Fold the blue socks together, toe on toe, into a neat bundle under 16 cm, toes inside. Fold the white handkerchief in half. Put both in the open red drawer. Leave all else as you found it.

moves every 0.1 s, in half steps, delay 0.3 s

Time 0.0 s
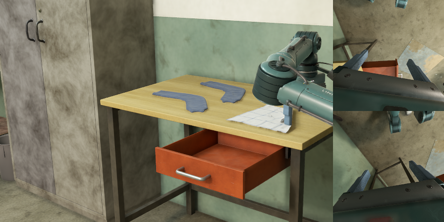C516 R682611615500600500415500447110e757569618 L595608599501600500415501448110e559565533

hold
B502501503
B509505510
B518510520
B527515531
B535519541
B542524548
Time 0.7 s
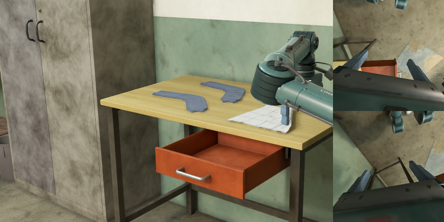C516 R678611616499600500416499445110e754569620 L591608599500600500416500446110e558564532

B547528555
B552531561
B555532565
B557534568
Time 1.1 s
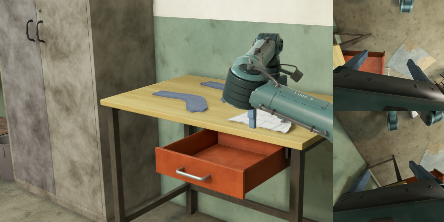C516 R648611624499600500424499435110e726569636 L564608595500600500423500436110e542564526

B558535569
B557535568
B555533565
B552531561
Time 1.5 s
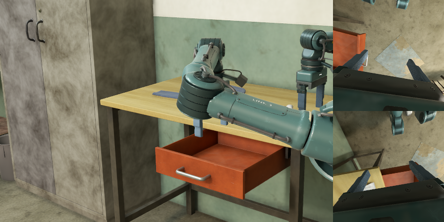C516 R601611628500600499439499421110e676569655 L524608583500600500438501422110e516565511

B548528557
B542525550
B536521542
B529516533
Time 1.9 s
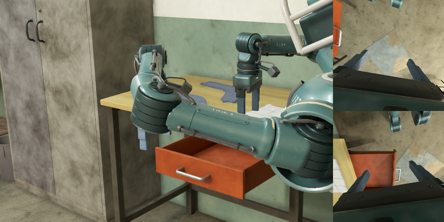C516 R554611623500600500455500411110e622569664 L488608564500600501454501411110e494565491

B521511524
B511506514
B504502504
B503501497
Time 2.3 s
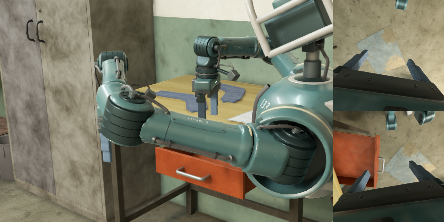C516 R527611615500600500466500406110e586569663 L467608548501600501465501406110e482565475

B508502492
B513505488
B518508484
B523509480
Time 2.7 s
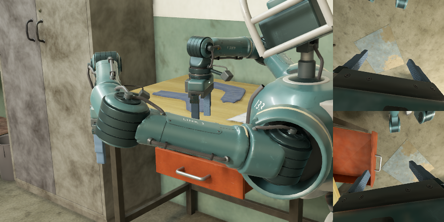C516 R523611614500600500467499406110e579569663 L465608547500600501466501406110e479565473

B528511476
B532512472
B536514468
B540515464
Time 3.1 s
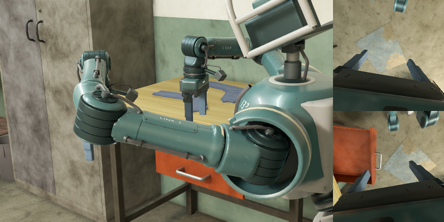C516 R519611617500600500462500407110e578569663 L457608553500600501461501408110e469565478

B544517461
B548518458
B551519454
B554520451
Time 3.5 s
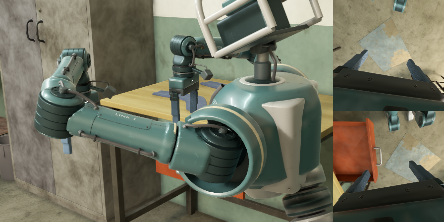C516 R510611623500600500453499412110e574569663 L442608566500600501452501412110e448564489

B558521449
B561522447
B563522445
B564523443
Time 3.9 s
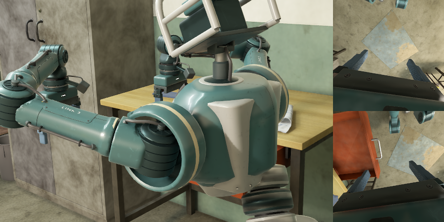C516 R500611632499600500441499419110e569569663 L425608585500600500440501420110e420565508

B566523441
B567524440
B569524439
B570524438
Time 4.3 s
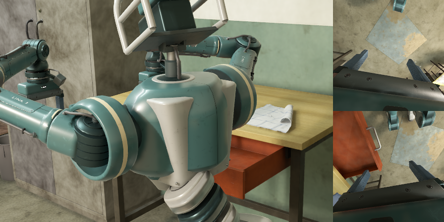C516 R489611646499600500428499430110e562569664 L407608613501600500427501431110e389564536

B571525437
B570525438
B569524439
B569524439
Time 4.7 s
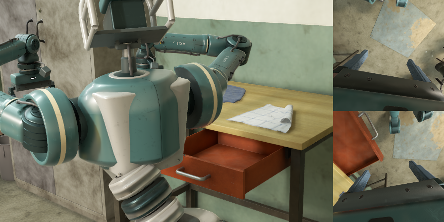C516 R480611663499600500416499445110e555569667 L393608645501600500416501446110e362565573

B568524439
B567524441
B565523442
B563523444
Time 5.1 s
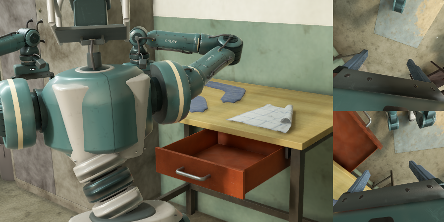C516 R475611681499600500408499462110e549569671 L386608680501600500407501463110e342564615

B561522446
B558521449
B556520450
B552519453
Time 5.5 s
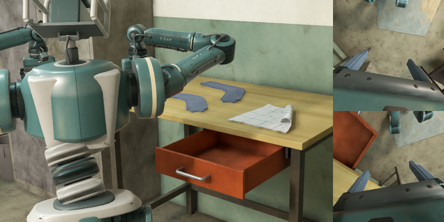C516 R472611699499600500402499478110e544569676 L385608713501600500402501479110e330565658

B548518457
B545517460
B542516463
B538515466
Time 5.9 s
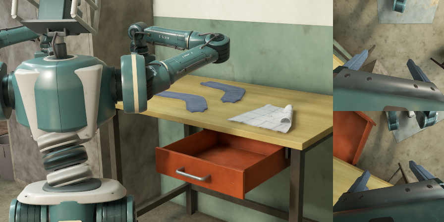C516 R473611714499600500400499493110e541569681 L389608741501600500400501494110e326565695

B533513470
B528511474
B523509479
B519508483
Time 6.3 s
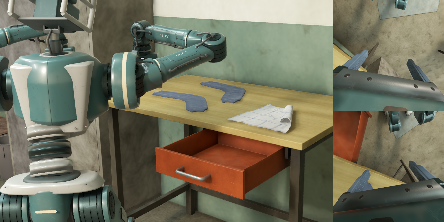C516 R475611725499600500400499504110e538569685 L394608761501600500400501505110e327565724

B515506487
B511504491
B506502495
hold
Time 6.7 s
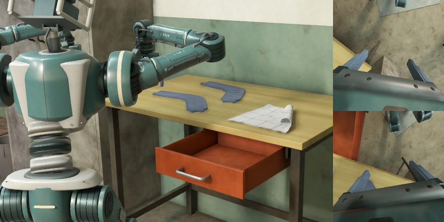C516 R476611730499600500401499510110e537569687 L398608772501600500401501511110e329565740

hold
hold
hold
hold
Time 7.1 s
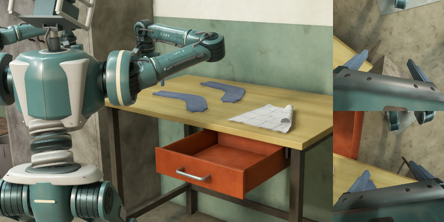C516 R477611732499600500401499512110e537569688 L399608774501600500401501513110e330565745

B503501495
B508501486
B514502475
B520503466
B526503457
B531504449
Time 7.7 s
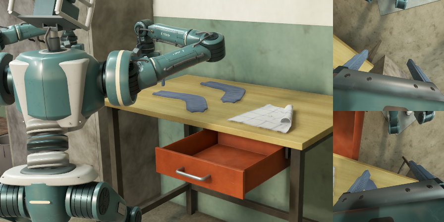C516 R478611732500600500401500513110e538569687 L401608776501600500401501514110e331565748

B534504441
B538504435
B541504429
B544504426
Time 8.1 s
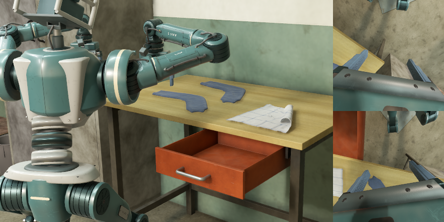C516 R488611733500600500403499526110e541569681 L417608787501600500404501527110e344565767

B546505422
B546505421
B547504420
B546504421
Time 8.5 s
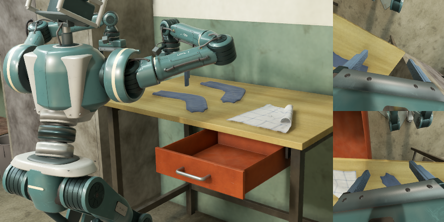C516 R503611733500600500411500545110e544569670 L445608800501600500411501546110e370565796

B545504423
B543504426
B541504430
B537504437
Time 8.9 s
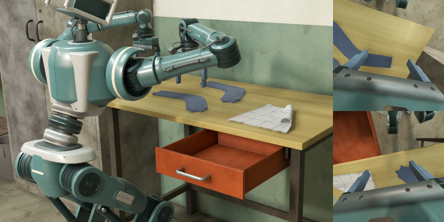C516 R521611728500600500424499566110e546569658 L481608807500600499425501566110e407565822

B533504444
B528504452
B523503460
B518502469
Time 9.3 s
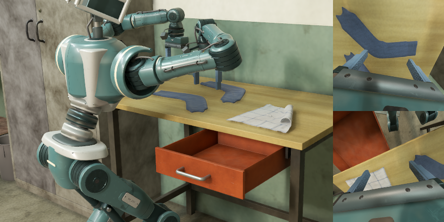C516 R535611721500600501440499580110e544569647 L512608806500600499441501581110e443565836

B512502479
B506501489
hold
hold
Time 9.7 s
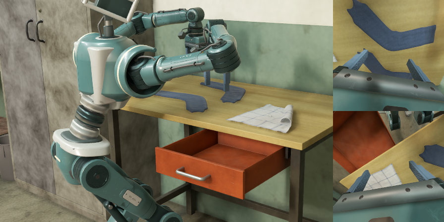C516 R542611715500600501451499587110e542569640 L531608803500600499452501588110e466565841

hold
hold
hold
R501500506500506500460 L501500504500504500460
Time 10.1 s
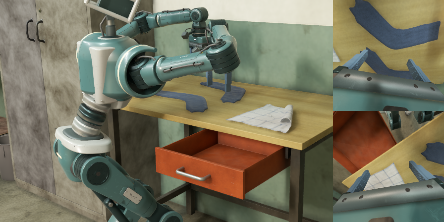C516 R543611714500600501452499588110e542569639 L533608802500600499453501588110e469565841

R503502514500512500460 L503502512500510502460
R506504525500520500460 L505504519501516504460
R510506533500528500460 L506506525503524505500
R511506538500534500460 L508508531503528505500
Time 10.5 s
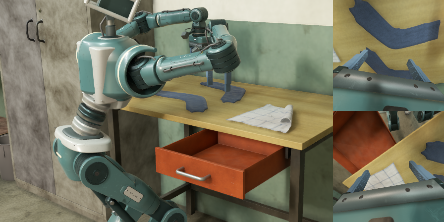C516 R543611715500600500455499589106e542569640 L533608802500600500455501589110e469565842

R510506543500536500460 L510508535503528505460
R511508547500536500461 L509508537503528505460
R514508548500536500500 L509510539503530505460
R514508548502536500500e512486542 L510510541503530505461
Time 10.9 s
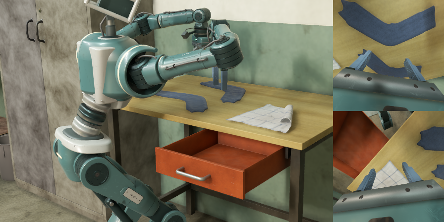C516 R545612722500600500476500597070e545567646 L535610808497600501472498596088e470566842

R514508548502536500500e511486545 L509510539503530505500
R512508551500536498500e512488549 L509510539503528505500
R513512552500536498500e511490553 L512512542503528505500
R515512552500536500500e508492551 L512514542503530505500
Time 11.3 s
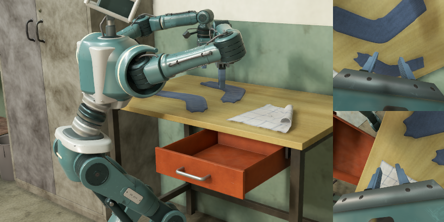C516 R548614732499600501503499600035e549564656 L537612817493600505494495600052e471568841

R515510552502536500500 L510514543503530505500
R515510554502536500500 L510514543503528505500
R515512554500536500500 L510514543503528505500
R515514552500536500500 L510514543503530505500
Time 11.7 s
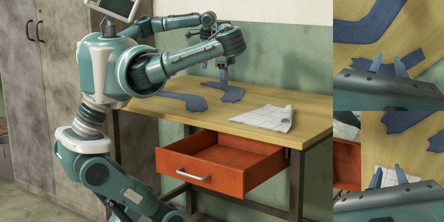C516 R551616744500600500530500595035e551562667 L540614826491599509517493598035e472569841

R513514552502534500500 L512514542503530505500
R513514552501534498500 L512516540503530505500
R515514552500536498500 L510518541503530505500
R515516552500536500500 L510516543503530505500e507500494
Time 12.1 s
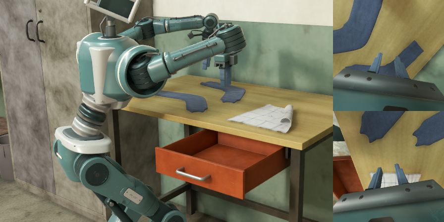C516 R554619755499600500555500583035e552562679 L542617836489599514538491592035e474571840

R512516551502536500500 L512516540503530505500
R512516549502536500500 L511516538503528505500
R513516546500536500500e491502549 L509520539503528505500
R513518546500536500500 L509520537503530505500
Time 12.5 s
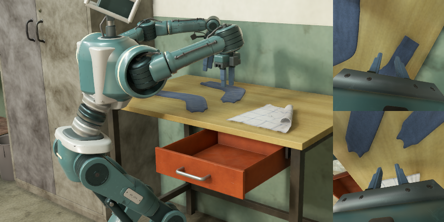C516 R557622767500600500576500565035e552563691 L545621845489598518558492581035e475573839

R511516545501536498500 L508520535503530505500
R510518541501536498500 L508520533503530505500
R511518538500536500500 L510518533503530505500
R511518538500536500500 L509520529501528506500
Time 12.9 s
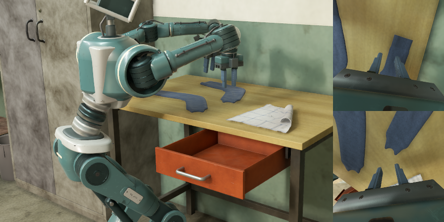C516 R560626777499600500591500542035e550564702 L547625853489597523575493566035e477574838

R508518535500536500500 L507522527503528505500
R508520531502536500500 L507520527503530505500
R507520529502536500500 L506520525503530505500
R507522527500534500500 L505524521503528505500
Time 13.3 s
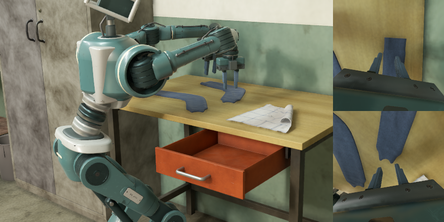C516 R562630786500600500599500516035e548567712 L549630860491596527588495548035e479577837

R506524523500534498500 L504526517503528505500
R505530521500530498500 L504530517501526504500
R506536517500524500500 L505536513501520504500
R503540514500516500500 L502540510500512502500
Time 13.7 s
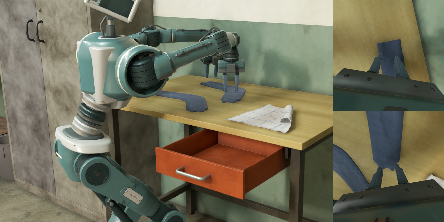C516 R564635792499600500599501489035e545571719 L550635865493595531596498527035e479580837

R502538508502510500500 L501538506502508500500
R501526504 L501528504
R502516500 L500516500500500500500
L500514500
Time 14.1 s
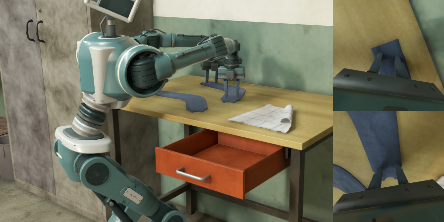C516 R565642796500600500596500473035e543576724 L551643867495594533599500514035e479584838

hold
hold
R502512500498500500490 L500516500499500502490
R502514500498500500490 L500518500499500502490
R500512500498498500490 L500518500499500502490
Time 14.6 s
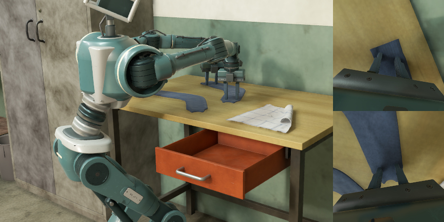C516 R565644796500600501596501472035e543578725 L551644868496594534599499513035e479585838

R500510500498498500490 L500516500498500500490
R502508500498500500490 L498514500498500500490
R502506500500500500492 L498512500499498502492
R500504500500500500494 L498510500499498502494
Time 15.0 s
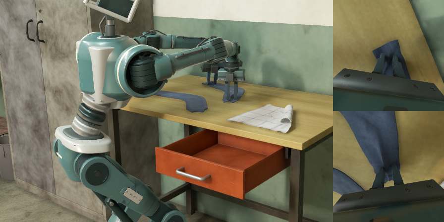C516 R565644796500600501596501472017e543578725 L551644868496594534599499513017e479585837

R500502500 L498506499
R500490498498498500500 L493496496
R496474493498496500500 L487480491500496500500e488476511
R491448488500492498500 L480452484500492500500
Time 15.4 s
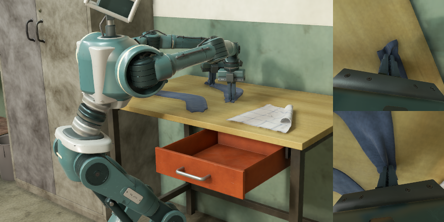C516 R565644796500600501596501471004e543578725 L551644868496594533599499513004e479585838

R486430485500490500500 L472430478500490500500
R483426479500490500500e505448470 L462430470500490500500
R477434475500488500500e506448466 L454438464500488500500
R474444469500488500500 L444446454500484500500
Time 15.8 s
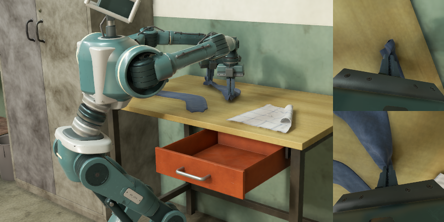C516 R563637794500600501597500475004e544575723 L548637865495594533599500517004e476581840

R471454466500486502500 L436454448498482500500
R469462464500484502500 L433460446499484502500
R469464464500484500500 L433462446500484502500
R469464464498486500500 L434462448500484500500e458474514
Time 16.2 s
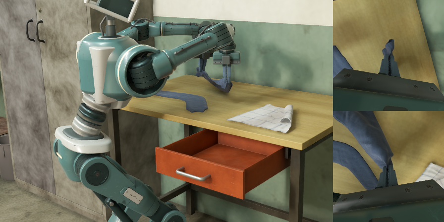C516 R558623788500600501599500484004e545564715 L537624856492594533596499527004e467573846

R472466468498488500500 L439466451498484500500e461462507
R480476476500490500500 L454476462499488502500e473464500
R488484484500492500500 L472486476499492502500e483474498
R494494493 L487494489
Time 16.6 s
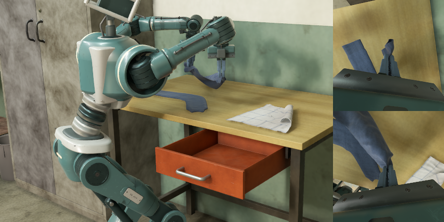C516 R551615780500600500600500495004e547558706 L522616845488594532593499537004e458568850

R498498499 L495498497500498500500
hold
hold
hold
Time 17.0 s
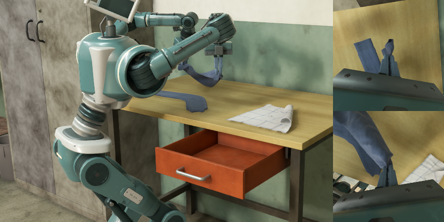C516 R549612777500600501600500500004e547555702 L517613841486594531591500542004e453562850

R493510496 L493510496
R484522492 L483522490
R470538485 L469536483
R458550481 L460548479
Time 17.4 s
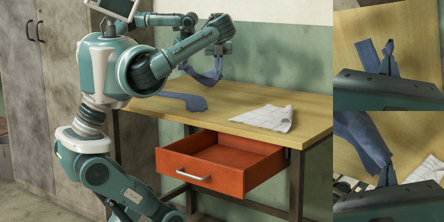C516 R549612777500600500600500500004e547555702 L517613841486594531591500542004e453562850

R454554478 L455554476
R454556478e505506488 L455556476
R456554478e504506493 L456552478
R458552479e505510497 L457550477
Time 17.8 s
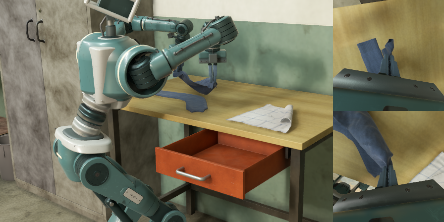C516 R542621774500600500600500500004e548557699 L509622837486594531591500542004e450565852

R460550479e506512499 L460548479
R465546482e504512501 L464546480
R472540486e503510503 L472538484
R479532491 L479530489
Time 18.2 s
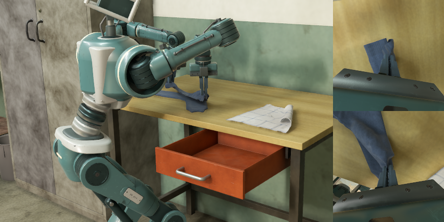C516 R532633769500600500600500499004e549558698 L500633832486594531591500542004e445570855

R486522493 L488520493
R491512496 L493512496
hold
hold
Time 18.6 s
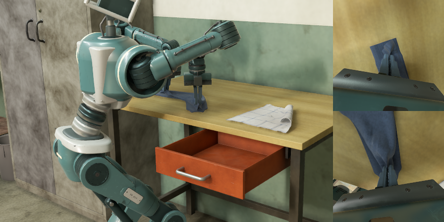C516 R526641766500600500600500499004e550561699 L494641829486594531591500542004e443573856

R500500500
hold
R500500500500500500531 L500500500500500500540
L500500500500500500540
R500496500 L500496500500500500540
R500490500 L500490500500502500533
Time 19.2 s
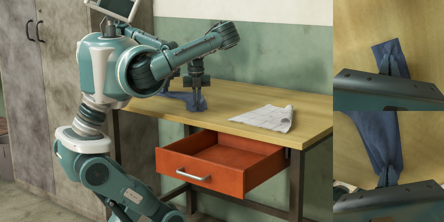C516 R526642765500600500600500499004e550561699 L493642828486594531591500542004e443574857

R501482498 L502482500e498486499
R503472495 L505472495498508500500e499480496
R502464491 L510462491496516501500
R503462489 L513462487494524501500
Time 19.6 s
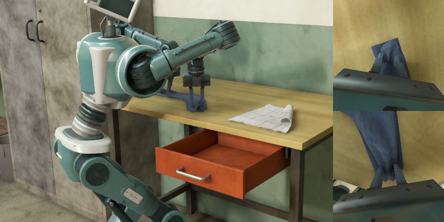C516 R526641765500600500600500499034e550561699 L493641828486594531591500542035e442574857

R503466489 L517466486493530504500
R505474486 L519474483493534504500
R506480484 L522478480492536502500
R506482482 L523482478492536502500
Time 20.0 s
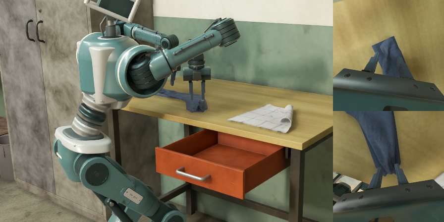C516 R526634764500600500600500499035e549558695 L495633827489595530595502532050e442570856

R507484480 L525484475493534504500
R509488477 L525488475493534504500
R509490477 L527492475493534504500
R508492475 L528494473492534502500
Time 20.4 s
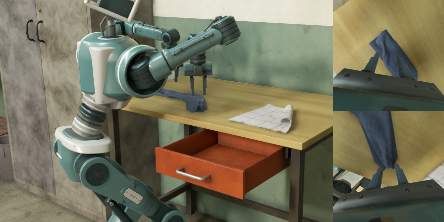C516 R527629760500600500600500499035e549556691 L500628822494596527600505505050e444568855

R508492475 L530496470492534502500e522492490
R510494473 L530498470493536504500
R510496473 L530500472493536504500
R510498473 L530504472490534502500
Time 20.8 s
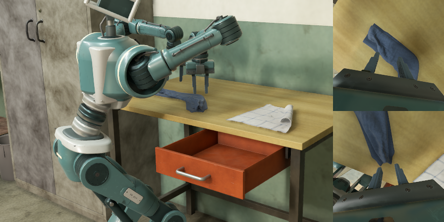C516 R529626755500600500600500499035e550555685 L506626817498597522598507479050e449568853

R509498471 L530506470490534502500
R511498471e498498466 L530508470492534502500
R511498471e496498468 L530510472492534502500
R511498471e496502468 L527514475493534504500
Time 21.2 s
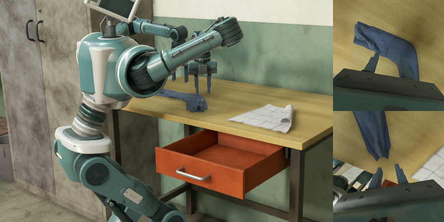C516 R531625750500600500600500499035e550555678 L512626810501599516588507453050e455567851

R509500471e498504467 L525516475493536504500
R509500471e497504470 L525518475492536502500
R510502473 L523522478492534502500
R510502473 L520526481492534502500
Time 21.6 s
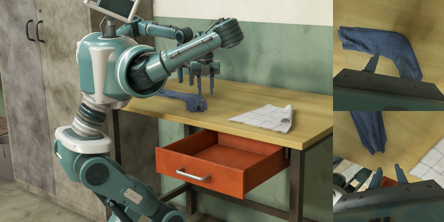C516 R534625743500600500600500500035e549556671 L518628804502599510573506432050e461570848

R510500473 L517528484492534502500
R509498471 L515534484492528502500
R511498471 L514540488495522503500
R509500477 L509542494499516502500
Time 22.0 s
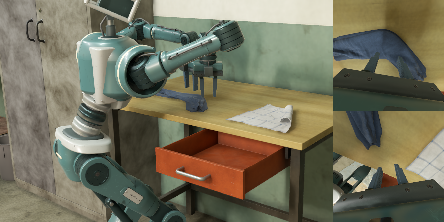C516 R536625737500600500600500499035e548557664 L523633799502600504552503415050e466573847

R504500485 L505540495498508500500e509516496
R502500491 L501528498e502508500
L500516500
L498512500
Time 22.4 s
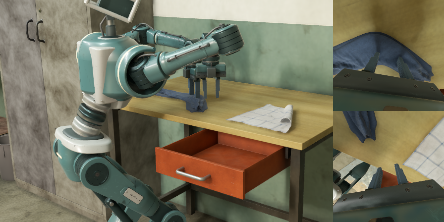C516 R538625731500600501600500499035e547559657 L526641796500600500536500407050e469579845

L500512500500500500500
hold
hold
hold
hold
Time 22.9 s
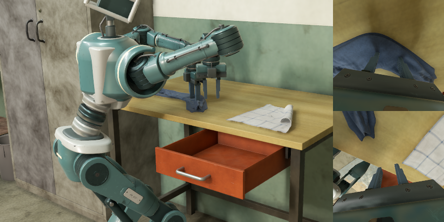C516 R538625730500600500600500500035e547559656 L526644796501600499535499406050e469579845

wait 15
L498514500500500500460
L498516500500500500490
L500516500500500502490
L498514500500500502490
L499514502500498502490
L497512503500498502490
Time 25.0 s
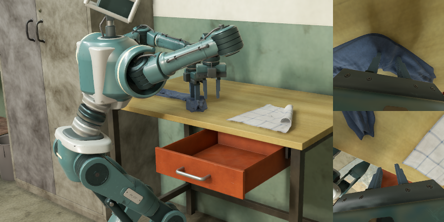C516 R538625730500600500600500499035e547559656 L527644796501600499534499406040e469580845

L497512503500500502490
L496510501500500502490
L496510501500500502490
L498506500500500500494
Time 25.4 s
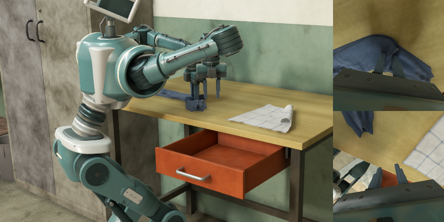C516 R538625730500600500600500499035e547559656 L527644796501600500535499406020e470580845

L499494502500498500495
L499476502
L499446502
L500422502
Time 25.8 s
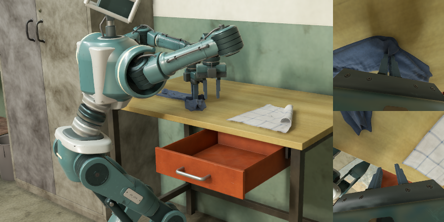C516 R538625730500600500600500500035e547559656 L527644796501600500534499406006e470580845

L509412502501500496490e495456495
L522410505504500491500e498452490
L535412508506500484500e499454488
L548416511507500480500e503460485
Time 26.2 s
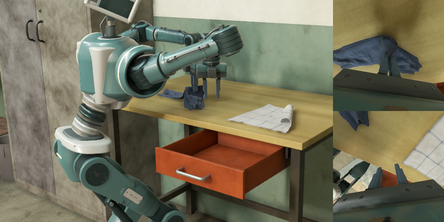C516 R538625730500600500600500500035e547559656 L527631796501600500535499406005e468575845

L555416514508500475500e503462485
L557416513510500475500
R500500500 L557416513512502472500
L557418513510500473500
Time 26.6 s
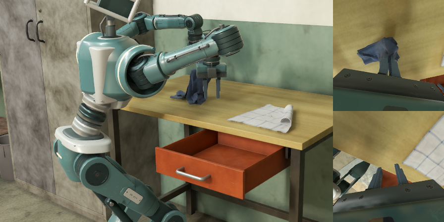C516 R538625730500600500600500499035e547559656 L535612798514599504535499406005e468565843

L555420514510500473500
L548426513509500477500e502470481
L537444510506500482500e499476486
L526462506505500486500
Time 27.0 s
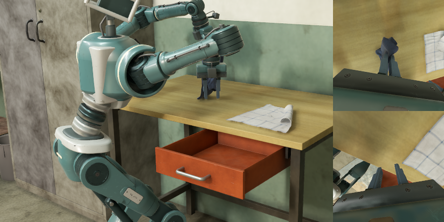C516 R538625730500600500600500500035e547559656 L548594801533594512535499406005e469558839

L513484503
hold
hold
L498500500
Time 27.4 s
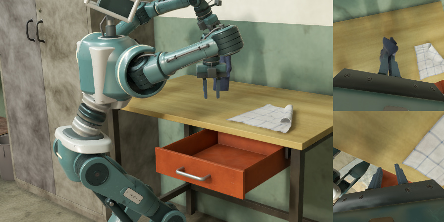C516 R538625730500600500600500500035e547559656 L555583803544588516535499406005e470553836

hold
hold
L498510509
L492522518
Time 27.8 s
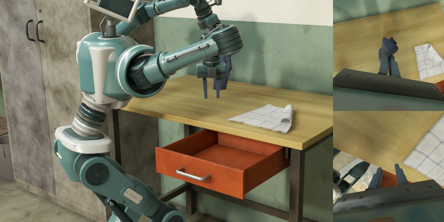C516 R538625730500600500600500500035e547559656 L555583803544588516535499406005e470553835

L488536534
L482548545
L480556552
L478560555
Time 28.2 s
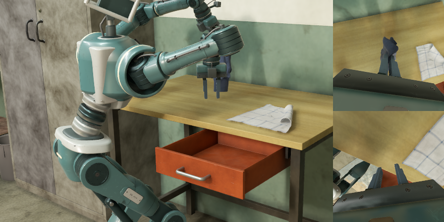C516 R538625730500600500600500499035e547559656 L554586806544588516535499406005e469554837

L478562555
L479560557e460532532
L479560557e460528528
L478560555e461530526
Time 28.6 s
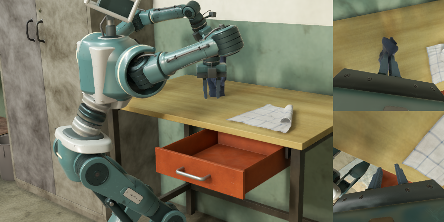C516 R538625730500600500600500500035e547559656 L549598817544588516535499406005e462562845

L480560552502500501500e464532523
L482558545503500503500e473528517
L490552525506500507500e495516505
L499548502511500512500
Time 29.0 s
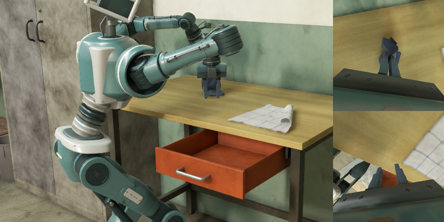C516 R538625730500600500600500500035e547559656 L545611829544588516535499406005e453569852

L509544477516500517500
L515540461519498520500
L518534456517498521500
L517530459517498519500
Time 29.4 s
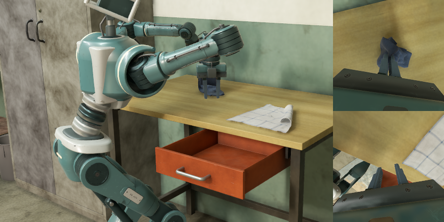C516 R538625730500600500600500500035e547559656 L544623833538590521535507407005e452573853

L513528462514498515500
L513528462513498513500
L514526464512498514500
L512522466512498514500
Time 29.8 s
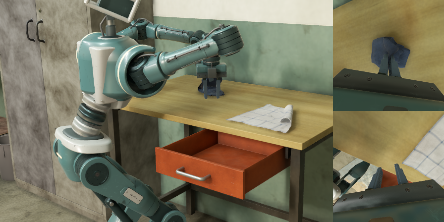C516 R538625730500600500600500500035e547559656 L547630824525591534534524409005e467572846

L508516475509498510500
L504512485
L502506493502500501500
hold
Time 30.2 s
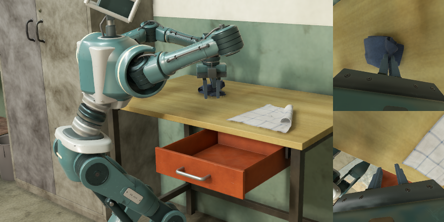C516 R538625730500600500600500500035e547559656 L550636816515590542533535412005e479574837

L500500500500500502500
L500500500
hold
hold
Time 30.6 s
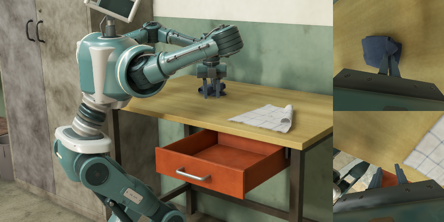C516 R538625730500600500600500500035e547559656 L550637815514589543532537413005e481574834

L500498500500500500530
L500494500
R499500506 L500488502
R499500515502500501500 L499482502500498500500e498484499
R496500534508500500500 L498474507498492499500
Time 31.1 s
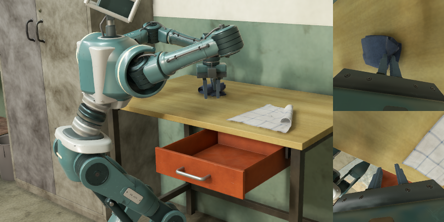C516 R538625730500600500600500500035e547559656 L550637815513590543532537413013e481574834

R494498553512500499500 L494464510495488497500
R492498568512500499500 L492462516491480498500
R490498577515500501500e507488554 L489464523489472497500
R492498576515498501500e506492552 L487470530488466495500
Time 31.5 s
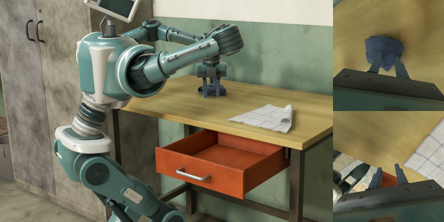C516 R538625734500600503600500499035e548559659 L550633816513590542535536413035e481572834

R491496574515498501500 L483478533489466497500
R492496576515500501500 L480484536487466497500
R492496576514500499500 L479488540486466495500
R491496574514500499500 L478492544486464495500
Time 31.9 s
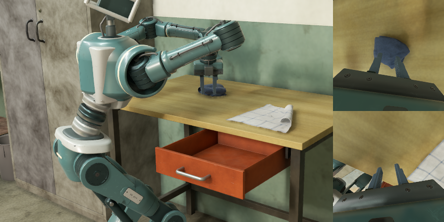C516 R536624749500599513600500500035e550557669 L548625820508592537552528419035e477570837

R491498574515500501500 L476496547487466497500
R492498576515500501500 L475498549489466497500e467502524
R492496576514498499500 L473500550488466495500e465502525
R492496576514498499500 L473500550486466495500e466502523
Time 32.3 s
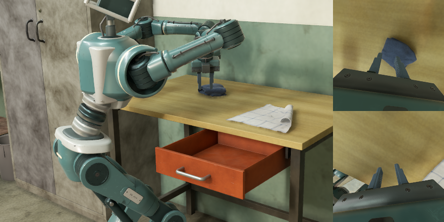C516 R534624766500597523600500500035e551558681 L543622829502596529572519433035e472570841

R491498574515500501500e492502551 L473502552486466495500e468508522
R491498574515500501500 L476504553488464495500
R491496574514500499500 L473504550487466497500
R493496572512500499500 L474504547487466497500
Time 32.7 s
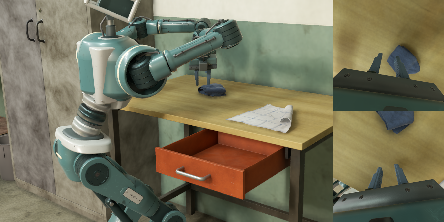C516 R532623782499595532600500501035e551559692 L538622840499598519587511453035e465571847

R492498570512500499500 L476502547488466495500
R492498568515498501500 L478502544488466495500
R492498560515498501500 L480502538489470497500
R496498544510500500500 L486500526491478498500
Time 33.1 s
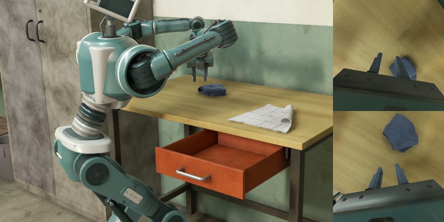C516 R530622798499591541600500501035e548560704 L532623851498600509597504476035e458573851

R499500529506500499500 L492500516496486499500
R499500515 L496500509498492499500
hold
hold
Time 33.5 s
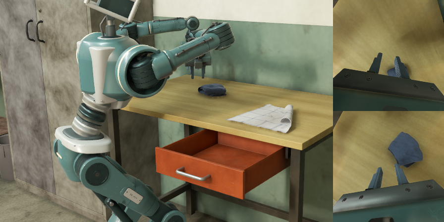C516 R529622811499587549600500502035e547564712 L528623859500600501600500498035e453575853

hold
B500500497
B500500488
B500499475
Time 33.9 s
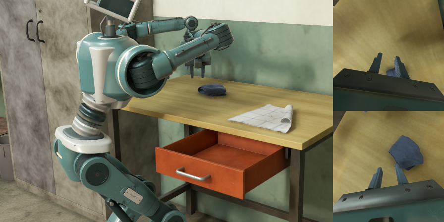C516 R528622813499586550600500502035e546564713 L528623860501600499600500502035e452576854

B499499461
B499499449
B500499440
B500498433
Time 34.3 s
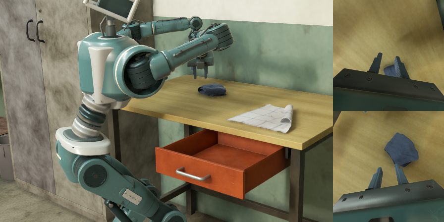C516 R534622806503586550600500495035e545564705 L537623854500600499600500495035e461576852

R500500500 B499498427
B499498425
B500498426
L500500500 B500498429
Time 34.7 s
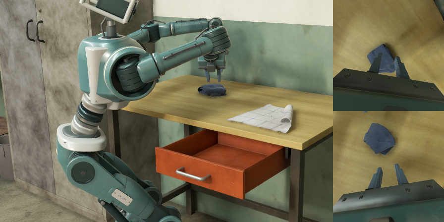C516 R547622789511586549598500478035e541564690 L557623835500600499597500478035e479576848

B499499433
B499499442
B500499451
B500499463
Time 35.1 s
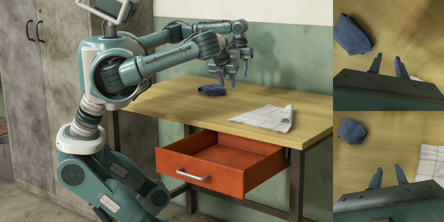C516 R558622763522586546590500457035e531564668 L579623805500600499590500457035e506576835

B500499475
B500499488
B500498490
B501494478
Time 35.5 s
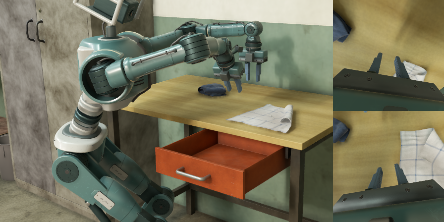C516 R562622746528586542583500445035e521564654 L589623785500600500583500445035e522576823

B502489459
B502484446
B502483442
B502485446
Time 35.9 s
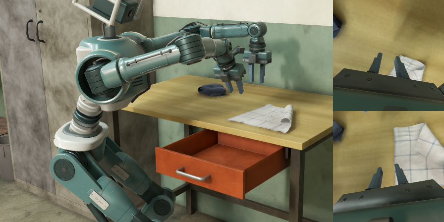C516 R563622738530587540580500440035e517564649 L592623776500600499580499440035e527576818

B501488456
B501492472
hold
hold
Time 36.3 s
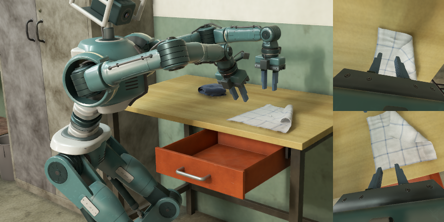C516 R564622710536586535569500428035e504564631 L598623742500600499569500428035e541576796

hold
hold
hold
hold
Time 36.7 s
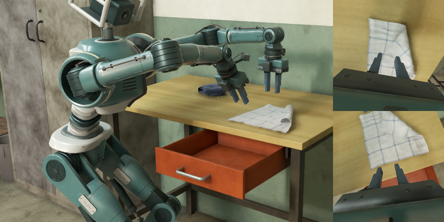C516 R563622705537586534567500426035e499564626 L599623736500600499567500426035e545576789

R516506498500500500496 L516506500500500500496
R536514497 L536514497
R559532496 L561532496
R571548495 L573548497
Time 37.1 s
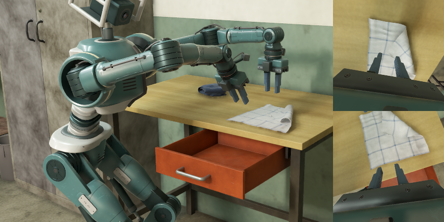C516 R564622705537586534567500426035e499564626 L599623736500600499567500426035e545576789

R565566495 L565566497
R546574495 L547574497
R524568498 L526568498
R510554500 L512554499
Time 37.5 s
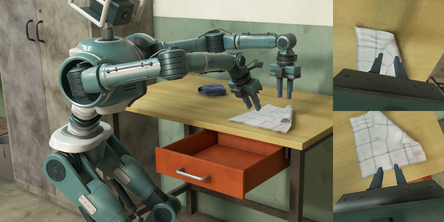C516 R577630704537586534567500426031e503572631 L612631735500600499567500426031e548579778

R502534500 L504534499
R502518500 L502518500
R500514500 L500510500
hold
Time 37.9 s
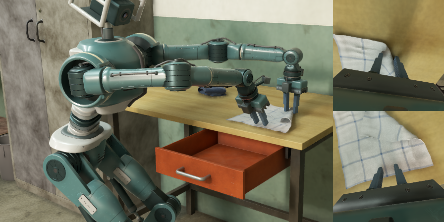C516 R582643704537586534567500426031e506581635 L617644735500600499567500426031e550587769

hold
R495496503499500502497 L497494505500500502497
R488476511 L489474513500500502497e496480528
R474450527 L475450531500500500497e490464562
R453436544 L458436549500500498490
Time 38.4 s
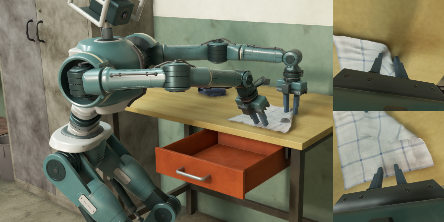C516 R582643704538586535567500426031e506582635 L617645735500600499567499426031e550587769

R438454558 L444456567
R432480566500498500500 L438482575498498500510
R438516560 L442516567
R450542547e504492526 L453542554
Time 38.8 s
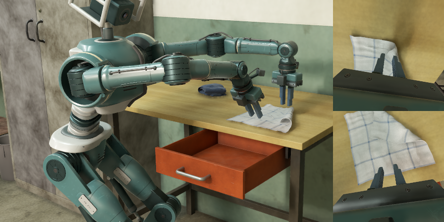C516 R576635709537586534567500426028e505575635 L612636741500600500567500425018e548582781

R468554530e505504521 L471554534
R485548514e505514511 L486550518
R495534503e506518507 L497536505
R500520500 L500522500
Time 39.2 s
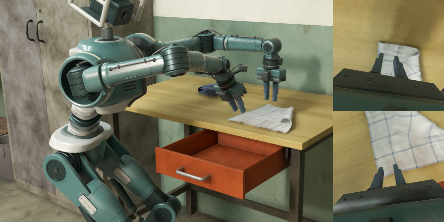C516 R562637721537586534567500426028e506570640 L600638755501600499567499426028e539583802

R500510500 L500510500
hold
R500510500498498500500
hold
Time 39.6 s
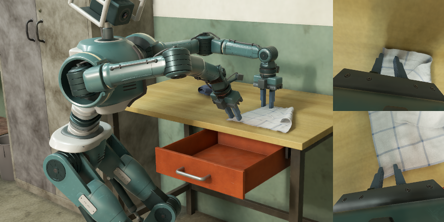C516 R560644723537586534567500426028e506573641 L598645758501600499567499426028e538585804

hold
R500514498498500500490 L500512500500500502490
R500516498498500500490 L500514500500500502490
R501514498499500502490 L500514500500500502490
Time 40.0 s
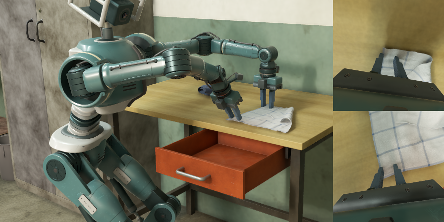C516 R560644723537586535568500427028e506573641 L598645758501600499567499426028e538585804

R503512495499500502491 L500512502500500502491
R505510495496502501493 L500512502500500500491
L500510502500500500495
R501508498498500500495 L502508501500500502495
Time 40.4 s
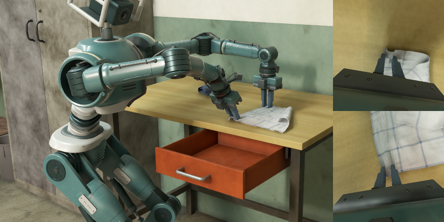C516 R560644724537586535568501427015e506573641 L598645758500600499567499426018e538585804

R501504498 L502506501
R501492498 L500494502500500498500
R500474498496500501500 L499476504497500495500
R497444503495500497500 L498446507492500492500
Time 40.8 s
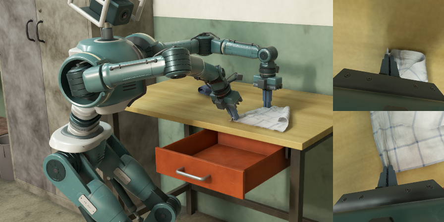C516 R560644723538586535568500426002e506573641 L598645757500600499567499426002e538585804

R493422506495500497500 L496422507487500489500e478474530
R492414508495500497500 L494412510487498487500
R490410509495500495500 L493410512487498487500
R487408513495500495500 L489410515487500487500
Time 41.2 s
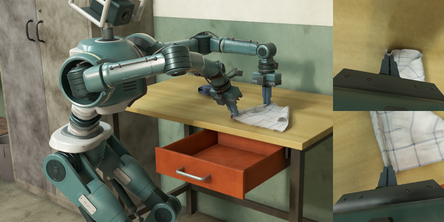C516 R560638724538586533568498426002e506569641 L598639758503600496567495426002e536584807

R483408516495500495500 L486410518485500487500
R483408516495500495500 L484410518485500487500
R483408516495502495500 L484410518487500487500
R482410519495502497500 L486412518487500487500
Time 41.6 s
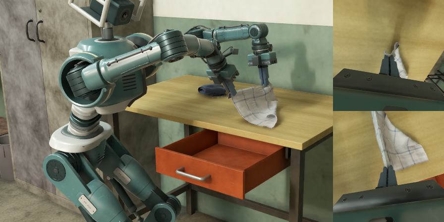C516 R558618726541586530568493427002e502558643 L596619761513598485566480428002e530579814

R482408519495500495500 L486410520485500487500e478486518
R483412516495500495500 L484412520485500487500e479482515
R485420514495500497500 L486420518487500489500
R488440511495500497500 L491440513492498492500
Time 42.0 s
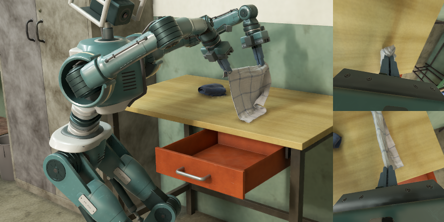C516 R554598729544586526567488427002e498549647 L592600765523594475563466431002e524578820

R494460508 L496460509494498493500
R497480503 L499480504
hold
L502502500500500500500
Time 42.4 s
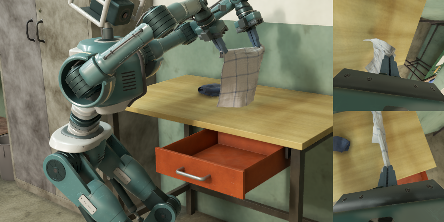C516 R551581733547585524567483427002e494541652 L589583768530589466560455434002e520575823

hold
L502502501
hold
hold
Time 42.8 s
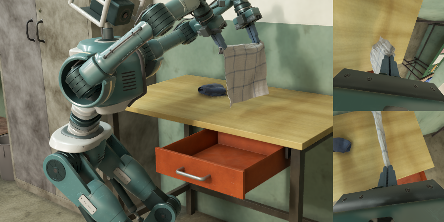C516 R550579733547585523567483427002e493540653 L589580769532588465560453435002e520575823

hold
hold
hold
hold
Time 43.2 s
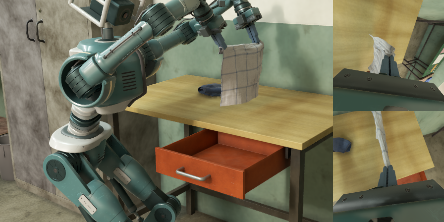C516 R550579733547585523567483427002e493540653 L589580769531588464560453435002e520575823

hold
hold
hold
hold
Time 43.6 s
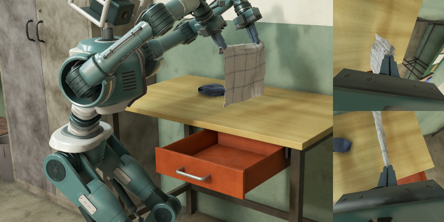C516 R550579733547585523567483427002e493540653 L589580769531588464560453435002e520575823

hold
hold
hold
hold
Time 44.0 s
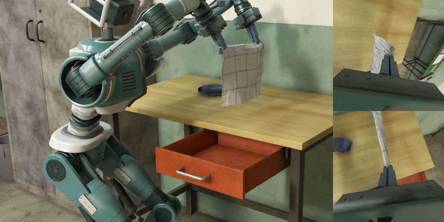C516 R550579733547585523567483427002e493540653 L589580769531588464560453435002e520575823

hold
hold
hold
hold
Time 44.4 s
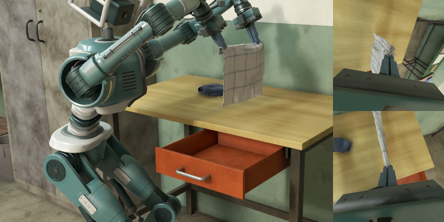C516 R550579733547585523567483427002e493540653 L589580769531588464560453435002e520575823

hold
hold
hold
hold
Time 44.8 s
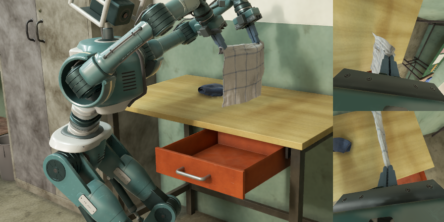C516 R550579733547585523567483427002e493540653 L589580769531588464560453435002e520575823

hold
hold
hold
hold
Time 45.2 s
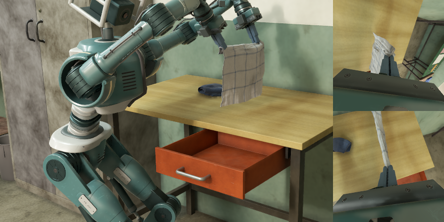C516 R550579733547585523567483427002e493540653 L589580769531588464560453435002e520575823

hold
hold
R506512492 L509512494502500501500
R513524485 L515524486505500503500
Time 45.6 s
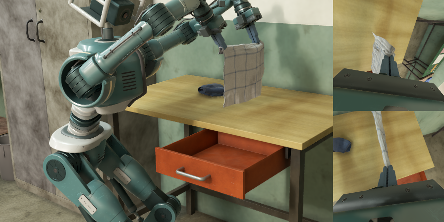C516 R550579733547585523567483427002e493540653 L589580769531588464560453435002e520575823

R523540474502500501500 L525538475505500505500
R530552464503500503500 L533550467508498506500
R537560458503500503500 L538556462510498508500
R541562455503500503500e515530468 L540558460513500509500
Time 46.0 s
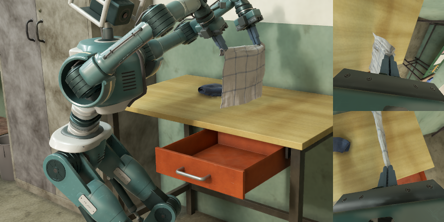C516 R552581732547585523567483427002e494541651 L590582767530589466560454434002e521575822

R540560453503500503500 L541558457513500509500
R538560454503500503500 L539556458511500510500
R538560454503500505500 L539552458511500510500
R538556454 L540550460510500508500
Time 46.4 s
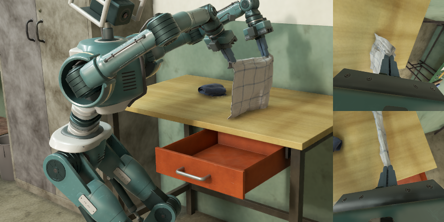C516 R559592724545585526567486427002e498548644 L597594759525593472563463432002e528574815

R538554454503500503500 L540548460510500508500e535496440
R537552456503500503500 L538546462510500508500
R537550456503502503500 L536542462510500508500
R533546459503502503500 L533540465510498506500
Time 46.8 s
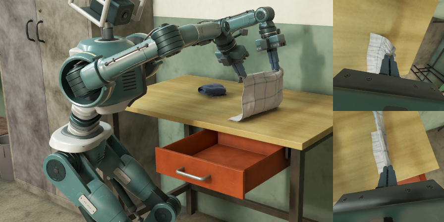C516 R567604715543586528568490427002e500556638 L606605750517596479565473429002e537574803

R525536469 L526530473507498504500
R516524480500500502500 L517518486505500503500
R505512488 L507508494
hold
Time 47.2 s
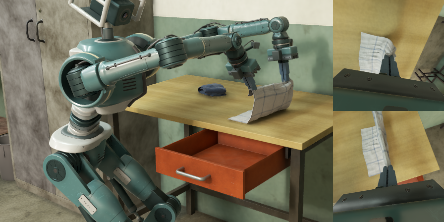C516 R575613707541586530567494426002e502564634 L614615741511598486567482427002e545575788

hold
R500504498
L501500504
R495510505500502500500 L498504507502502500500
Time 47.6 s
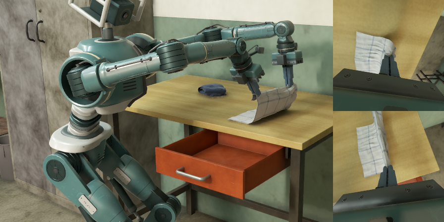C516 R577616704540586531568495426002e503567633 L616618739509599488567485427002e546576783

R487518515500504502500 L493512514502504501500
R478530528500504502500 L485528524505504503500
R470542538500504502500 L477540534505504505500
R465554543502504501500 L469548540508502506500
R463560544502502501500 L463554544508502506500
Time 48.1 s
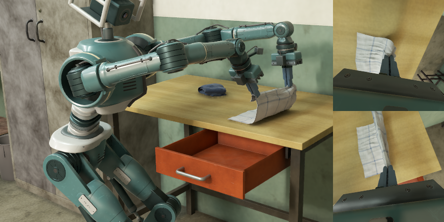C516 R576617706540586531567495426002e503567634 L615619740509599489566486426002e546576784

R464560539503500503500 L465556541508500506500e482512544
R467556535503500503500 L470554536508500506500e485510532
R472552529 L475548531507500504500
R479546524502500501500 L477542526505500505500
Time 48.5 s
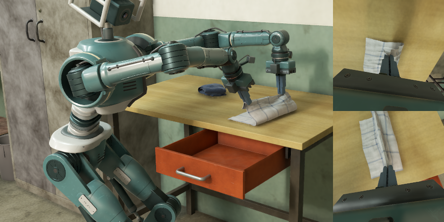C516 R570628715540586531565497424002e504568637 L609629748504600494565492424002e544580793

R485532516 L484530518503500503500
R490520511 L490518511
R495508505 L497508505
R498504500
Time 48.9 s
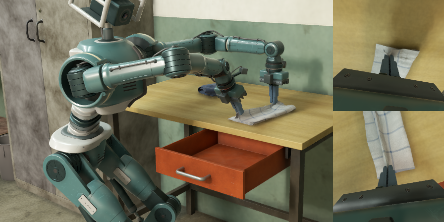C516 R564638721539586533565499424002e506572640 L604640754501600499565499424002e541583798

hold
hold
R500500498499500502533 L500498500500500500540
R500496498 L500496500500500500540
R500488498 L498488500502500500540
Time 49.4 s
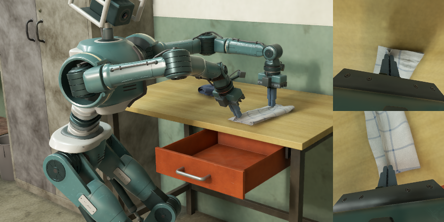C516 R563641723539586533565500424002e506573641 L602642756500600499565499424002e540584800

R499476496 L495476503502498500540
R499460488499500502500e492470492 L489458513502492500540
R496448476497500505500e490468484 L481444525502484500540
R495448462494500508500 L470442538504476499540
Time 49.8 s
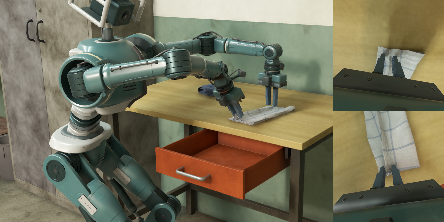C516 R563640722538587532565500424024e506573641 L602641756500600499565500424026e540584800

R494456448492500510500 L460448549504468499540
R493464438490500511500 L451456559506464499540
R491474428490500511500 L444466567506464501539
R490480416490500511500 L438474577506462501500
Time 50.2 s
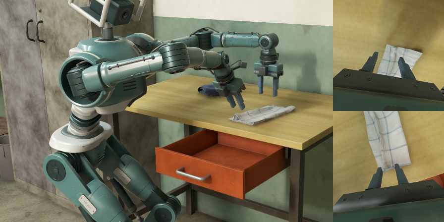C516 R562630717535589530565500424035e504567637 L598630761501600501573500432062e537580805

R489486410491500513500 L433482582506462499500
R487492404491500513500 L430488585506464499500
R488498398491500513500 L428496587506464501500
R489502394490500511500 L428502587506464501500
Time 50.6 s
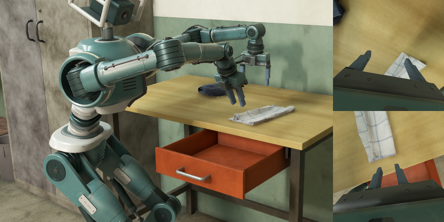C516 R560624701528593524565500424035e500564628 L586623776500600506589502454098e526580818

R486504392490500511500 L428508587506464501500
R485504388491500513500 L430516585506464501500
R485508386489500513500e467498459 L431524582506464501500
R485510386488500511500 L438530575506464499500e423530523
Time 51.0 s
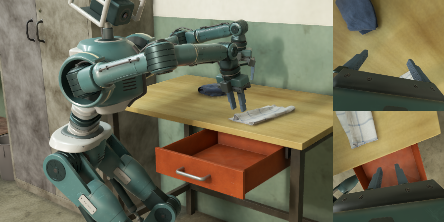C516 R558623680520596517565500424035e494564616 L571621795499600510598502481110e510584830

R486506392490500511500 L444536567506464499500e430528517
R487506394491502513500 L452542557506466501500
R488506400491502513500 L460548549506468501500
R489504410490500511500 L472552536506476501500
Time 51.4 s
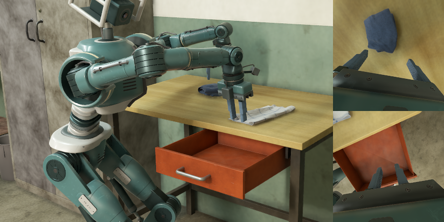C516 R555624655512599510565500424035e487564606 L556626813497599514600502508110e492590838

R490502424492500508500 L481552523504486499500
R494500448494500508500 L489548513502492500500
R496500468495500505500 L494542508
R499500486 L499530502
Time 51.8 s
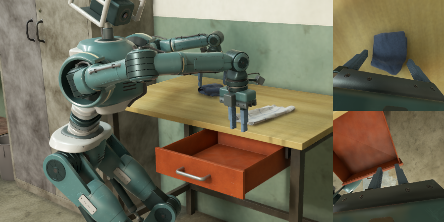C516 R552625634504600504565500424035e482566601 L548636823494598517595501531110e481593840

L500518500
L500512500
hold
hold
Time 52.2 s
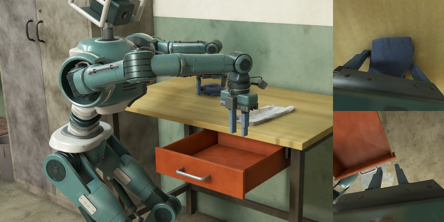C516 R551625626500600500565500424035e481566599 L546645825494598518594500535109e478593840

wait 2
R503500503
hold
R503500503
hold
R502500501
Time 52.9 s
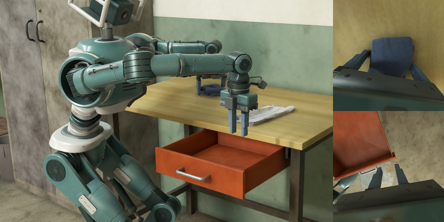C516 R551625626500600500565500424035e481566600 L546645825494598518594500535109e478593840

L500514500498500500460
L500516500498500500460
L500518500499500502460
L500518502500500502460
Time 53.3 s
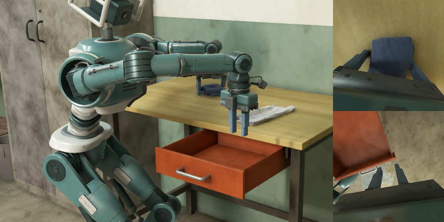C516 R551625626500600500565500424035e481566600 L546645825494598518594500535109e478593840

L500516500500500502490
L498516500498500500490
L498514500498500500490
L502514501500500502490
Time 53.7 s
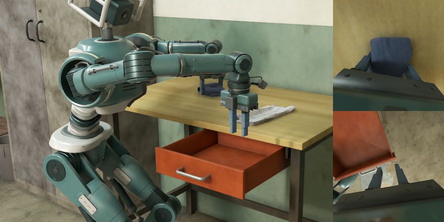C516 R551625626500600500565500424035e481566600 L546645825494598518594500535074e478593840

L500512502500502502490
L500512502500502502490
L499510502499500502490
L498510500498500500490
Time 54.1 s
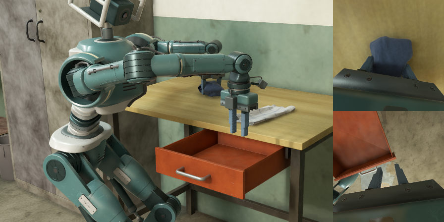C516 R551625626500600500565500424035e481566600 L546645825494598517594500535058e478593840

L496510501500500502490
L498508500500500502490
L500506500500500502490
L500496498500500500490
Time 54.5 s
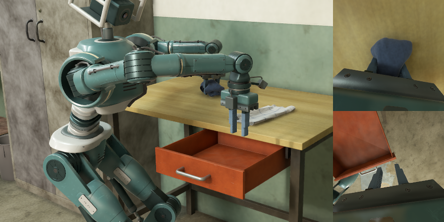C516 R552625626500600500565500424035e481566600 L546645825494598517594500535040e478593840

L498482492500502502490
L501460485498502500490
L502446483500500500490
L503452485500500500490
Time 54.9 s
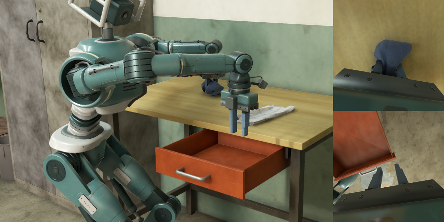C516 R552625626500600500565500424035e481566600 L546644825494598517594500535022e478593840

L502466489500500500491e510486500
L501484496500500500491
L500496500500500502491
hold
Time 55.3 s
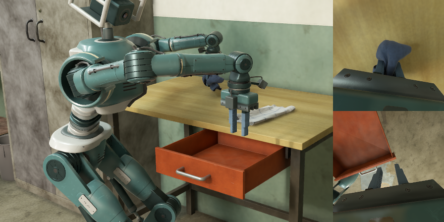C516 R552625626500600500565500424035e481566600 L547634822494598517594500535018e480592840

L500500500
hold
L500500492500502500500
L503500477500506500500
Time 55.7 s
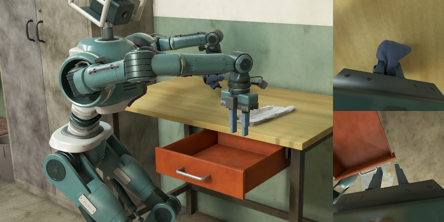C516 R552625626500600500565500424035e481566600 L547633822493598517594500535018e481591840

L506498455500510500500
L510498430498516500500
L511498411498520500500
L511498401500524500500
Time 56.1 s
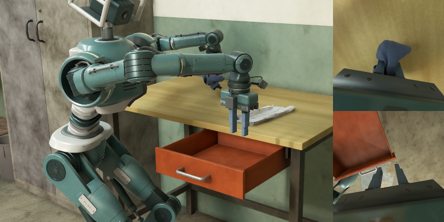C516 R552625626500600500565500424035e481566600 L547633818494598518595500532018e482590840

L512496394500526500500
L512496394498526500500
L512498394498524500500
L512498394498524500500
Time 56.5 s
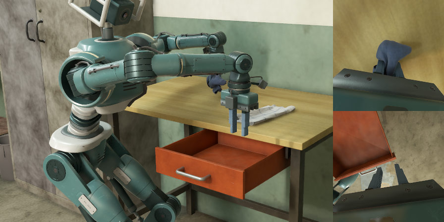C516 R552625626500600500565500424035e481566600 L549632798496598519598500518018e492588838

L512496394498526500500
L512496394500526498500
L512496394500526498500e581482435
L513496394498526500500e579480425
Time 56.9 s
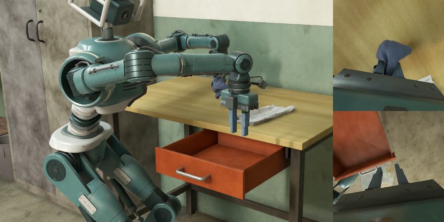C516 R552625626500600500565500424035e481566600 L551632775499598518600501501017e510586831

L514496396498526500500e572486423
L512498396498526500500e566488416
L510498395500526500500e561488411
L510498395500526500500e554492407
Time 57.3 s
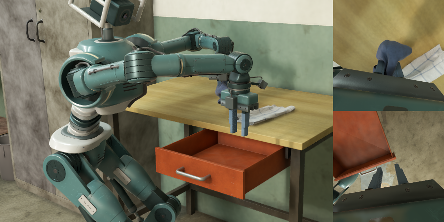C516 R552625626500600500565500424035e481566600 L554631752503598518598500483017e528582816

L506500396500524498500e545492405
L497502396501524498500e538492402
L490506398503524497500e531494398
L485508397503522497500e524498393
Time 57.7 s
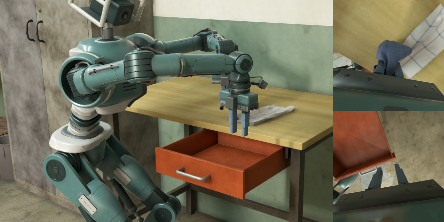C516 R552625626500600500565500424035e481566600 L556630729506598518594500465017e542580797

L481510397503522497500e515500393
L481510397505522497500e507498393
L481510397505522497500e499498393
L482512401505522495500
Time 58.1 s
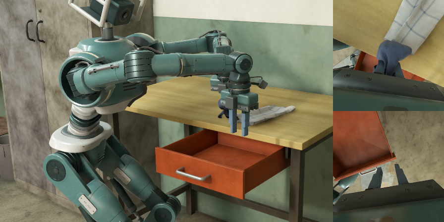C516 R552625626500600500565500424035e481566600 L553632706511598519587500451017e549579774

L483520414507520494500
L487538431508516492500
L491558455512512489500
L497576478515506486500
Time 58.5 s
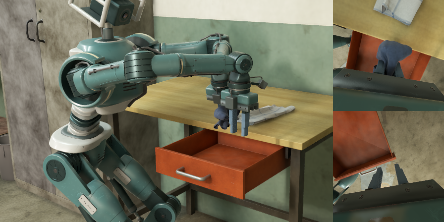C516 R552625626500600500565500424035e481566600 L549634685517596522579500439017e549579751

L501584496517502486500
L503584503516502488500e485536463
L506576509512502491500e488530474
L512568514508502492500
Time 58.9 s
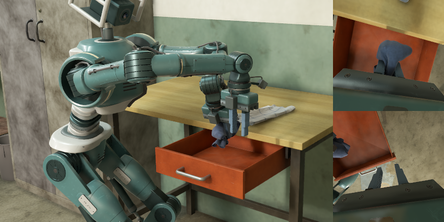C516 R552625626500600500565500424035e481566600 L547648676527591530576500435017e545584735

L519556520
L523540527502504500500
L526526533
L528516532500502500500
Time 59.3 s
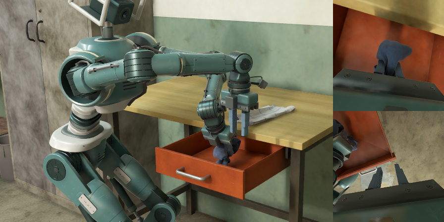C516 R552625626500600500565500424035e481566600 L549664679533586538576499435017e542592729

L528512532
L525510529
L521508526
L515506519
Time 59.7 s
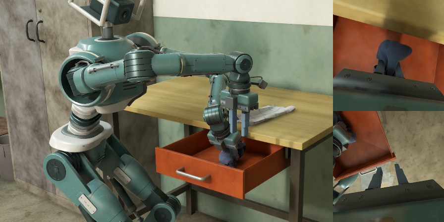C516 R552625626500600500565500424035e481566600 L555670685534586538575499434017e544595734

L509504512
L505502505
hold
hold
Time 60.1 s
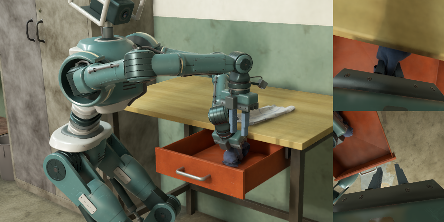C516 R552625626500600500565500424035e481566600 L559671690534586538575499434017e546595739

hold
L500500500502502500540
L500498500502502500540
L500494500500502500540
L500490500500500500540
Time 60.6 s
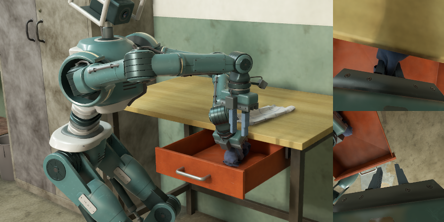C516 R552625626500600500565500424035e481566600 L560671691534586538575499434017e546595740

L500486498500500500540
L497480495500500500540
L491466490500500500534
L486450483
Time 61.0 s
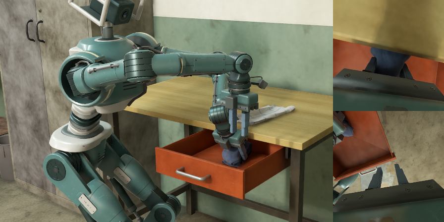C516 R552625626500600500565500424035e481566600 L560670691534586538575500434052e546595740

L478432477e498460482
L474418469
L472412468e489444472
L472414470e485434471
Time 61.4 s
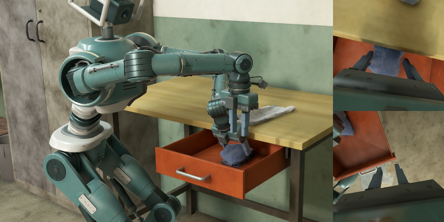C516 R552625626500600500565500424035e481566600 L558663688534586538575499434088e546591739

L480434476e482436476
L488458482e484452483
L494480491e490472492
L498494499
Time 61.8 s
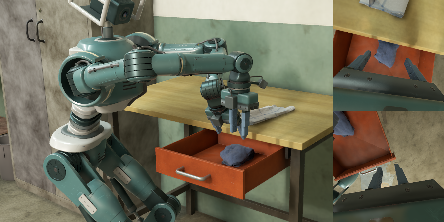C516 R552625626500600500565500424035e481566600 L552644682534586538575499434095e544579733

hold
hold
hold
hold
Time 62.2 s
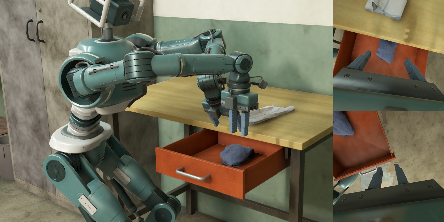C516 R552625626500600500565500424035e481566600 L550639680534586538575500434095e542572731

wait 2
R506502515502500500491 L503490503498500500460
R512502534501500498500 L511478510497500503460
R521502563503500495500 L524466521495502505460
R531504585504498493500 L535460533494502508460
R536504598507498494500e540496546 L551460547490502511460
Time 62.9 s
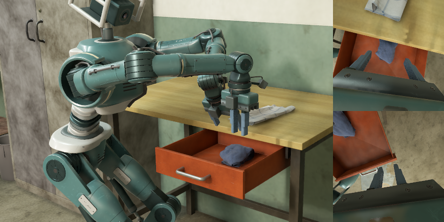C516 R552625628501600501565500424026e482566600 L550637680534586537575499434086e542571732

R537504600507498494500 L562468559488502511462
R534504599504500493500 L570476568488502511500
R534506597504500493500 L575482570488504511500
R532504591505498495500 L577488570488504511500
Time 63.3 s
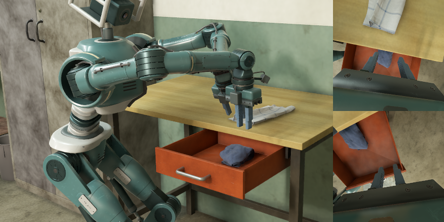C516 R559626647505600505566501425026e489566608 L559629688528591531574500433050e545568743

R531506587505498495500 L577494572490502511500e501506572
R530508583505500495500 L577500572490502511500e498508566
R529508579505500495500 L575502570490504511500e497514556
R527508578505498495500 L575508572490504511500e497518548
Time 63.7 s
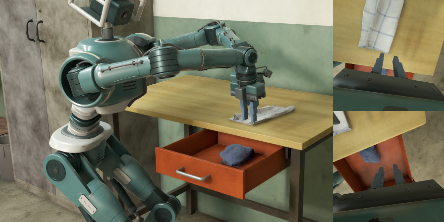C516 R566627667509599508566500425026e498567620 L576626703521595522572500431026e548568763

R527512578504498493500 L577512572490502509500e497520540
R526514572504500493500 L575518570490502509500e499522529
R523518571505500495500 L574524569488504511500e502524516
R524524566505498495500 L572530567489504513500
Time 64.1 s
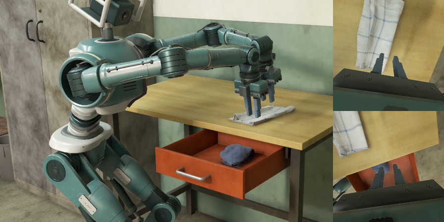C516 R572629685512599512567500426026e504570633 L593626719514598514571501429026e547571775

R523530560504498493500 L566538562488504511500
R516538550504498493500 L555548550488504509500
R513540538505500495500 L540552540492502508500
R510540522503500497500 L526548523495502505500
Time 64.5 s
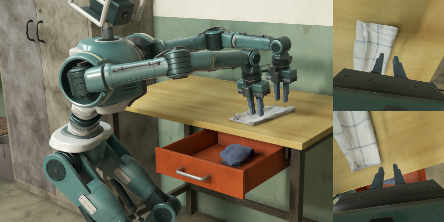C516 R578635701517597515568500426026e508576649 L611633735504600504569500427026e548578778

R505536511 L515540511
R501526504 L505528505
R500516500 L500516502
R500512500 L500510500
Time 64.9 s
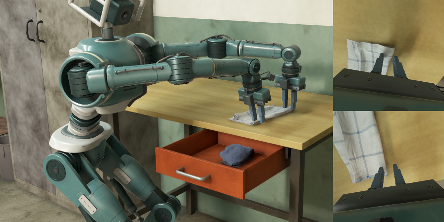C516 R580642707519597518568500426026e509580653 L617643741500600499568500426026e549584774

hold
hold
R492514508498500500474 L494512508500500500474
R485516516 L487514513
R487514513 L487514513
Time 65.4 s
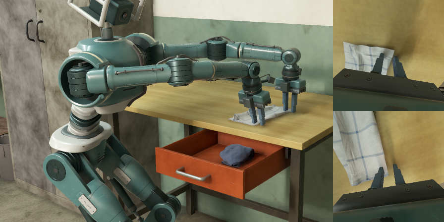C516 R580644707520596518568500426026e509582654 L617645742500600499568499426026e549586774

R493512506 L494512508
R500510500
R503508497 L500510500
R501506498 L500508502
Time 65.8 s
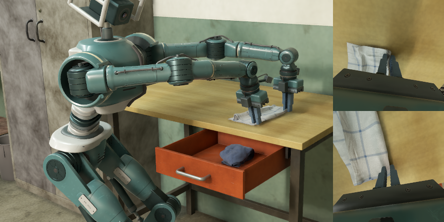C516 R578644709520596518568500426006e509582653 L616645743501600499567499426006e548586778

R501502498 L500504502
R500490500500500500500 L499492502
R497472503 L497474505
R493444506 L492444510e497468513
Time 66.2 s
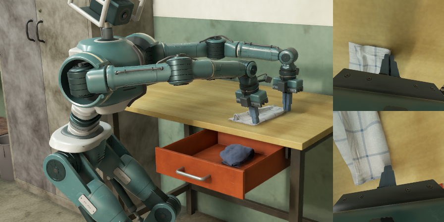C516 R578644710519596518568500426000e509581654 L615645744501600499567499426002e548585779

R489422507500498500500 L489422513500496500500e492456518
R491412506500492500500 L484410518500492502500
R497412505500486500500 L479410524500486502500
R500416502500480502500 L476414526500480500500
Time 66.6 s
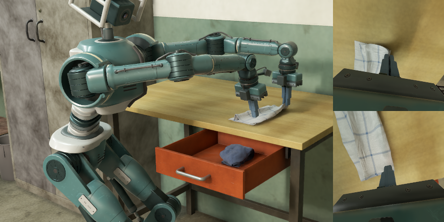C516 R577635710519596518568500427000e509578653 L614636745501600499568499426002e548582781

R502422500500478502500 L474422527500476500500
R503442497500482500500 L478442520500480502500
R503464497500486500500 L487464513500488502500
R501484498 L493484506500494500500
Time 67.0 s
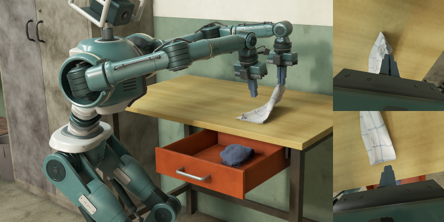C516 R576616711517596520576500435000e507569654 L610617750501600499576499435002e545574787

R500494500
L500500500
hold
hold
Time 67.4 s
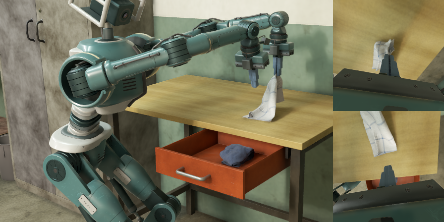C516 R577609711515596521581500442000e506567657 L607610753500600499581499441002e543570790

hold
R500502500
hold
R500502498
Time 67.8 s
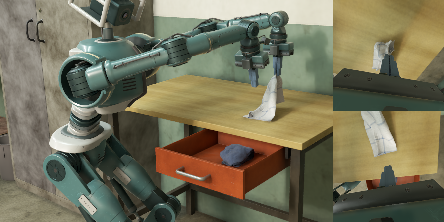C516 R577609711515596521581500442000e506567657 L607610753500600499581499441002e543570790

hold
hold
hold
hold
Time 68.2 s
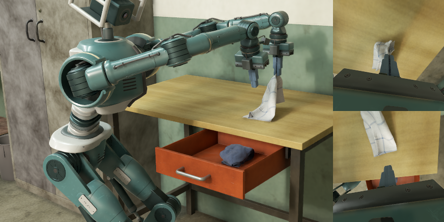C516 R577610710515596521581500442000e506567657 L607610753500600499581499441002e543570790

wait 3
R507506504503500497526 L505506503500498500500
R516514508509500494500 L510514506500496500500
R530530515516500488500 L514528509500496500500
R542544521521500485500 L519540512500494500500e505512495
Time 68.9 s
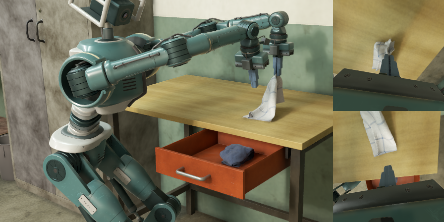C516 R577610711516596522581500441000e506567657 L607610753500600499581499441002e543570790

R549558525522500482500 L524552515500494500500e508512490
R549566525522500482500 L525558517500494500500
R545572524522500482500 L522558515500494500500
R538576520523500484500 L522552513500494500500
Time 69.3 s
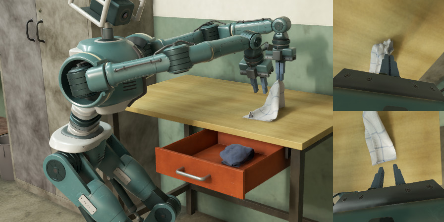C516 R584617714524591534581500441026e508572655 L611617755500600499583499444002e544572789

R528574514518500488500 L521542511500494500500
R518566508514500488500 L517530512502494500500
R510554506 L510518508
R504542501503500497500 L507508502500498500500
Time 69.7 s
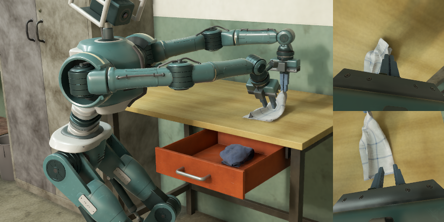C516 R593633719534581548581501441026e509585655 L616629758500600499585500448002e545577787

R500526502
R498518500 L500502502
R498520500
hold
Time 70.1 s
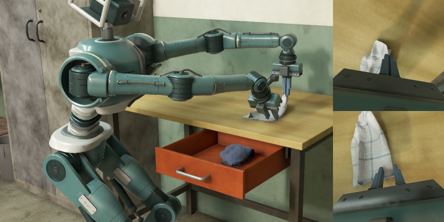C516 R595642720538576553581500441026e509594655 L618632759500600499586500450002e547580784

hold
hold
hold
L504502501
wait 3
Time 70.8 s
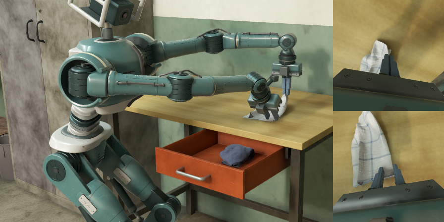C516 R595642720539575553581500441026e509595655 L618633760500600499586500450002e547580784

R489514507497500503490
R482510512497500503490
R486508510496500501490
R493508504498500500492
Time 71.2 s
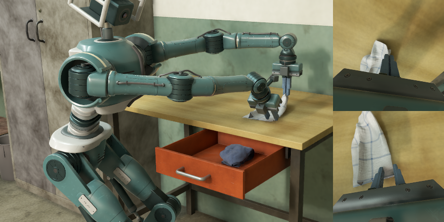C516 R595642720539575553581500441025e509595654 L618633760500600499586500450002e547580784

R498508500499500502493
L500502500
R498506500498500500495
R498504499
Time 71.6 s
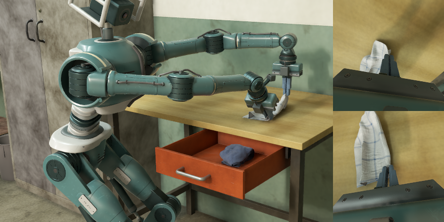C516 R593642722539575553581500441004e509594652 L618633760500600499586500450002e547580784

R495492497497498503500 L500496498
R492476494 L495488497500500500500
R486448491495500503500 L490476494
R480428486493502506500 L486468493500502500500
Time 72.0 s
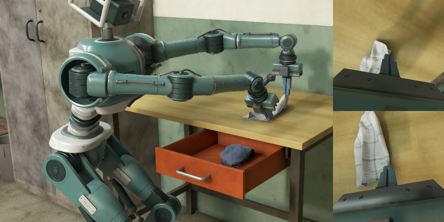C516 R593642722539576553581500441002e509594652 L618633760500600499586500450002e547580784

R475422483490500509500 L483462490
R473424480484498512500 L481460488500504500500
R468432477479500515500 L478454487500506500500
R463442476474500519500 L476452485500508500500
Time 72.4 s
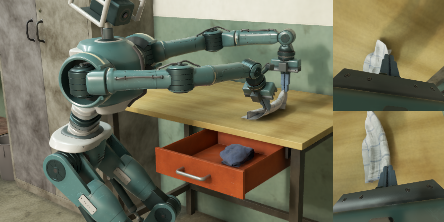C516 R589630719536579549581500441002e509586649 L616627758500600499586500449002e546578786

R461448474472500521500 L475452483500508500500e490472511
R463452476474500521500 L476456485500506500500
R471464480479500517500 L481464490500504502500
R480478486484498512500 L488478495500504502500
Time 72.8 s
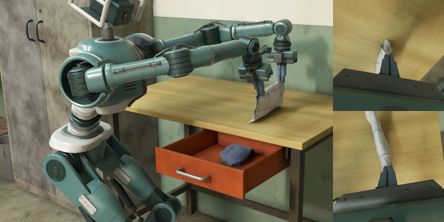C516 R582616714526590535581500441002e508574650 L611617755500600499583499444002e544574789

R491490490 L497490497500502500500
L500498502
hold
hold
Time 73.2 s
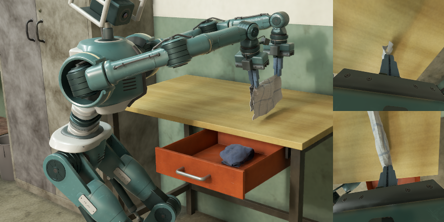C516 R577609711516596522581500442002e506567656 L607610752500600499581500441002e543570790

hold
hold
hold
R497502486496496501500 L492502500502494500500
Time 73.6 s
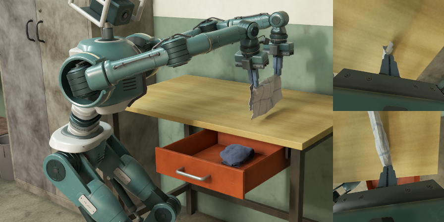C516 R577609711516596522581500442002e506567657 L607610752500600499581500441002e543570790

R494502475496488501500 L477502491502486500500
R492502457497478503500 L458502479502478500500
R488502441495470503500 L443502468502470500500
R486502431493466504500 L431500461500464500500
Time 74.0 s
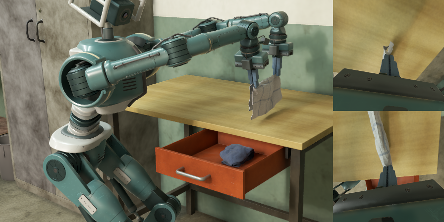C516 R576609710515597521583500444002e506567656 L605610752500600499582500443002e543570791

R485504430493464504500 L426498458500462500500
R486504431493462504500e492496457 L426500458500462500500e487490515
R486502431492462502500 L424502457500462502500
R486500433492464502500 L423500453500460502500
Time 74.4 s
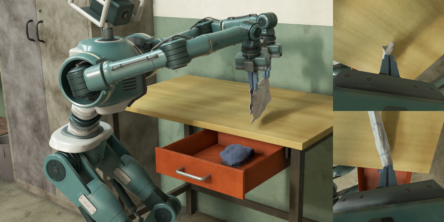C516 R574609697509598520593499463002e506566648 L592610744500600499593499463002e540570797

R486502435492464502500 L424502448500460500500
R487504439492462502500 L423502447500462500500
R488504443492462500500 L422500443500462502500e504482483
R489502445491464498500 L422500441500462502500e506476474
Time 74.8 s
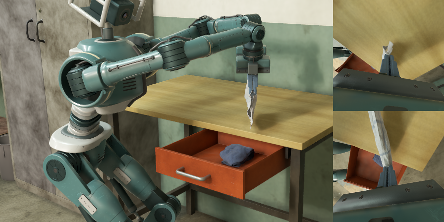C516 R570609684502598517600499490002e504566639 L576610734500600499599500490002e538568799

R486502444491462498500 L421500439500462502500
R487504446494462499500 L421502439500460502500
R488506449494464499500 L423504436500460502500
R487510454493464498500 L424508432500462500500
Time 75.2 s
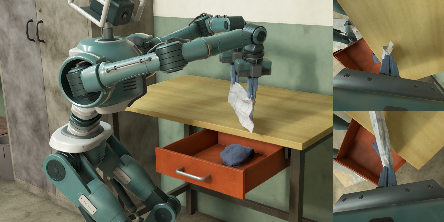C516 R568610672499599512598499518002e502566632 L559610722500600499598500517002e539564796

R485512456493464496500 L425510428500464500500e510472432
R484512459493462496500 L426512425500462502500e506468424
R482512461493462496500 L426512423499462502500e503472419
R482514461493464498500 L426512423499464502500e500476416
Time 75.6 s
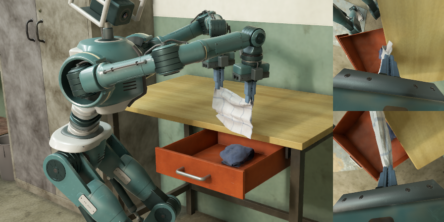C516 R564611662497600507590499545002e500566625 L542611707501600499590500544002e541560785

R478514458493466498500 L425512421497466503500e495478413
R465512449490474502500 L425510419494472508500e494486417
R452510438487482507500 L422510416488480511500e494498423
R439508426484492512500 L421508412485490514500e495506429
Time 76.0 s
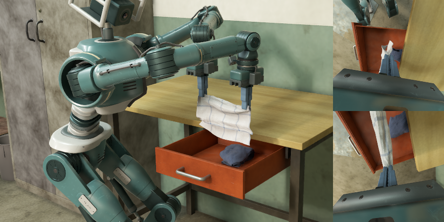C516 R560614653498600502574500567002e496567617 L526614691500600499575500566002e542554768

R431508418481498517500 L421510412482496519500e496514433
R431516418479500517500 L426518415480500519500
R439528426481500515500 L433530426481500517500
R456548447486500512500 L452548448485500514500
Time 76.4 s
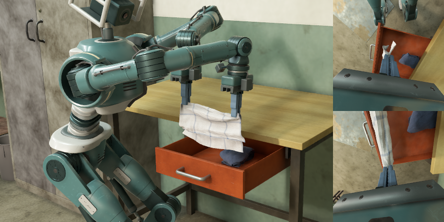C516 R549616639493599492565511575002e489567608 L510616674493599491566511574002e541552751

R477566473490500509500 L473566472490500511500
R505576503493502506500 L500576502494500508500e515538503
R527576528 L521576528
R542572545 L536574547
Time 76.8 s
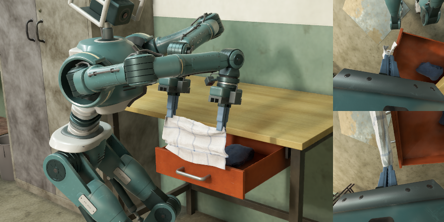C516 R537624626483597481563526573002e482568599 L499624660483596480564526572002e540558739

R548566552499500496500e549526550 L544570553502500500500
R548566552501498496500 L544568555
R545566551 L541568552502500500500
R542566547501500498500 L538570548502500500500
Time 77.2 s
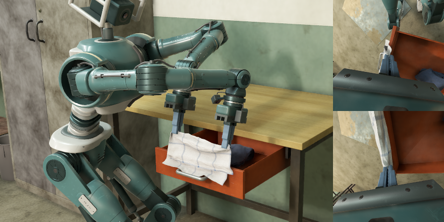C516 R543640633480596479563529572002e489576604 L504640667481596478563529572002e545566744

R539564542 L536568547502500500500e508530533
R536560539501500498500 L533564543502500500500
R533556535 L530558540
R533548533 L529552536
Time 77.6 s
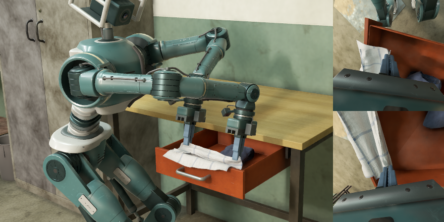C516 R553655644482596480564527572002e498584616 L514654677483596479564527572002e548573754

R530542532 L527546535
R525530527 L524536531
R520522522 L519526526
R516514517 L513516520
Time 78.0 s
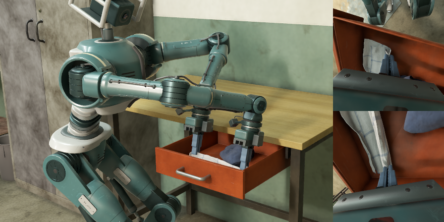C516 R560666652482597481564526572002e504593628 L521666685483596479564527572002e550579761

R511508510 L507510513
R505502503
L499504502
hold
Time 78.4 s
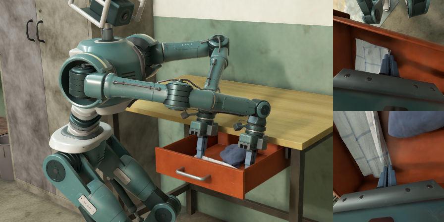C516 R564671656482597481564526573002e507598638 L525670690483596479564527572002e550582767

hold
R501502498503498495500
R501502498508498492500
R501504496513500487500
R501506498518500481500
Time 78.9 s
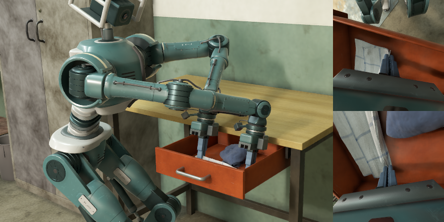C516 R564671657483597482564525573002e507598639 L525670690484596479564526572002e550583767

R501510498520500481500
R501514498519500483500
R500516498512500489500
R499518496507500494500
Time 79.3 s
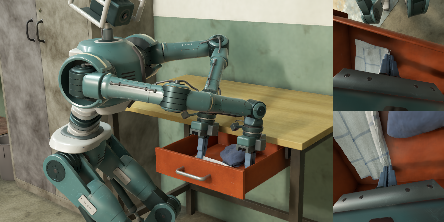C516 R564671657493599492566510575002e504597630 L525670690484596479564526572002e550583767

hold
hold
R490512486500500500540
R482510478500500500540
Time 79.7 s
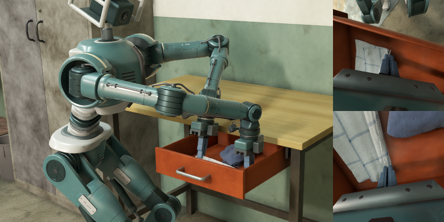C516 R564672657500600500566500575002e501597622 L525670690484596479564526572002e550583767

R482508476500500498539
R485508479
R490508486
hold
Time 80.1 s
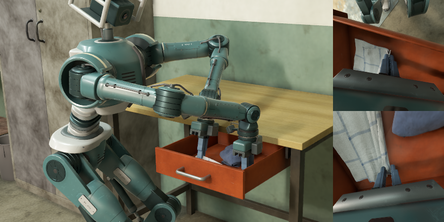C516 R562672655500600501566499575019e500597619 L525670690484596479564526572002e550583767

hold
hold
R497500495
R497492497500504500500
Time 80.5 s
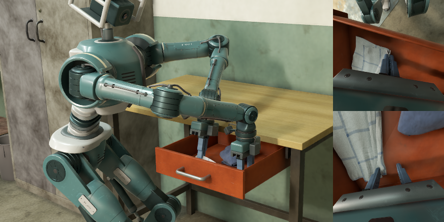C516 R561672653501600501566499575045e498596617 L525670690484596479564527572002e550583767

R494478501500510500500
R490468509500514500500
R490472509500514500500
R493480506500512500500
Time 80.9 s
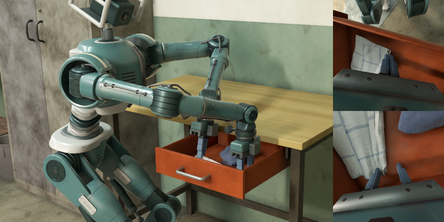C516 R561671653500600500568499574045e498596616 L525671691483596480564526573002e550583767

R495490503
hold
hold
hold
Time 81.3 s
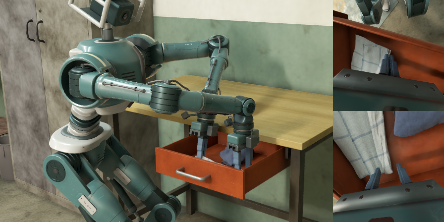C516 R559666654500600500574500567045e497593615 L525671691483596480564526572002e550583767

R505508503
R510516508
R512526507
R510532506
R507530502
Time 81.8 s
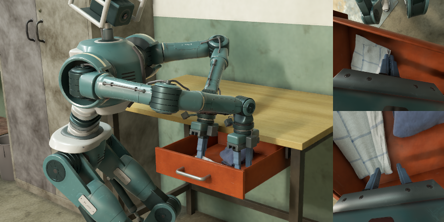C516 R559667655500600500574500567045e497593615 L525671691483596480564526572002e550583767

R502520501
R500510500
hold
hold
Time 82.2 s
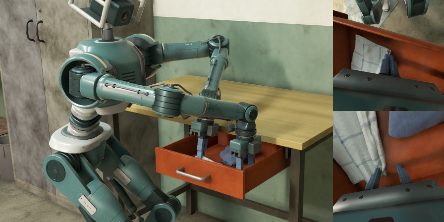C516 R561672656500600500574500567045e499596618 L525671691483596480564527572002e550583767

R500510500500500500460
R500512500500500500460
R498512500502500500460
R498510500502500500466
hold
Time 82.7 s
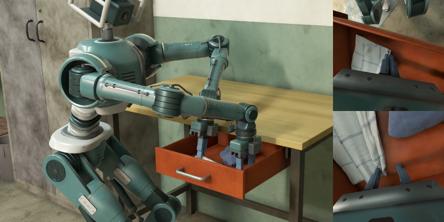C516 R561673656500600500574500567043e499597619 L525671691483596480564526572002e550583767

hold
R498508500
R498504499 L500498500
R499492496500498502500 L500486498503500497500
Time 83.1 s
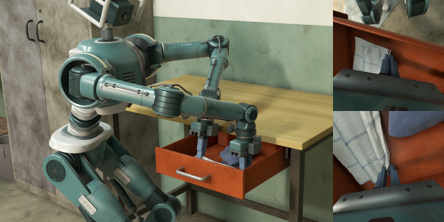C516 R561672656501600500574500567008e499597619 L525671691483596480564526572002e550583767

R499472496500494502500 L497470495507500494500e499468480
R499442496500490500500 L494446491510500491500e495450472
R499418496502488500500 L492428492514500488500e491438471
R499406494502492500500 L495416495516504488500
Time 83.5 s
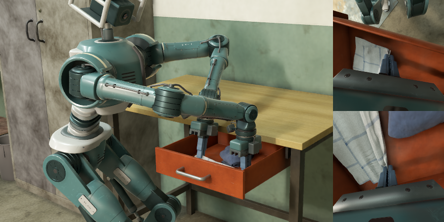C516 R561672656500600500574500567002e499596618 L525669691484597480564525573002e550582767

R499396494502498500500 L500406500514508488500
R497398495504506499500 L508404506512512489500
R496404493506514499500 L515404513510516489500
R496406491506516499500 L518406514510516489500e480444513
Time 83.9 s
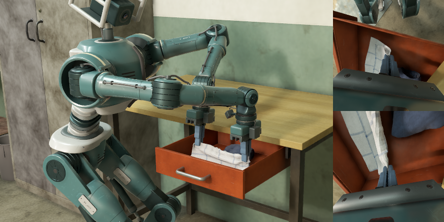C516 R561656655501600501569499573002e498588615 L523655689492599490566513574002e548570761

R494412493504516499500 L515414513510516491500e480448509
R497432495504514499500 L513432509509512494500
R498456499504508499500 L510456508505508495500
R500478498 L507480502
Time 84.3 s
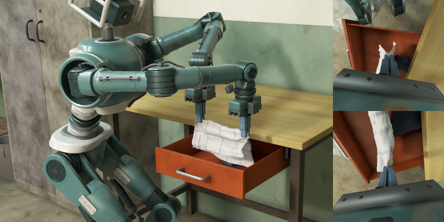C516 R560634653502600504574496567002e495578612 L526634691499600498574502567002e544558763

R500494500500502500500
L500500500
hold
hold
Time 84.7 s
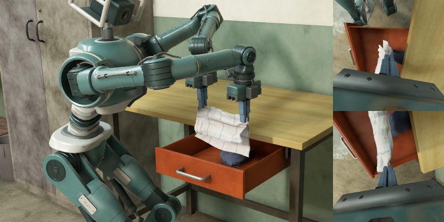C516 R559623652503600506578494562002e493573611 L528623693503600501579497561002e542552764

hold
L500500498
hold
hold
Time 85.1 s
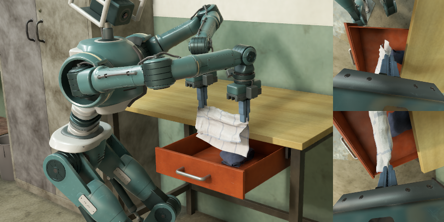C516 R559624652503600506579494561002e493573611 L528623693503600501579497562002e542552764

hold
hold
hold
R502490501502506500500 L510492506502506500500
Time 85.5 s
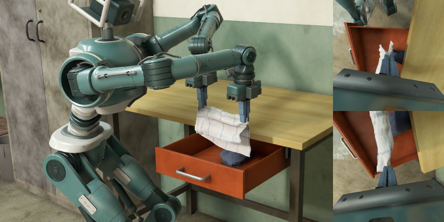C516 R559624652503600506579494561002e493573611 L528623693503600501579497562002e542552764

R505480503503512497500 L522482513501512498500
R507466504505520497500 L538466522503520495500
R508456506509528494500 L555454530504528493500
R510446508511534493500 L564448534504534493500
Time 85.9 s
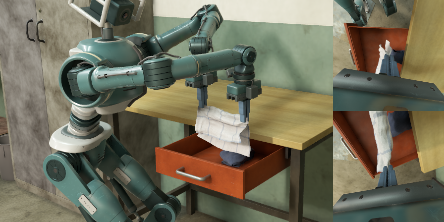C516 R559623653503600506580494560002e493573611 L529623693503600502580496560002e542552765

R512444507511536493500e492468502 L569448537504536493500
R513448511509536494500e495472505 L571450536504536491500
R516458515508534492500e497480505 L574456536502536491500
R522472522508534490500 L581472536502536491500
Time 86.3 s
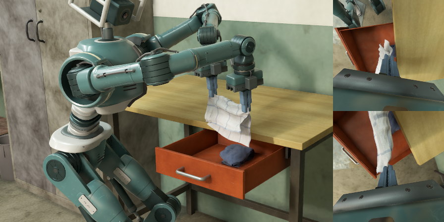C516 R561614654508599511589488543002e492569610 L539614699508600503590492543002e541552773

R527482528508536490500 L587486537502538491500
R531492534506536490500 L593496535502538491500e499518529
R531498536505534488500 L595498535500536492500e500518527
R531500536505534488500 L595500535500536490500e502520524
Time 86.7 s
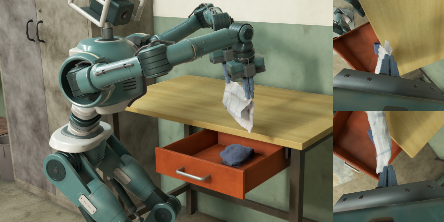C516 R565605657517597514597481517002e491564612 L556604707514599501597486518002e540553781

R531498536505534488500 L595502535500538490500e502520518
R534498537505536488500 L594502533500538492500
R535498541503536489500 L593502529500536492500
R536500545501534487500 L592500525498536490500
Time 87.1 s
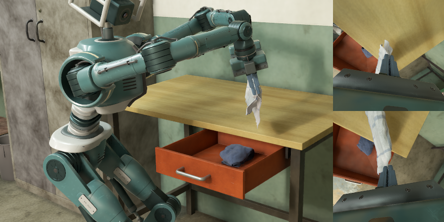C516 R571604665528595513596473491002e494563617 L576604714520598496597480491002e540557787

R536500549501534487500 L592500523496538491500
R535498551501534487500 L592500521496538493500
R533500550501534487500 L587504520496536493500
R526508547499530488500 L573510520496532493500
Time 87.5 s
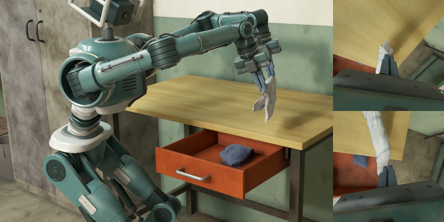C516 R579604674538592507588466466002e498561625 L597604720524596489590473466002e541562788

R515518544500524490500 L553520522498526492500e508514490
R495536540501516496500 L521538526499518494500
R478552536502508500500 L491552529499510496500
R468560537502502501500 L471560532
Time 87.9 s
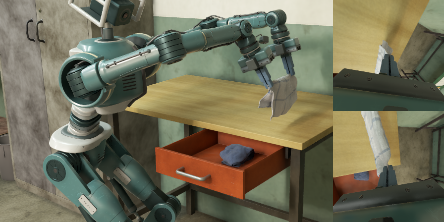C516 R586604685546589497574460446002e502560639 L616605725525595480577468445002e544567783

R463560536 L460560532
R461558534503500503500 L459558533
R461556534505500503500 L460556532
R462552532505500503500e504508507 L462552532e478514546
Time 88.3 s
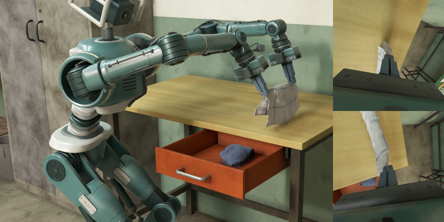C516 R582615693547588494569459440002e504563642 L616615732526594477571465438002e543572791

R465548533503500503500 L464548529
R465542533503500503500 L464542529
R464542531503500503500 L464542531
R466540529 L464540531
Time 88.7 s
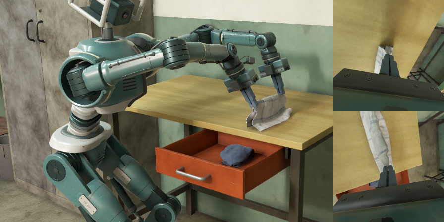C516 R574627700545589496570462439002e505565642 L607627739526594477571465439002e538577803

R468538530500500502500 L468538528
R472532527502500501500 L471532524
R475522523 L474524521
R483514514 L481514515
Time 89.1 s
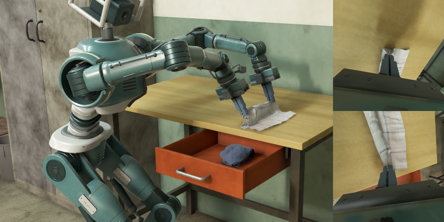C516 R566636707543590497570465439002e506568645 L599637745526594477571465439002e532580812

R490508509 L490508511
R495504505
L499500502
hold
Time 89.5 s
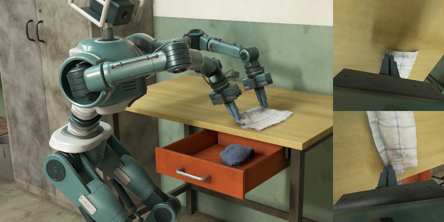C516 R561641712543590498571465438002e507569648 L594642750526594477571465439002e528583817

hold
hold
hold
R500498500500500500540 L500498500500500500529
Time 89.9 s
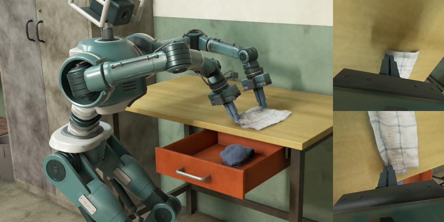C516 R560642712542591498571466438002e507570648 L593642751526594477571465439002e527583818

R500496500500500500540 L500496500
R500494500500500502540 L500494500
R500492500500500502532 L502492500502500501500
R501488498505500505500 L502488500506500507500
R501486498511500512500 L501486498509500512500
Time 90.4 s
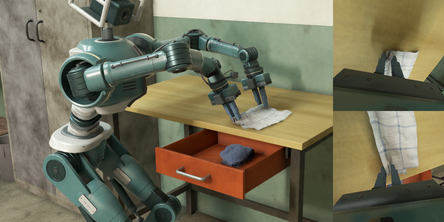C516 R560641712542591498571466438018e507569648 L593642751526594477571465439021e527583818

R501486498517500519500 L501486496514502517500
R501486498518500522500 L501486498520500522500e536478454
R501486498520500524500 L502484500520500524500e539476447
R501486498520500522500 L502482500520500522500e531478451
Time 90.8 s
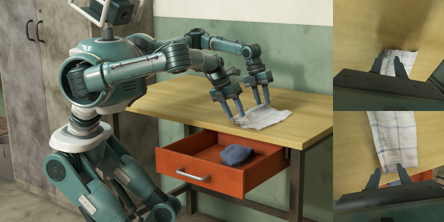C516 R560639712536593504573474437046e506570646 L594639750520596482573473437031e529582815

R501490498514500517500 L502488500514500517500
R500494498509500512500 L501492498509500510500
R500496500 L500496500505500505500
hold
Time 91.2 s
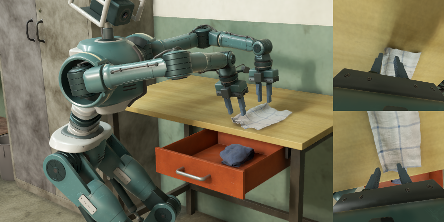C516 R561635712521596517576495435046e507574641 L594636750503600496575495434031e537577805

L500500500
hold
R502500500500500500478 L501500498500500500493
R507492494502502500500 L506492492500498500500
R515486486 L514486482500496500500
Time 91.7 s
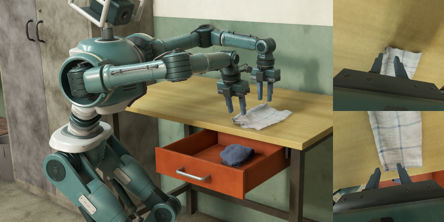C516 R561634712517597520576500435046e507575640 L594635750500600499575500434031e539576802

R531484474501504498500 L526482465500494500500
R544488463501504498500 L539488447500492500500
R555504454503504497500 L549506439500490500500
R557524453503504497500 L550524436500490500500
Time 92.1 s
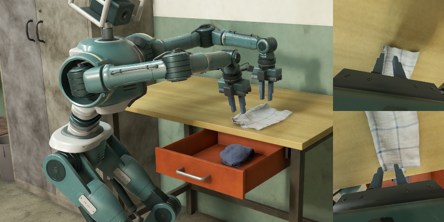C516 R562633710517596520575500434027e506575640 L596633748500600499576500435024e540576799

R548542462501504498500 L541540447500492500500
R535550473501504498500 L529548460500492500500
R519544485 L518544479e508518465
R508536492 L508538490500498498500e504512485
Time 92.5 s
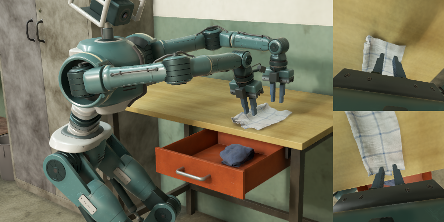C516 R573634701520595522573500432024e507578639 L605634736500600499581500441024e546577783

R502526500 L503524497
R500516500 L500516500
R500512500
hold
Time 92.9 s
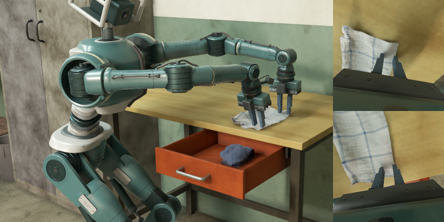C516 R579643697521595522572500430024e507584639 L610644730499600499583500444024e549581774

hold
R500514500500500500490 L500510500500500500490
R500516500500500500490 L500512500500500500490
R500514500498500500490 L502512500500500500490
R501512498499500502493 L502510501500500502493
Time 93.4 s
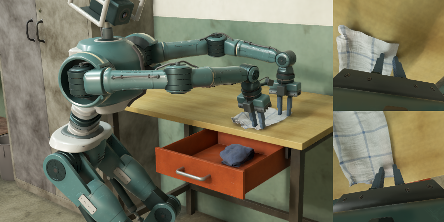C516 R579644697522595523572500430024e507585639 L610645730500600499583499444024e549582774

R501510498499500502494 L502508501500500502495
R500506500498500500500 L500504502
R497498503 L495496505498502499500
R491484506500498498500 L491484513497506497500
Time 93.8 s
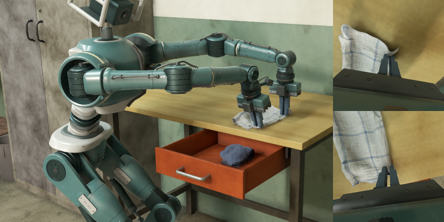C516 R579644698522595523572500431007e507585639 L609645730500600500583500444002e549582774

R483464514501496496500 L482464521496508493500
R476448518501496496495 L475446525494510491500
R474442521501496496500 L469440526492512492500
R476444520501496496500 L471444525492510492500e474472562
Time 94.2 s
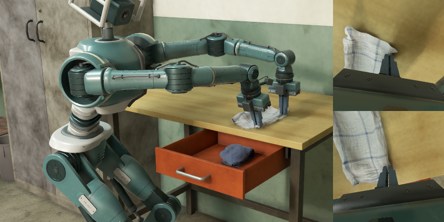C516 R578642698522595523572500431003e507584639 L608643731501600499582499443002e548581777

R481456515500496498500 L478458520494508493500
R486472512500496498500 L485472514497506497500
R494488508 L494488508
hold
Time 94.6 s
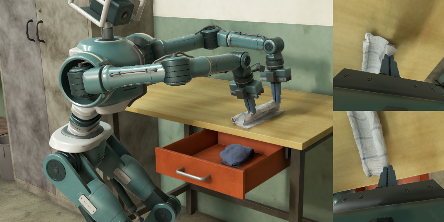C516 R572630703525594524575497434002e506575636 L602630737508599492576489436002e542574794

hold
hold
hold
hold
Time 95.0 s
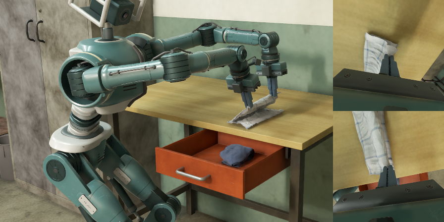C516 R571627704526594524575496434002e505574635 L600628738509599491575488435002e541574795

R493488506 L494488508499500496500
R483474514501500498500 L483476516497500495500
R470456528501500494500 L470456528494500493500
R459442537502500493500 L459444535492500492500
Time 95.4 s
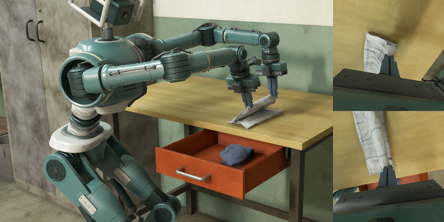C516 R571627704526594524575496434002e505574635 L601628738509599491575488435002e541574795

R453430542502500493500 L452434540489500488500
R449428543502500493500 L449430545489500488500
R450428547502498491500 L448428548489500488500
R450430549502498491500 L448432548491500490500
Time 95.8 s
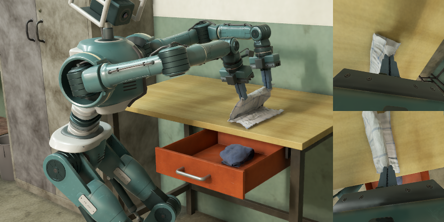C516 R565618709529592525575495434002e504568635 L595619743514598487574481436002e535572805

R451430551502500493500 L449432551491500490500
R450432555502500493500e482450529 L449434553491500490500
R450434557502498493500e481450533 L450436555491500490500
R450434557502498493500 L450436555491500490500
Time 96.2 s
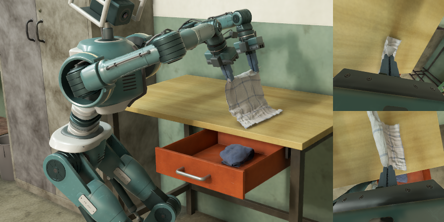C516 R553603719534590527575491435002e501558637 L583604754523595480572469438002e523574820

R452436555502498493500 L452438555492502492500
R456444550502500493500 L456446550492502494500
R468458539503500495500 L468460537495500495500
R479472526 L479472526497500497500
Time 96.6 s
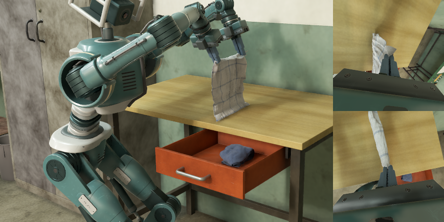C516 R542588731539588529575488435002e497548644 L572589766531591473569459440002e512578829

R490486511 L491486513498500499500
hold
R502500500500500498500
hold
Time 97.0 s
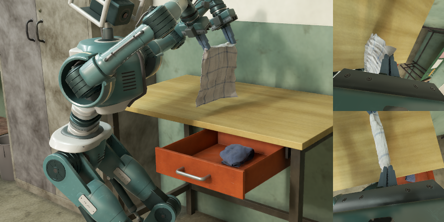C516 R535579740542586530575487435002e494542651 L565580774535588469567453442002e506581832

R500500500
hold
hold
hold
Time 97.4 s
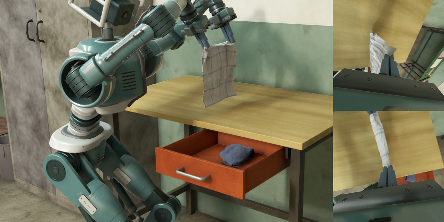C516 R535578740542586530575486435002e494541651 L565580775535588468567453442002e506582832

hold
hold
hold
hold
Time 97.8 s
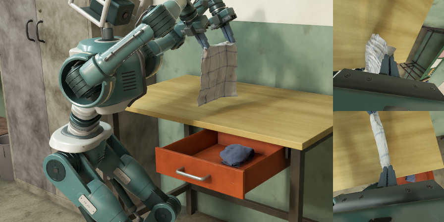C516 R534578740542586530575486435002e494541651 L565580775535588468567453442002e506582832

hold
hold
hold
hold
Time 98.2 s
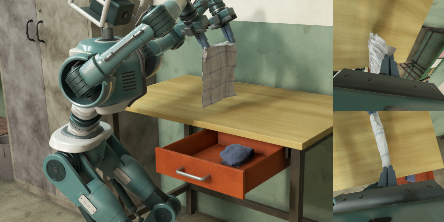C516 R534578740542586530575486435002e494541651 L565580775535588468567453442002e506582832

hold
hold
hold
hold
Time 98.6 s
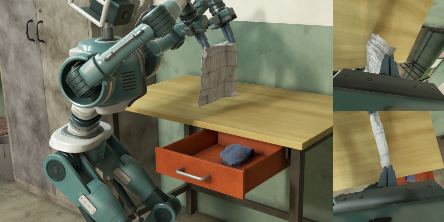C516 R534578740542586530575486435002e494541651 L565580775535588468567453442002e506582832

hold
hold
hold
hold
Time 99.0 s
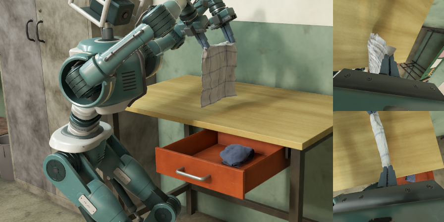C516 R534578740542586530575486435002e494541651 L565580775535588468567453442002e506582832

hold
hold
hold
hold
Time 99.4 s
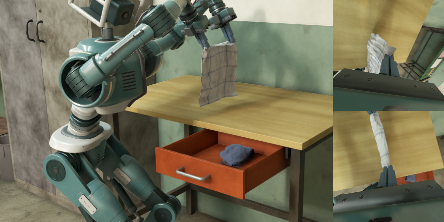C516 R534578740542586530575486435002e494541651 L565580775535588468567453442002e506582832

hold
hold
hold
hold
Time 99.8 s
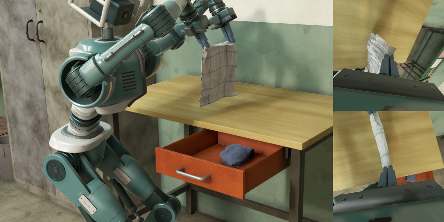C516 R534578740542586530575486435002e494541651 L565580775535588468567453442002e506582832

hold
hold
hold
R505510495 L505510495
R514524488 L514524488502500501500
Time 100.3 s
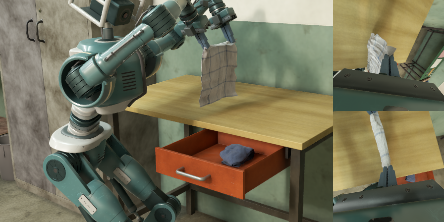C516 R534578740542586530575486435002e494541651 L565580775535588468567453442002e506582832

R527540477500500502500 L525538477505500505500
R537548466501500504500 L537546466506500507500
R547552458499500504500 L547550458506500509500
R553552454499500504500 L553550454508500508500e542472471
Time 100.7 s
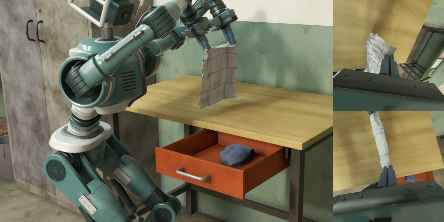C516 R536581739542586530574486435002e495543650 L566582774535588469567453442002e506582832

R554556452499500506500 L555554454508500508500e545470466
R552560450499500506500 L553558454509500510500e548474462
R550566453498500507500 L551564455511500512500
R551568455498500507500 L551566457511500512500
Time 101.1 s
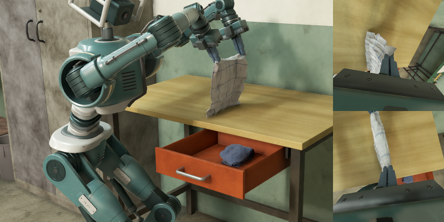C516 R545592731539587530575488435002e499550643 L576593765529592474570461440002e514578828

R551570455498502507500 L551568457511500512500
R549570455498502507500 L549568457511500512500
R547570456499500506500 L549568457511500510500
R547570456499500506500 L549566457509500510500e549498431
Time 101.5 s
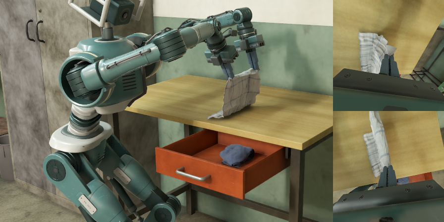C516 R557605721535589529575492435002e502560638 L587606755520596481572472437002e525573818

R545564458498500507500 L546562460509500510500
R542560461496500507500 L544558463511500510500
R539554464496500507500 L541554465510500508500
R537552466498500507500 L540550468508500508500
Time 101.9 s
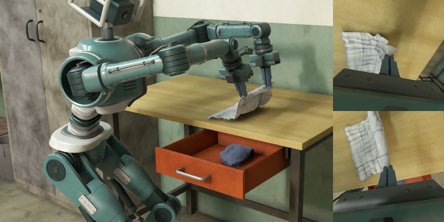C516 R568621711530591529575496434002e505570636 L598621745512599489574484435002e537573804

R536546469498500507500 L536546471506500509500
R534542469496500507500 L534542471506500507500
R528536473495500505500 L531534474505500503500
R523526476497500505500 L526526479504500501500
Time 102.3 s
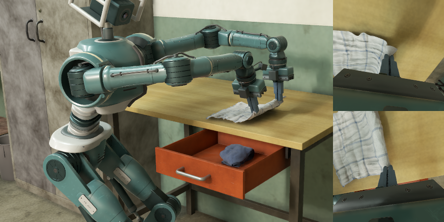C516 R577633703525593527576498435002e507579639 L607633737504600495575494434002e545576787

R517516484497500503500 L519516485
R510510489 L512508491
hold
R501500498
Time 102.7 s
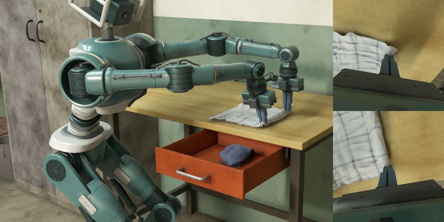C516 R584641698521595525576500435002e508585644 L613641731500600499575499434002e549581772

L502500501
hold
hold
R500498500500500502529 L500498502500500500529
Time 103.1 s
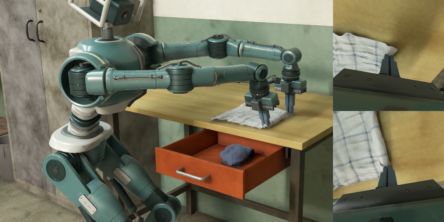C516 R585642696521595524576500435002e509586646 L615642730500600499575499434002e550582769

R500494500 L500494502
R498486500 L500488502
R495478505 L495478503
R483464516498500500500 L483464516
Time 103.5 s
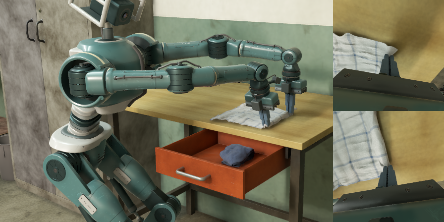C516 R585642696521595524576500434006e509586646 L615642730500600499575499434003e550582768

R468452530 L471454532500498500500e489464558
R452462547497498503500 L451464553
R438488558497498503500 L438488566
R440522560497498503500 L442522566500498502500
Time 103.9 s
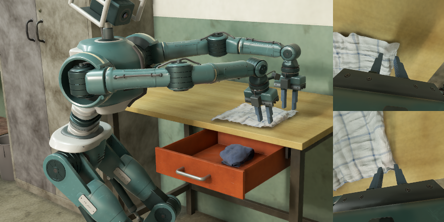C516 R584637698520595523576500435031e508583646 L614637732500600499575499434031e549580772

R452546547497498503500 L453546551
R470554530 L468556530
R483550514 L483550516
R495534505 L495534505
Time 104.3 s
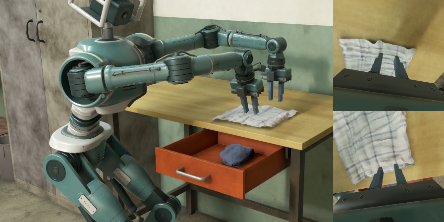C516 R571634709518596521576499435031e508578644 L602635745501600499576499435031e543576792

R500520500 L500520502e501500498
R500512500
hold
hold
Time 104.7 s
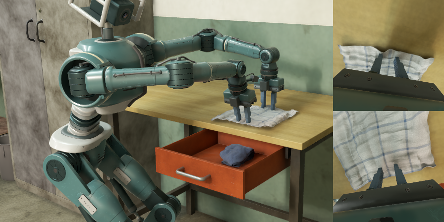C516 R567644713517596520577500436031e508582646 L598645749500600499576500435031e541580798

R500514500499500502490 L500512502500500500490
R500516500499500502490 L500514502500500500490
R503516497498500500490 L500514502500500502490
R503514497498500500490 L502512500500500502490
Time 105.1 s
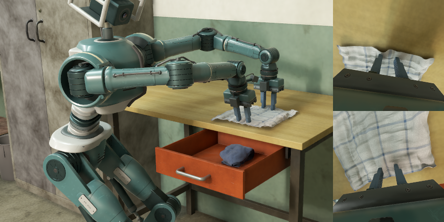C516 R567644713518596521577500436031e508582645 L598645749500600499576499435031e541579798

R503512497498500500492 L502510500500500502490
R501510498498500500494 L500510502500500502494
R501508498 L500508502500500502494
R503504497 L500506500
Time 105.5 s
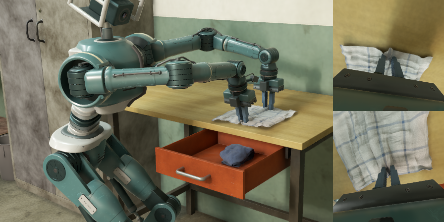C516 R567644713517596521577500436011e508583646 L598645749501600499576499435012e541579798

R504492493 L506492499
R510476489 L511476495
R515446484 L516446490
R520422479500498500500 L521422487500498500500
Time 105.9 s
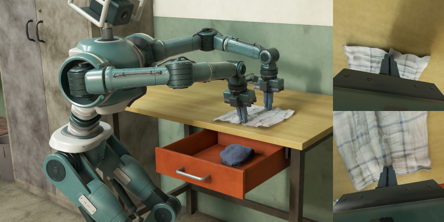C516 R567644713517596520577500436003e508582646 L598645749500600500576500436002e541579798

R523412474500494500500 L520412487500492500500
R524412474500488502500 L514410490500488500500e499460480
R527414475500482502500 L505412497500482500500
R527422477500478500500 L500420502500478500500
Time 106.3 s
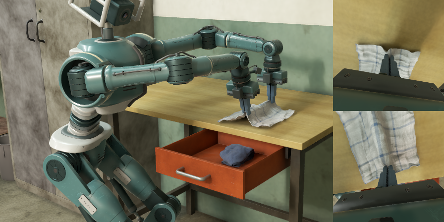C516 R570633710517597520577500436002e508578645 L601634747500600500577500436002e542576795

R522442482500482500500 L499440502500482500500
R514462488500488500500 L499462502502488500500
R506482492 L500482502
L500496502500498500500
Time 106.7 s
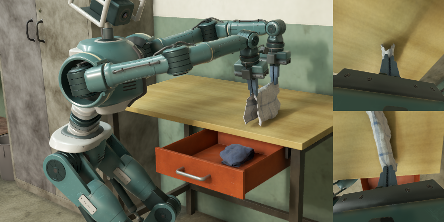C516 R576615705514596522584500446002e507571649 L602615746500600499584500446002e542568791

hold
hold
hold
R498502490498494500500 L489504497502494500500
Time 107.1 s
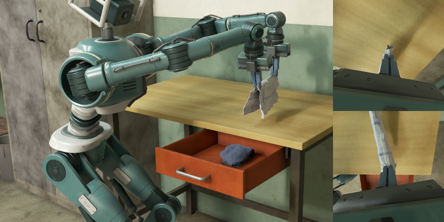C516 R578609703513596524587500451002e507569652 L602610746500600499587500451002e542566790

R495502479496488501500 L474504488502488500500
R489502462494480501500 L457502475500478500500
R485502448494472501500 L440502463500470500500e487490522
R484502440495466503500 L428500458500466500500e486486520
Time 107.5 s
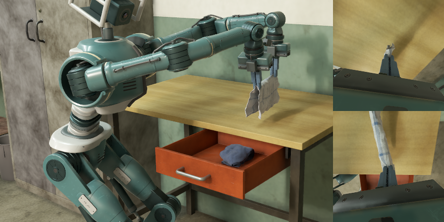C516 R577609702512597523589500454002e507569651 L600610745500600499589500454002e541566792

R481502437493464504500 L421500455500464500500e489488515
R481502439492462502500 L421502453500464500500e492492510
R484502440492462502500 L420502449500462500500e495490503
R482502443492464502500 L419502447500462500500e499488494
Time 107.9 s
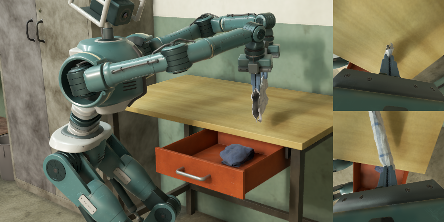C516 R575610692507597521596499471002e506569644 L589610739500600499596500471002e539565795

R482500445492464500500 L418502444500462502500e501482485
R483500448492464500500 L420502441500464502500e503480477
R484502450492462500500 L419502439500464500500e504478472
R482502453492462500500 L419502439498462500500e504476466
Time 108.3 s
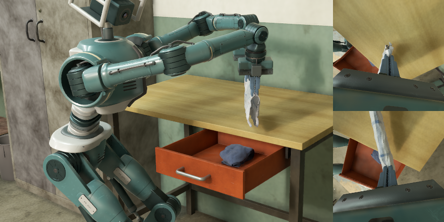C516 R571610679501599517600499499002e505569636 L572610728501600499600499499002e538562796

R482502453494464499500 L419502437499462502500e504472458
R481506457493464498500 L420506435499464502500
R480510460493464498500 L421510430500464500500
R478512462493462498500 L422512426500462500500
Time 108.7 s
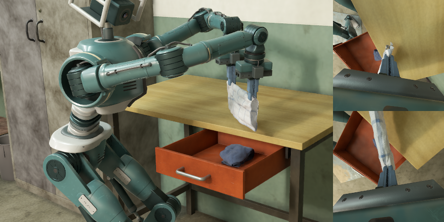C516 R567610668498599511596499527002e502569630 L555610716501600499596499527002e538557790

R479512464493462498500 L424512426499462502500e500472424
R477514464493464498500 L424514426499464502500e495470421
R475514463493466498500 L427514427497466503500e490476418
R466512453492472502500 L426510423493472506500e491486422
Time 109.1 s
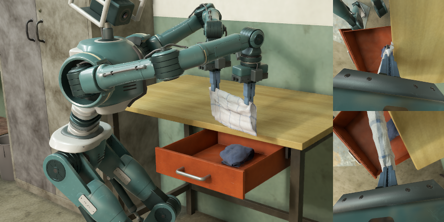C516 R562612658498600505583499556002e498570619 L536612699501600500583500555002e540550772

R453510441489482507500 L425508419490480509500e492494426
R439508428484490512500 L424508415485490514500e494504432
R429508418481496517500e458490453 L426510415481496517500e496512439
R429514418481500517500e455480457 L429516418481500517500
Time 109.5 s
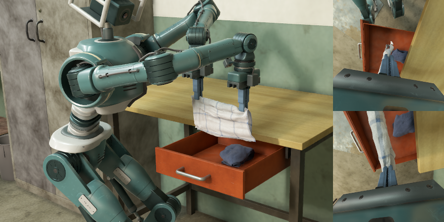C516 R557615651498600499569502572002e494571613 L522614685499600498570502572002e538546759

R435524427483500516500e459482465 L434524423481500515500
R452546446487500513500 L451544444484500512500
R474564469490500509500 L474564469488500509500
R500574500493500506500 L502576500493500506500
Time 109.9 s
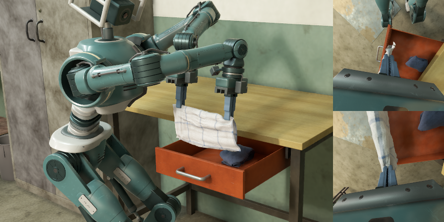C516 R543618634489598486565518574002e485568602 L505617667488598486565518574002e537548744

R523576525 L523576525497502503500
R539572544 L539572544e525530537
R548568552 L546568553500500500500
R548566554501500498500 L546566555501500498500
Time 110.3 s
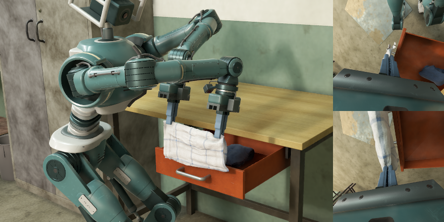C516 R536630627482596479563528572002e483572599 L499629659482596478563528572002e539555738

R546566553 L546568553503500497500
R542566547501500498500 L543566549
R539566544501500498500 L540566546e514530532
R535560541501500498500 L535562541502500500500e510524526
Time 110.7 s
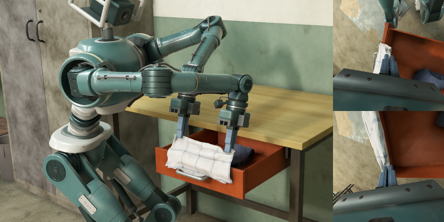C516 R546645637481596479563528572002e493580609 L508645670482596478564529572002e544562746

R532556540 L532556538
R531550536 L529550536
R528542532 L529542534
R525532529 L525532529
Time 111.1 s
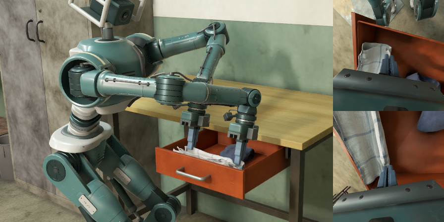C516 R555660647482596481564527572002e501589621 L517659680482596480564527572002e547569753

R522522523 L522524523
R514514517 L517514519
R509506510 L509508512
R505502505
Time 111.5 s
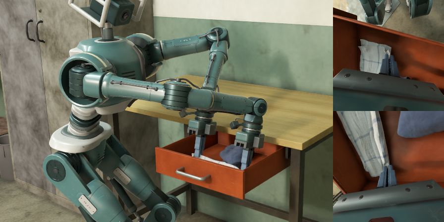C516 R561669655482596481564526572002e505596633 L523668687482596480564527572002e549575760

R502502501500500498500
hold
hold
hold
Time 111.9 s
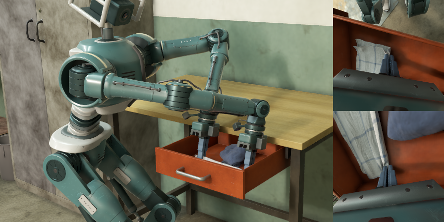C516 R563671657483597481564526572002e506598639 L526671690482596480564527572002e549576762

hold
R500498500500500500540 L500498500500500500540
R500496500500500500540 L500494500500500500540
R500488500502500500540 L500488500500500500540
R500478500502500500540 L500478500501500498540
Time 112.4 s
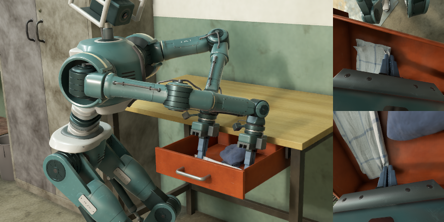C516 R563671657483597481564526572003e506598638 L526670690483596480564527572002e549576762

R500456498503500497540 L500456498503500497540e494464499
R497434497505500497540 L497434497505500497540e490450500
R494412493507500494540 L494412493507500494540e485442499
R494400491508500492540 L494400491508500492540e481436496
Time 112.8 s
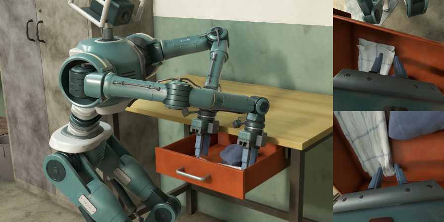C516 R563667657484597481564525573038e506597637 L526667690484597481564525572036e549574763

R491394490512500491540 L491394490512500491540e475432490
R489396488514500490540 L489396488514500488540e471434482
R488400484514500488500 L488398484514500488534e470436476
R486410483514500488500 L486408485514500488500e468442471
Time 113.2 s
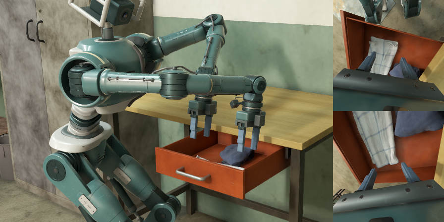C516 R562647656489599487565517574074e504586627 L524647688489598486565518574072e546562763

R488432486512500491500 L488432486512500491500
R492456492509500494500 L491456490508500492500
R497480497505500497500 L497480495
L500494498502500500500
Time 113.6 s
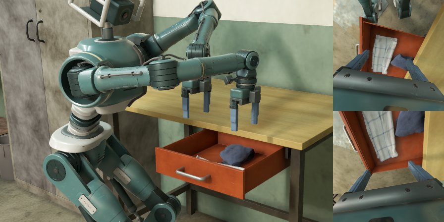C516 R559627652498600497566503575110e497575616 L521626685497600496566505575108e539548758

hold
hold
hold
hold
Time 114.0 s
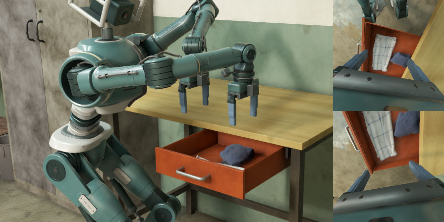C516 R558623652500600501566499575110e494573612 L521622684500600499566501575110e536544755

hold
hold
hold
hold
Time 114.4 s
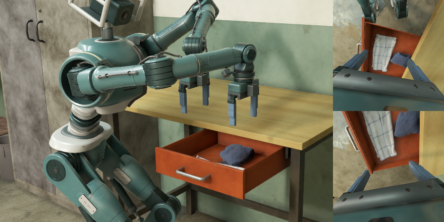C516 R558623652500600501566500575110e494573612 L521622684500600499566501575110e537544755

hold
hold
hold
hold
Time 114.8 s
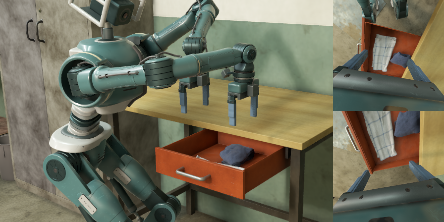C516 R558623652500600501566500575110e494573612 L521622684500600499566501575110e537544755

done
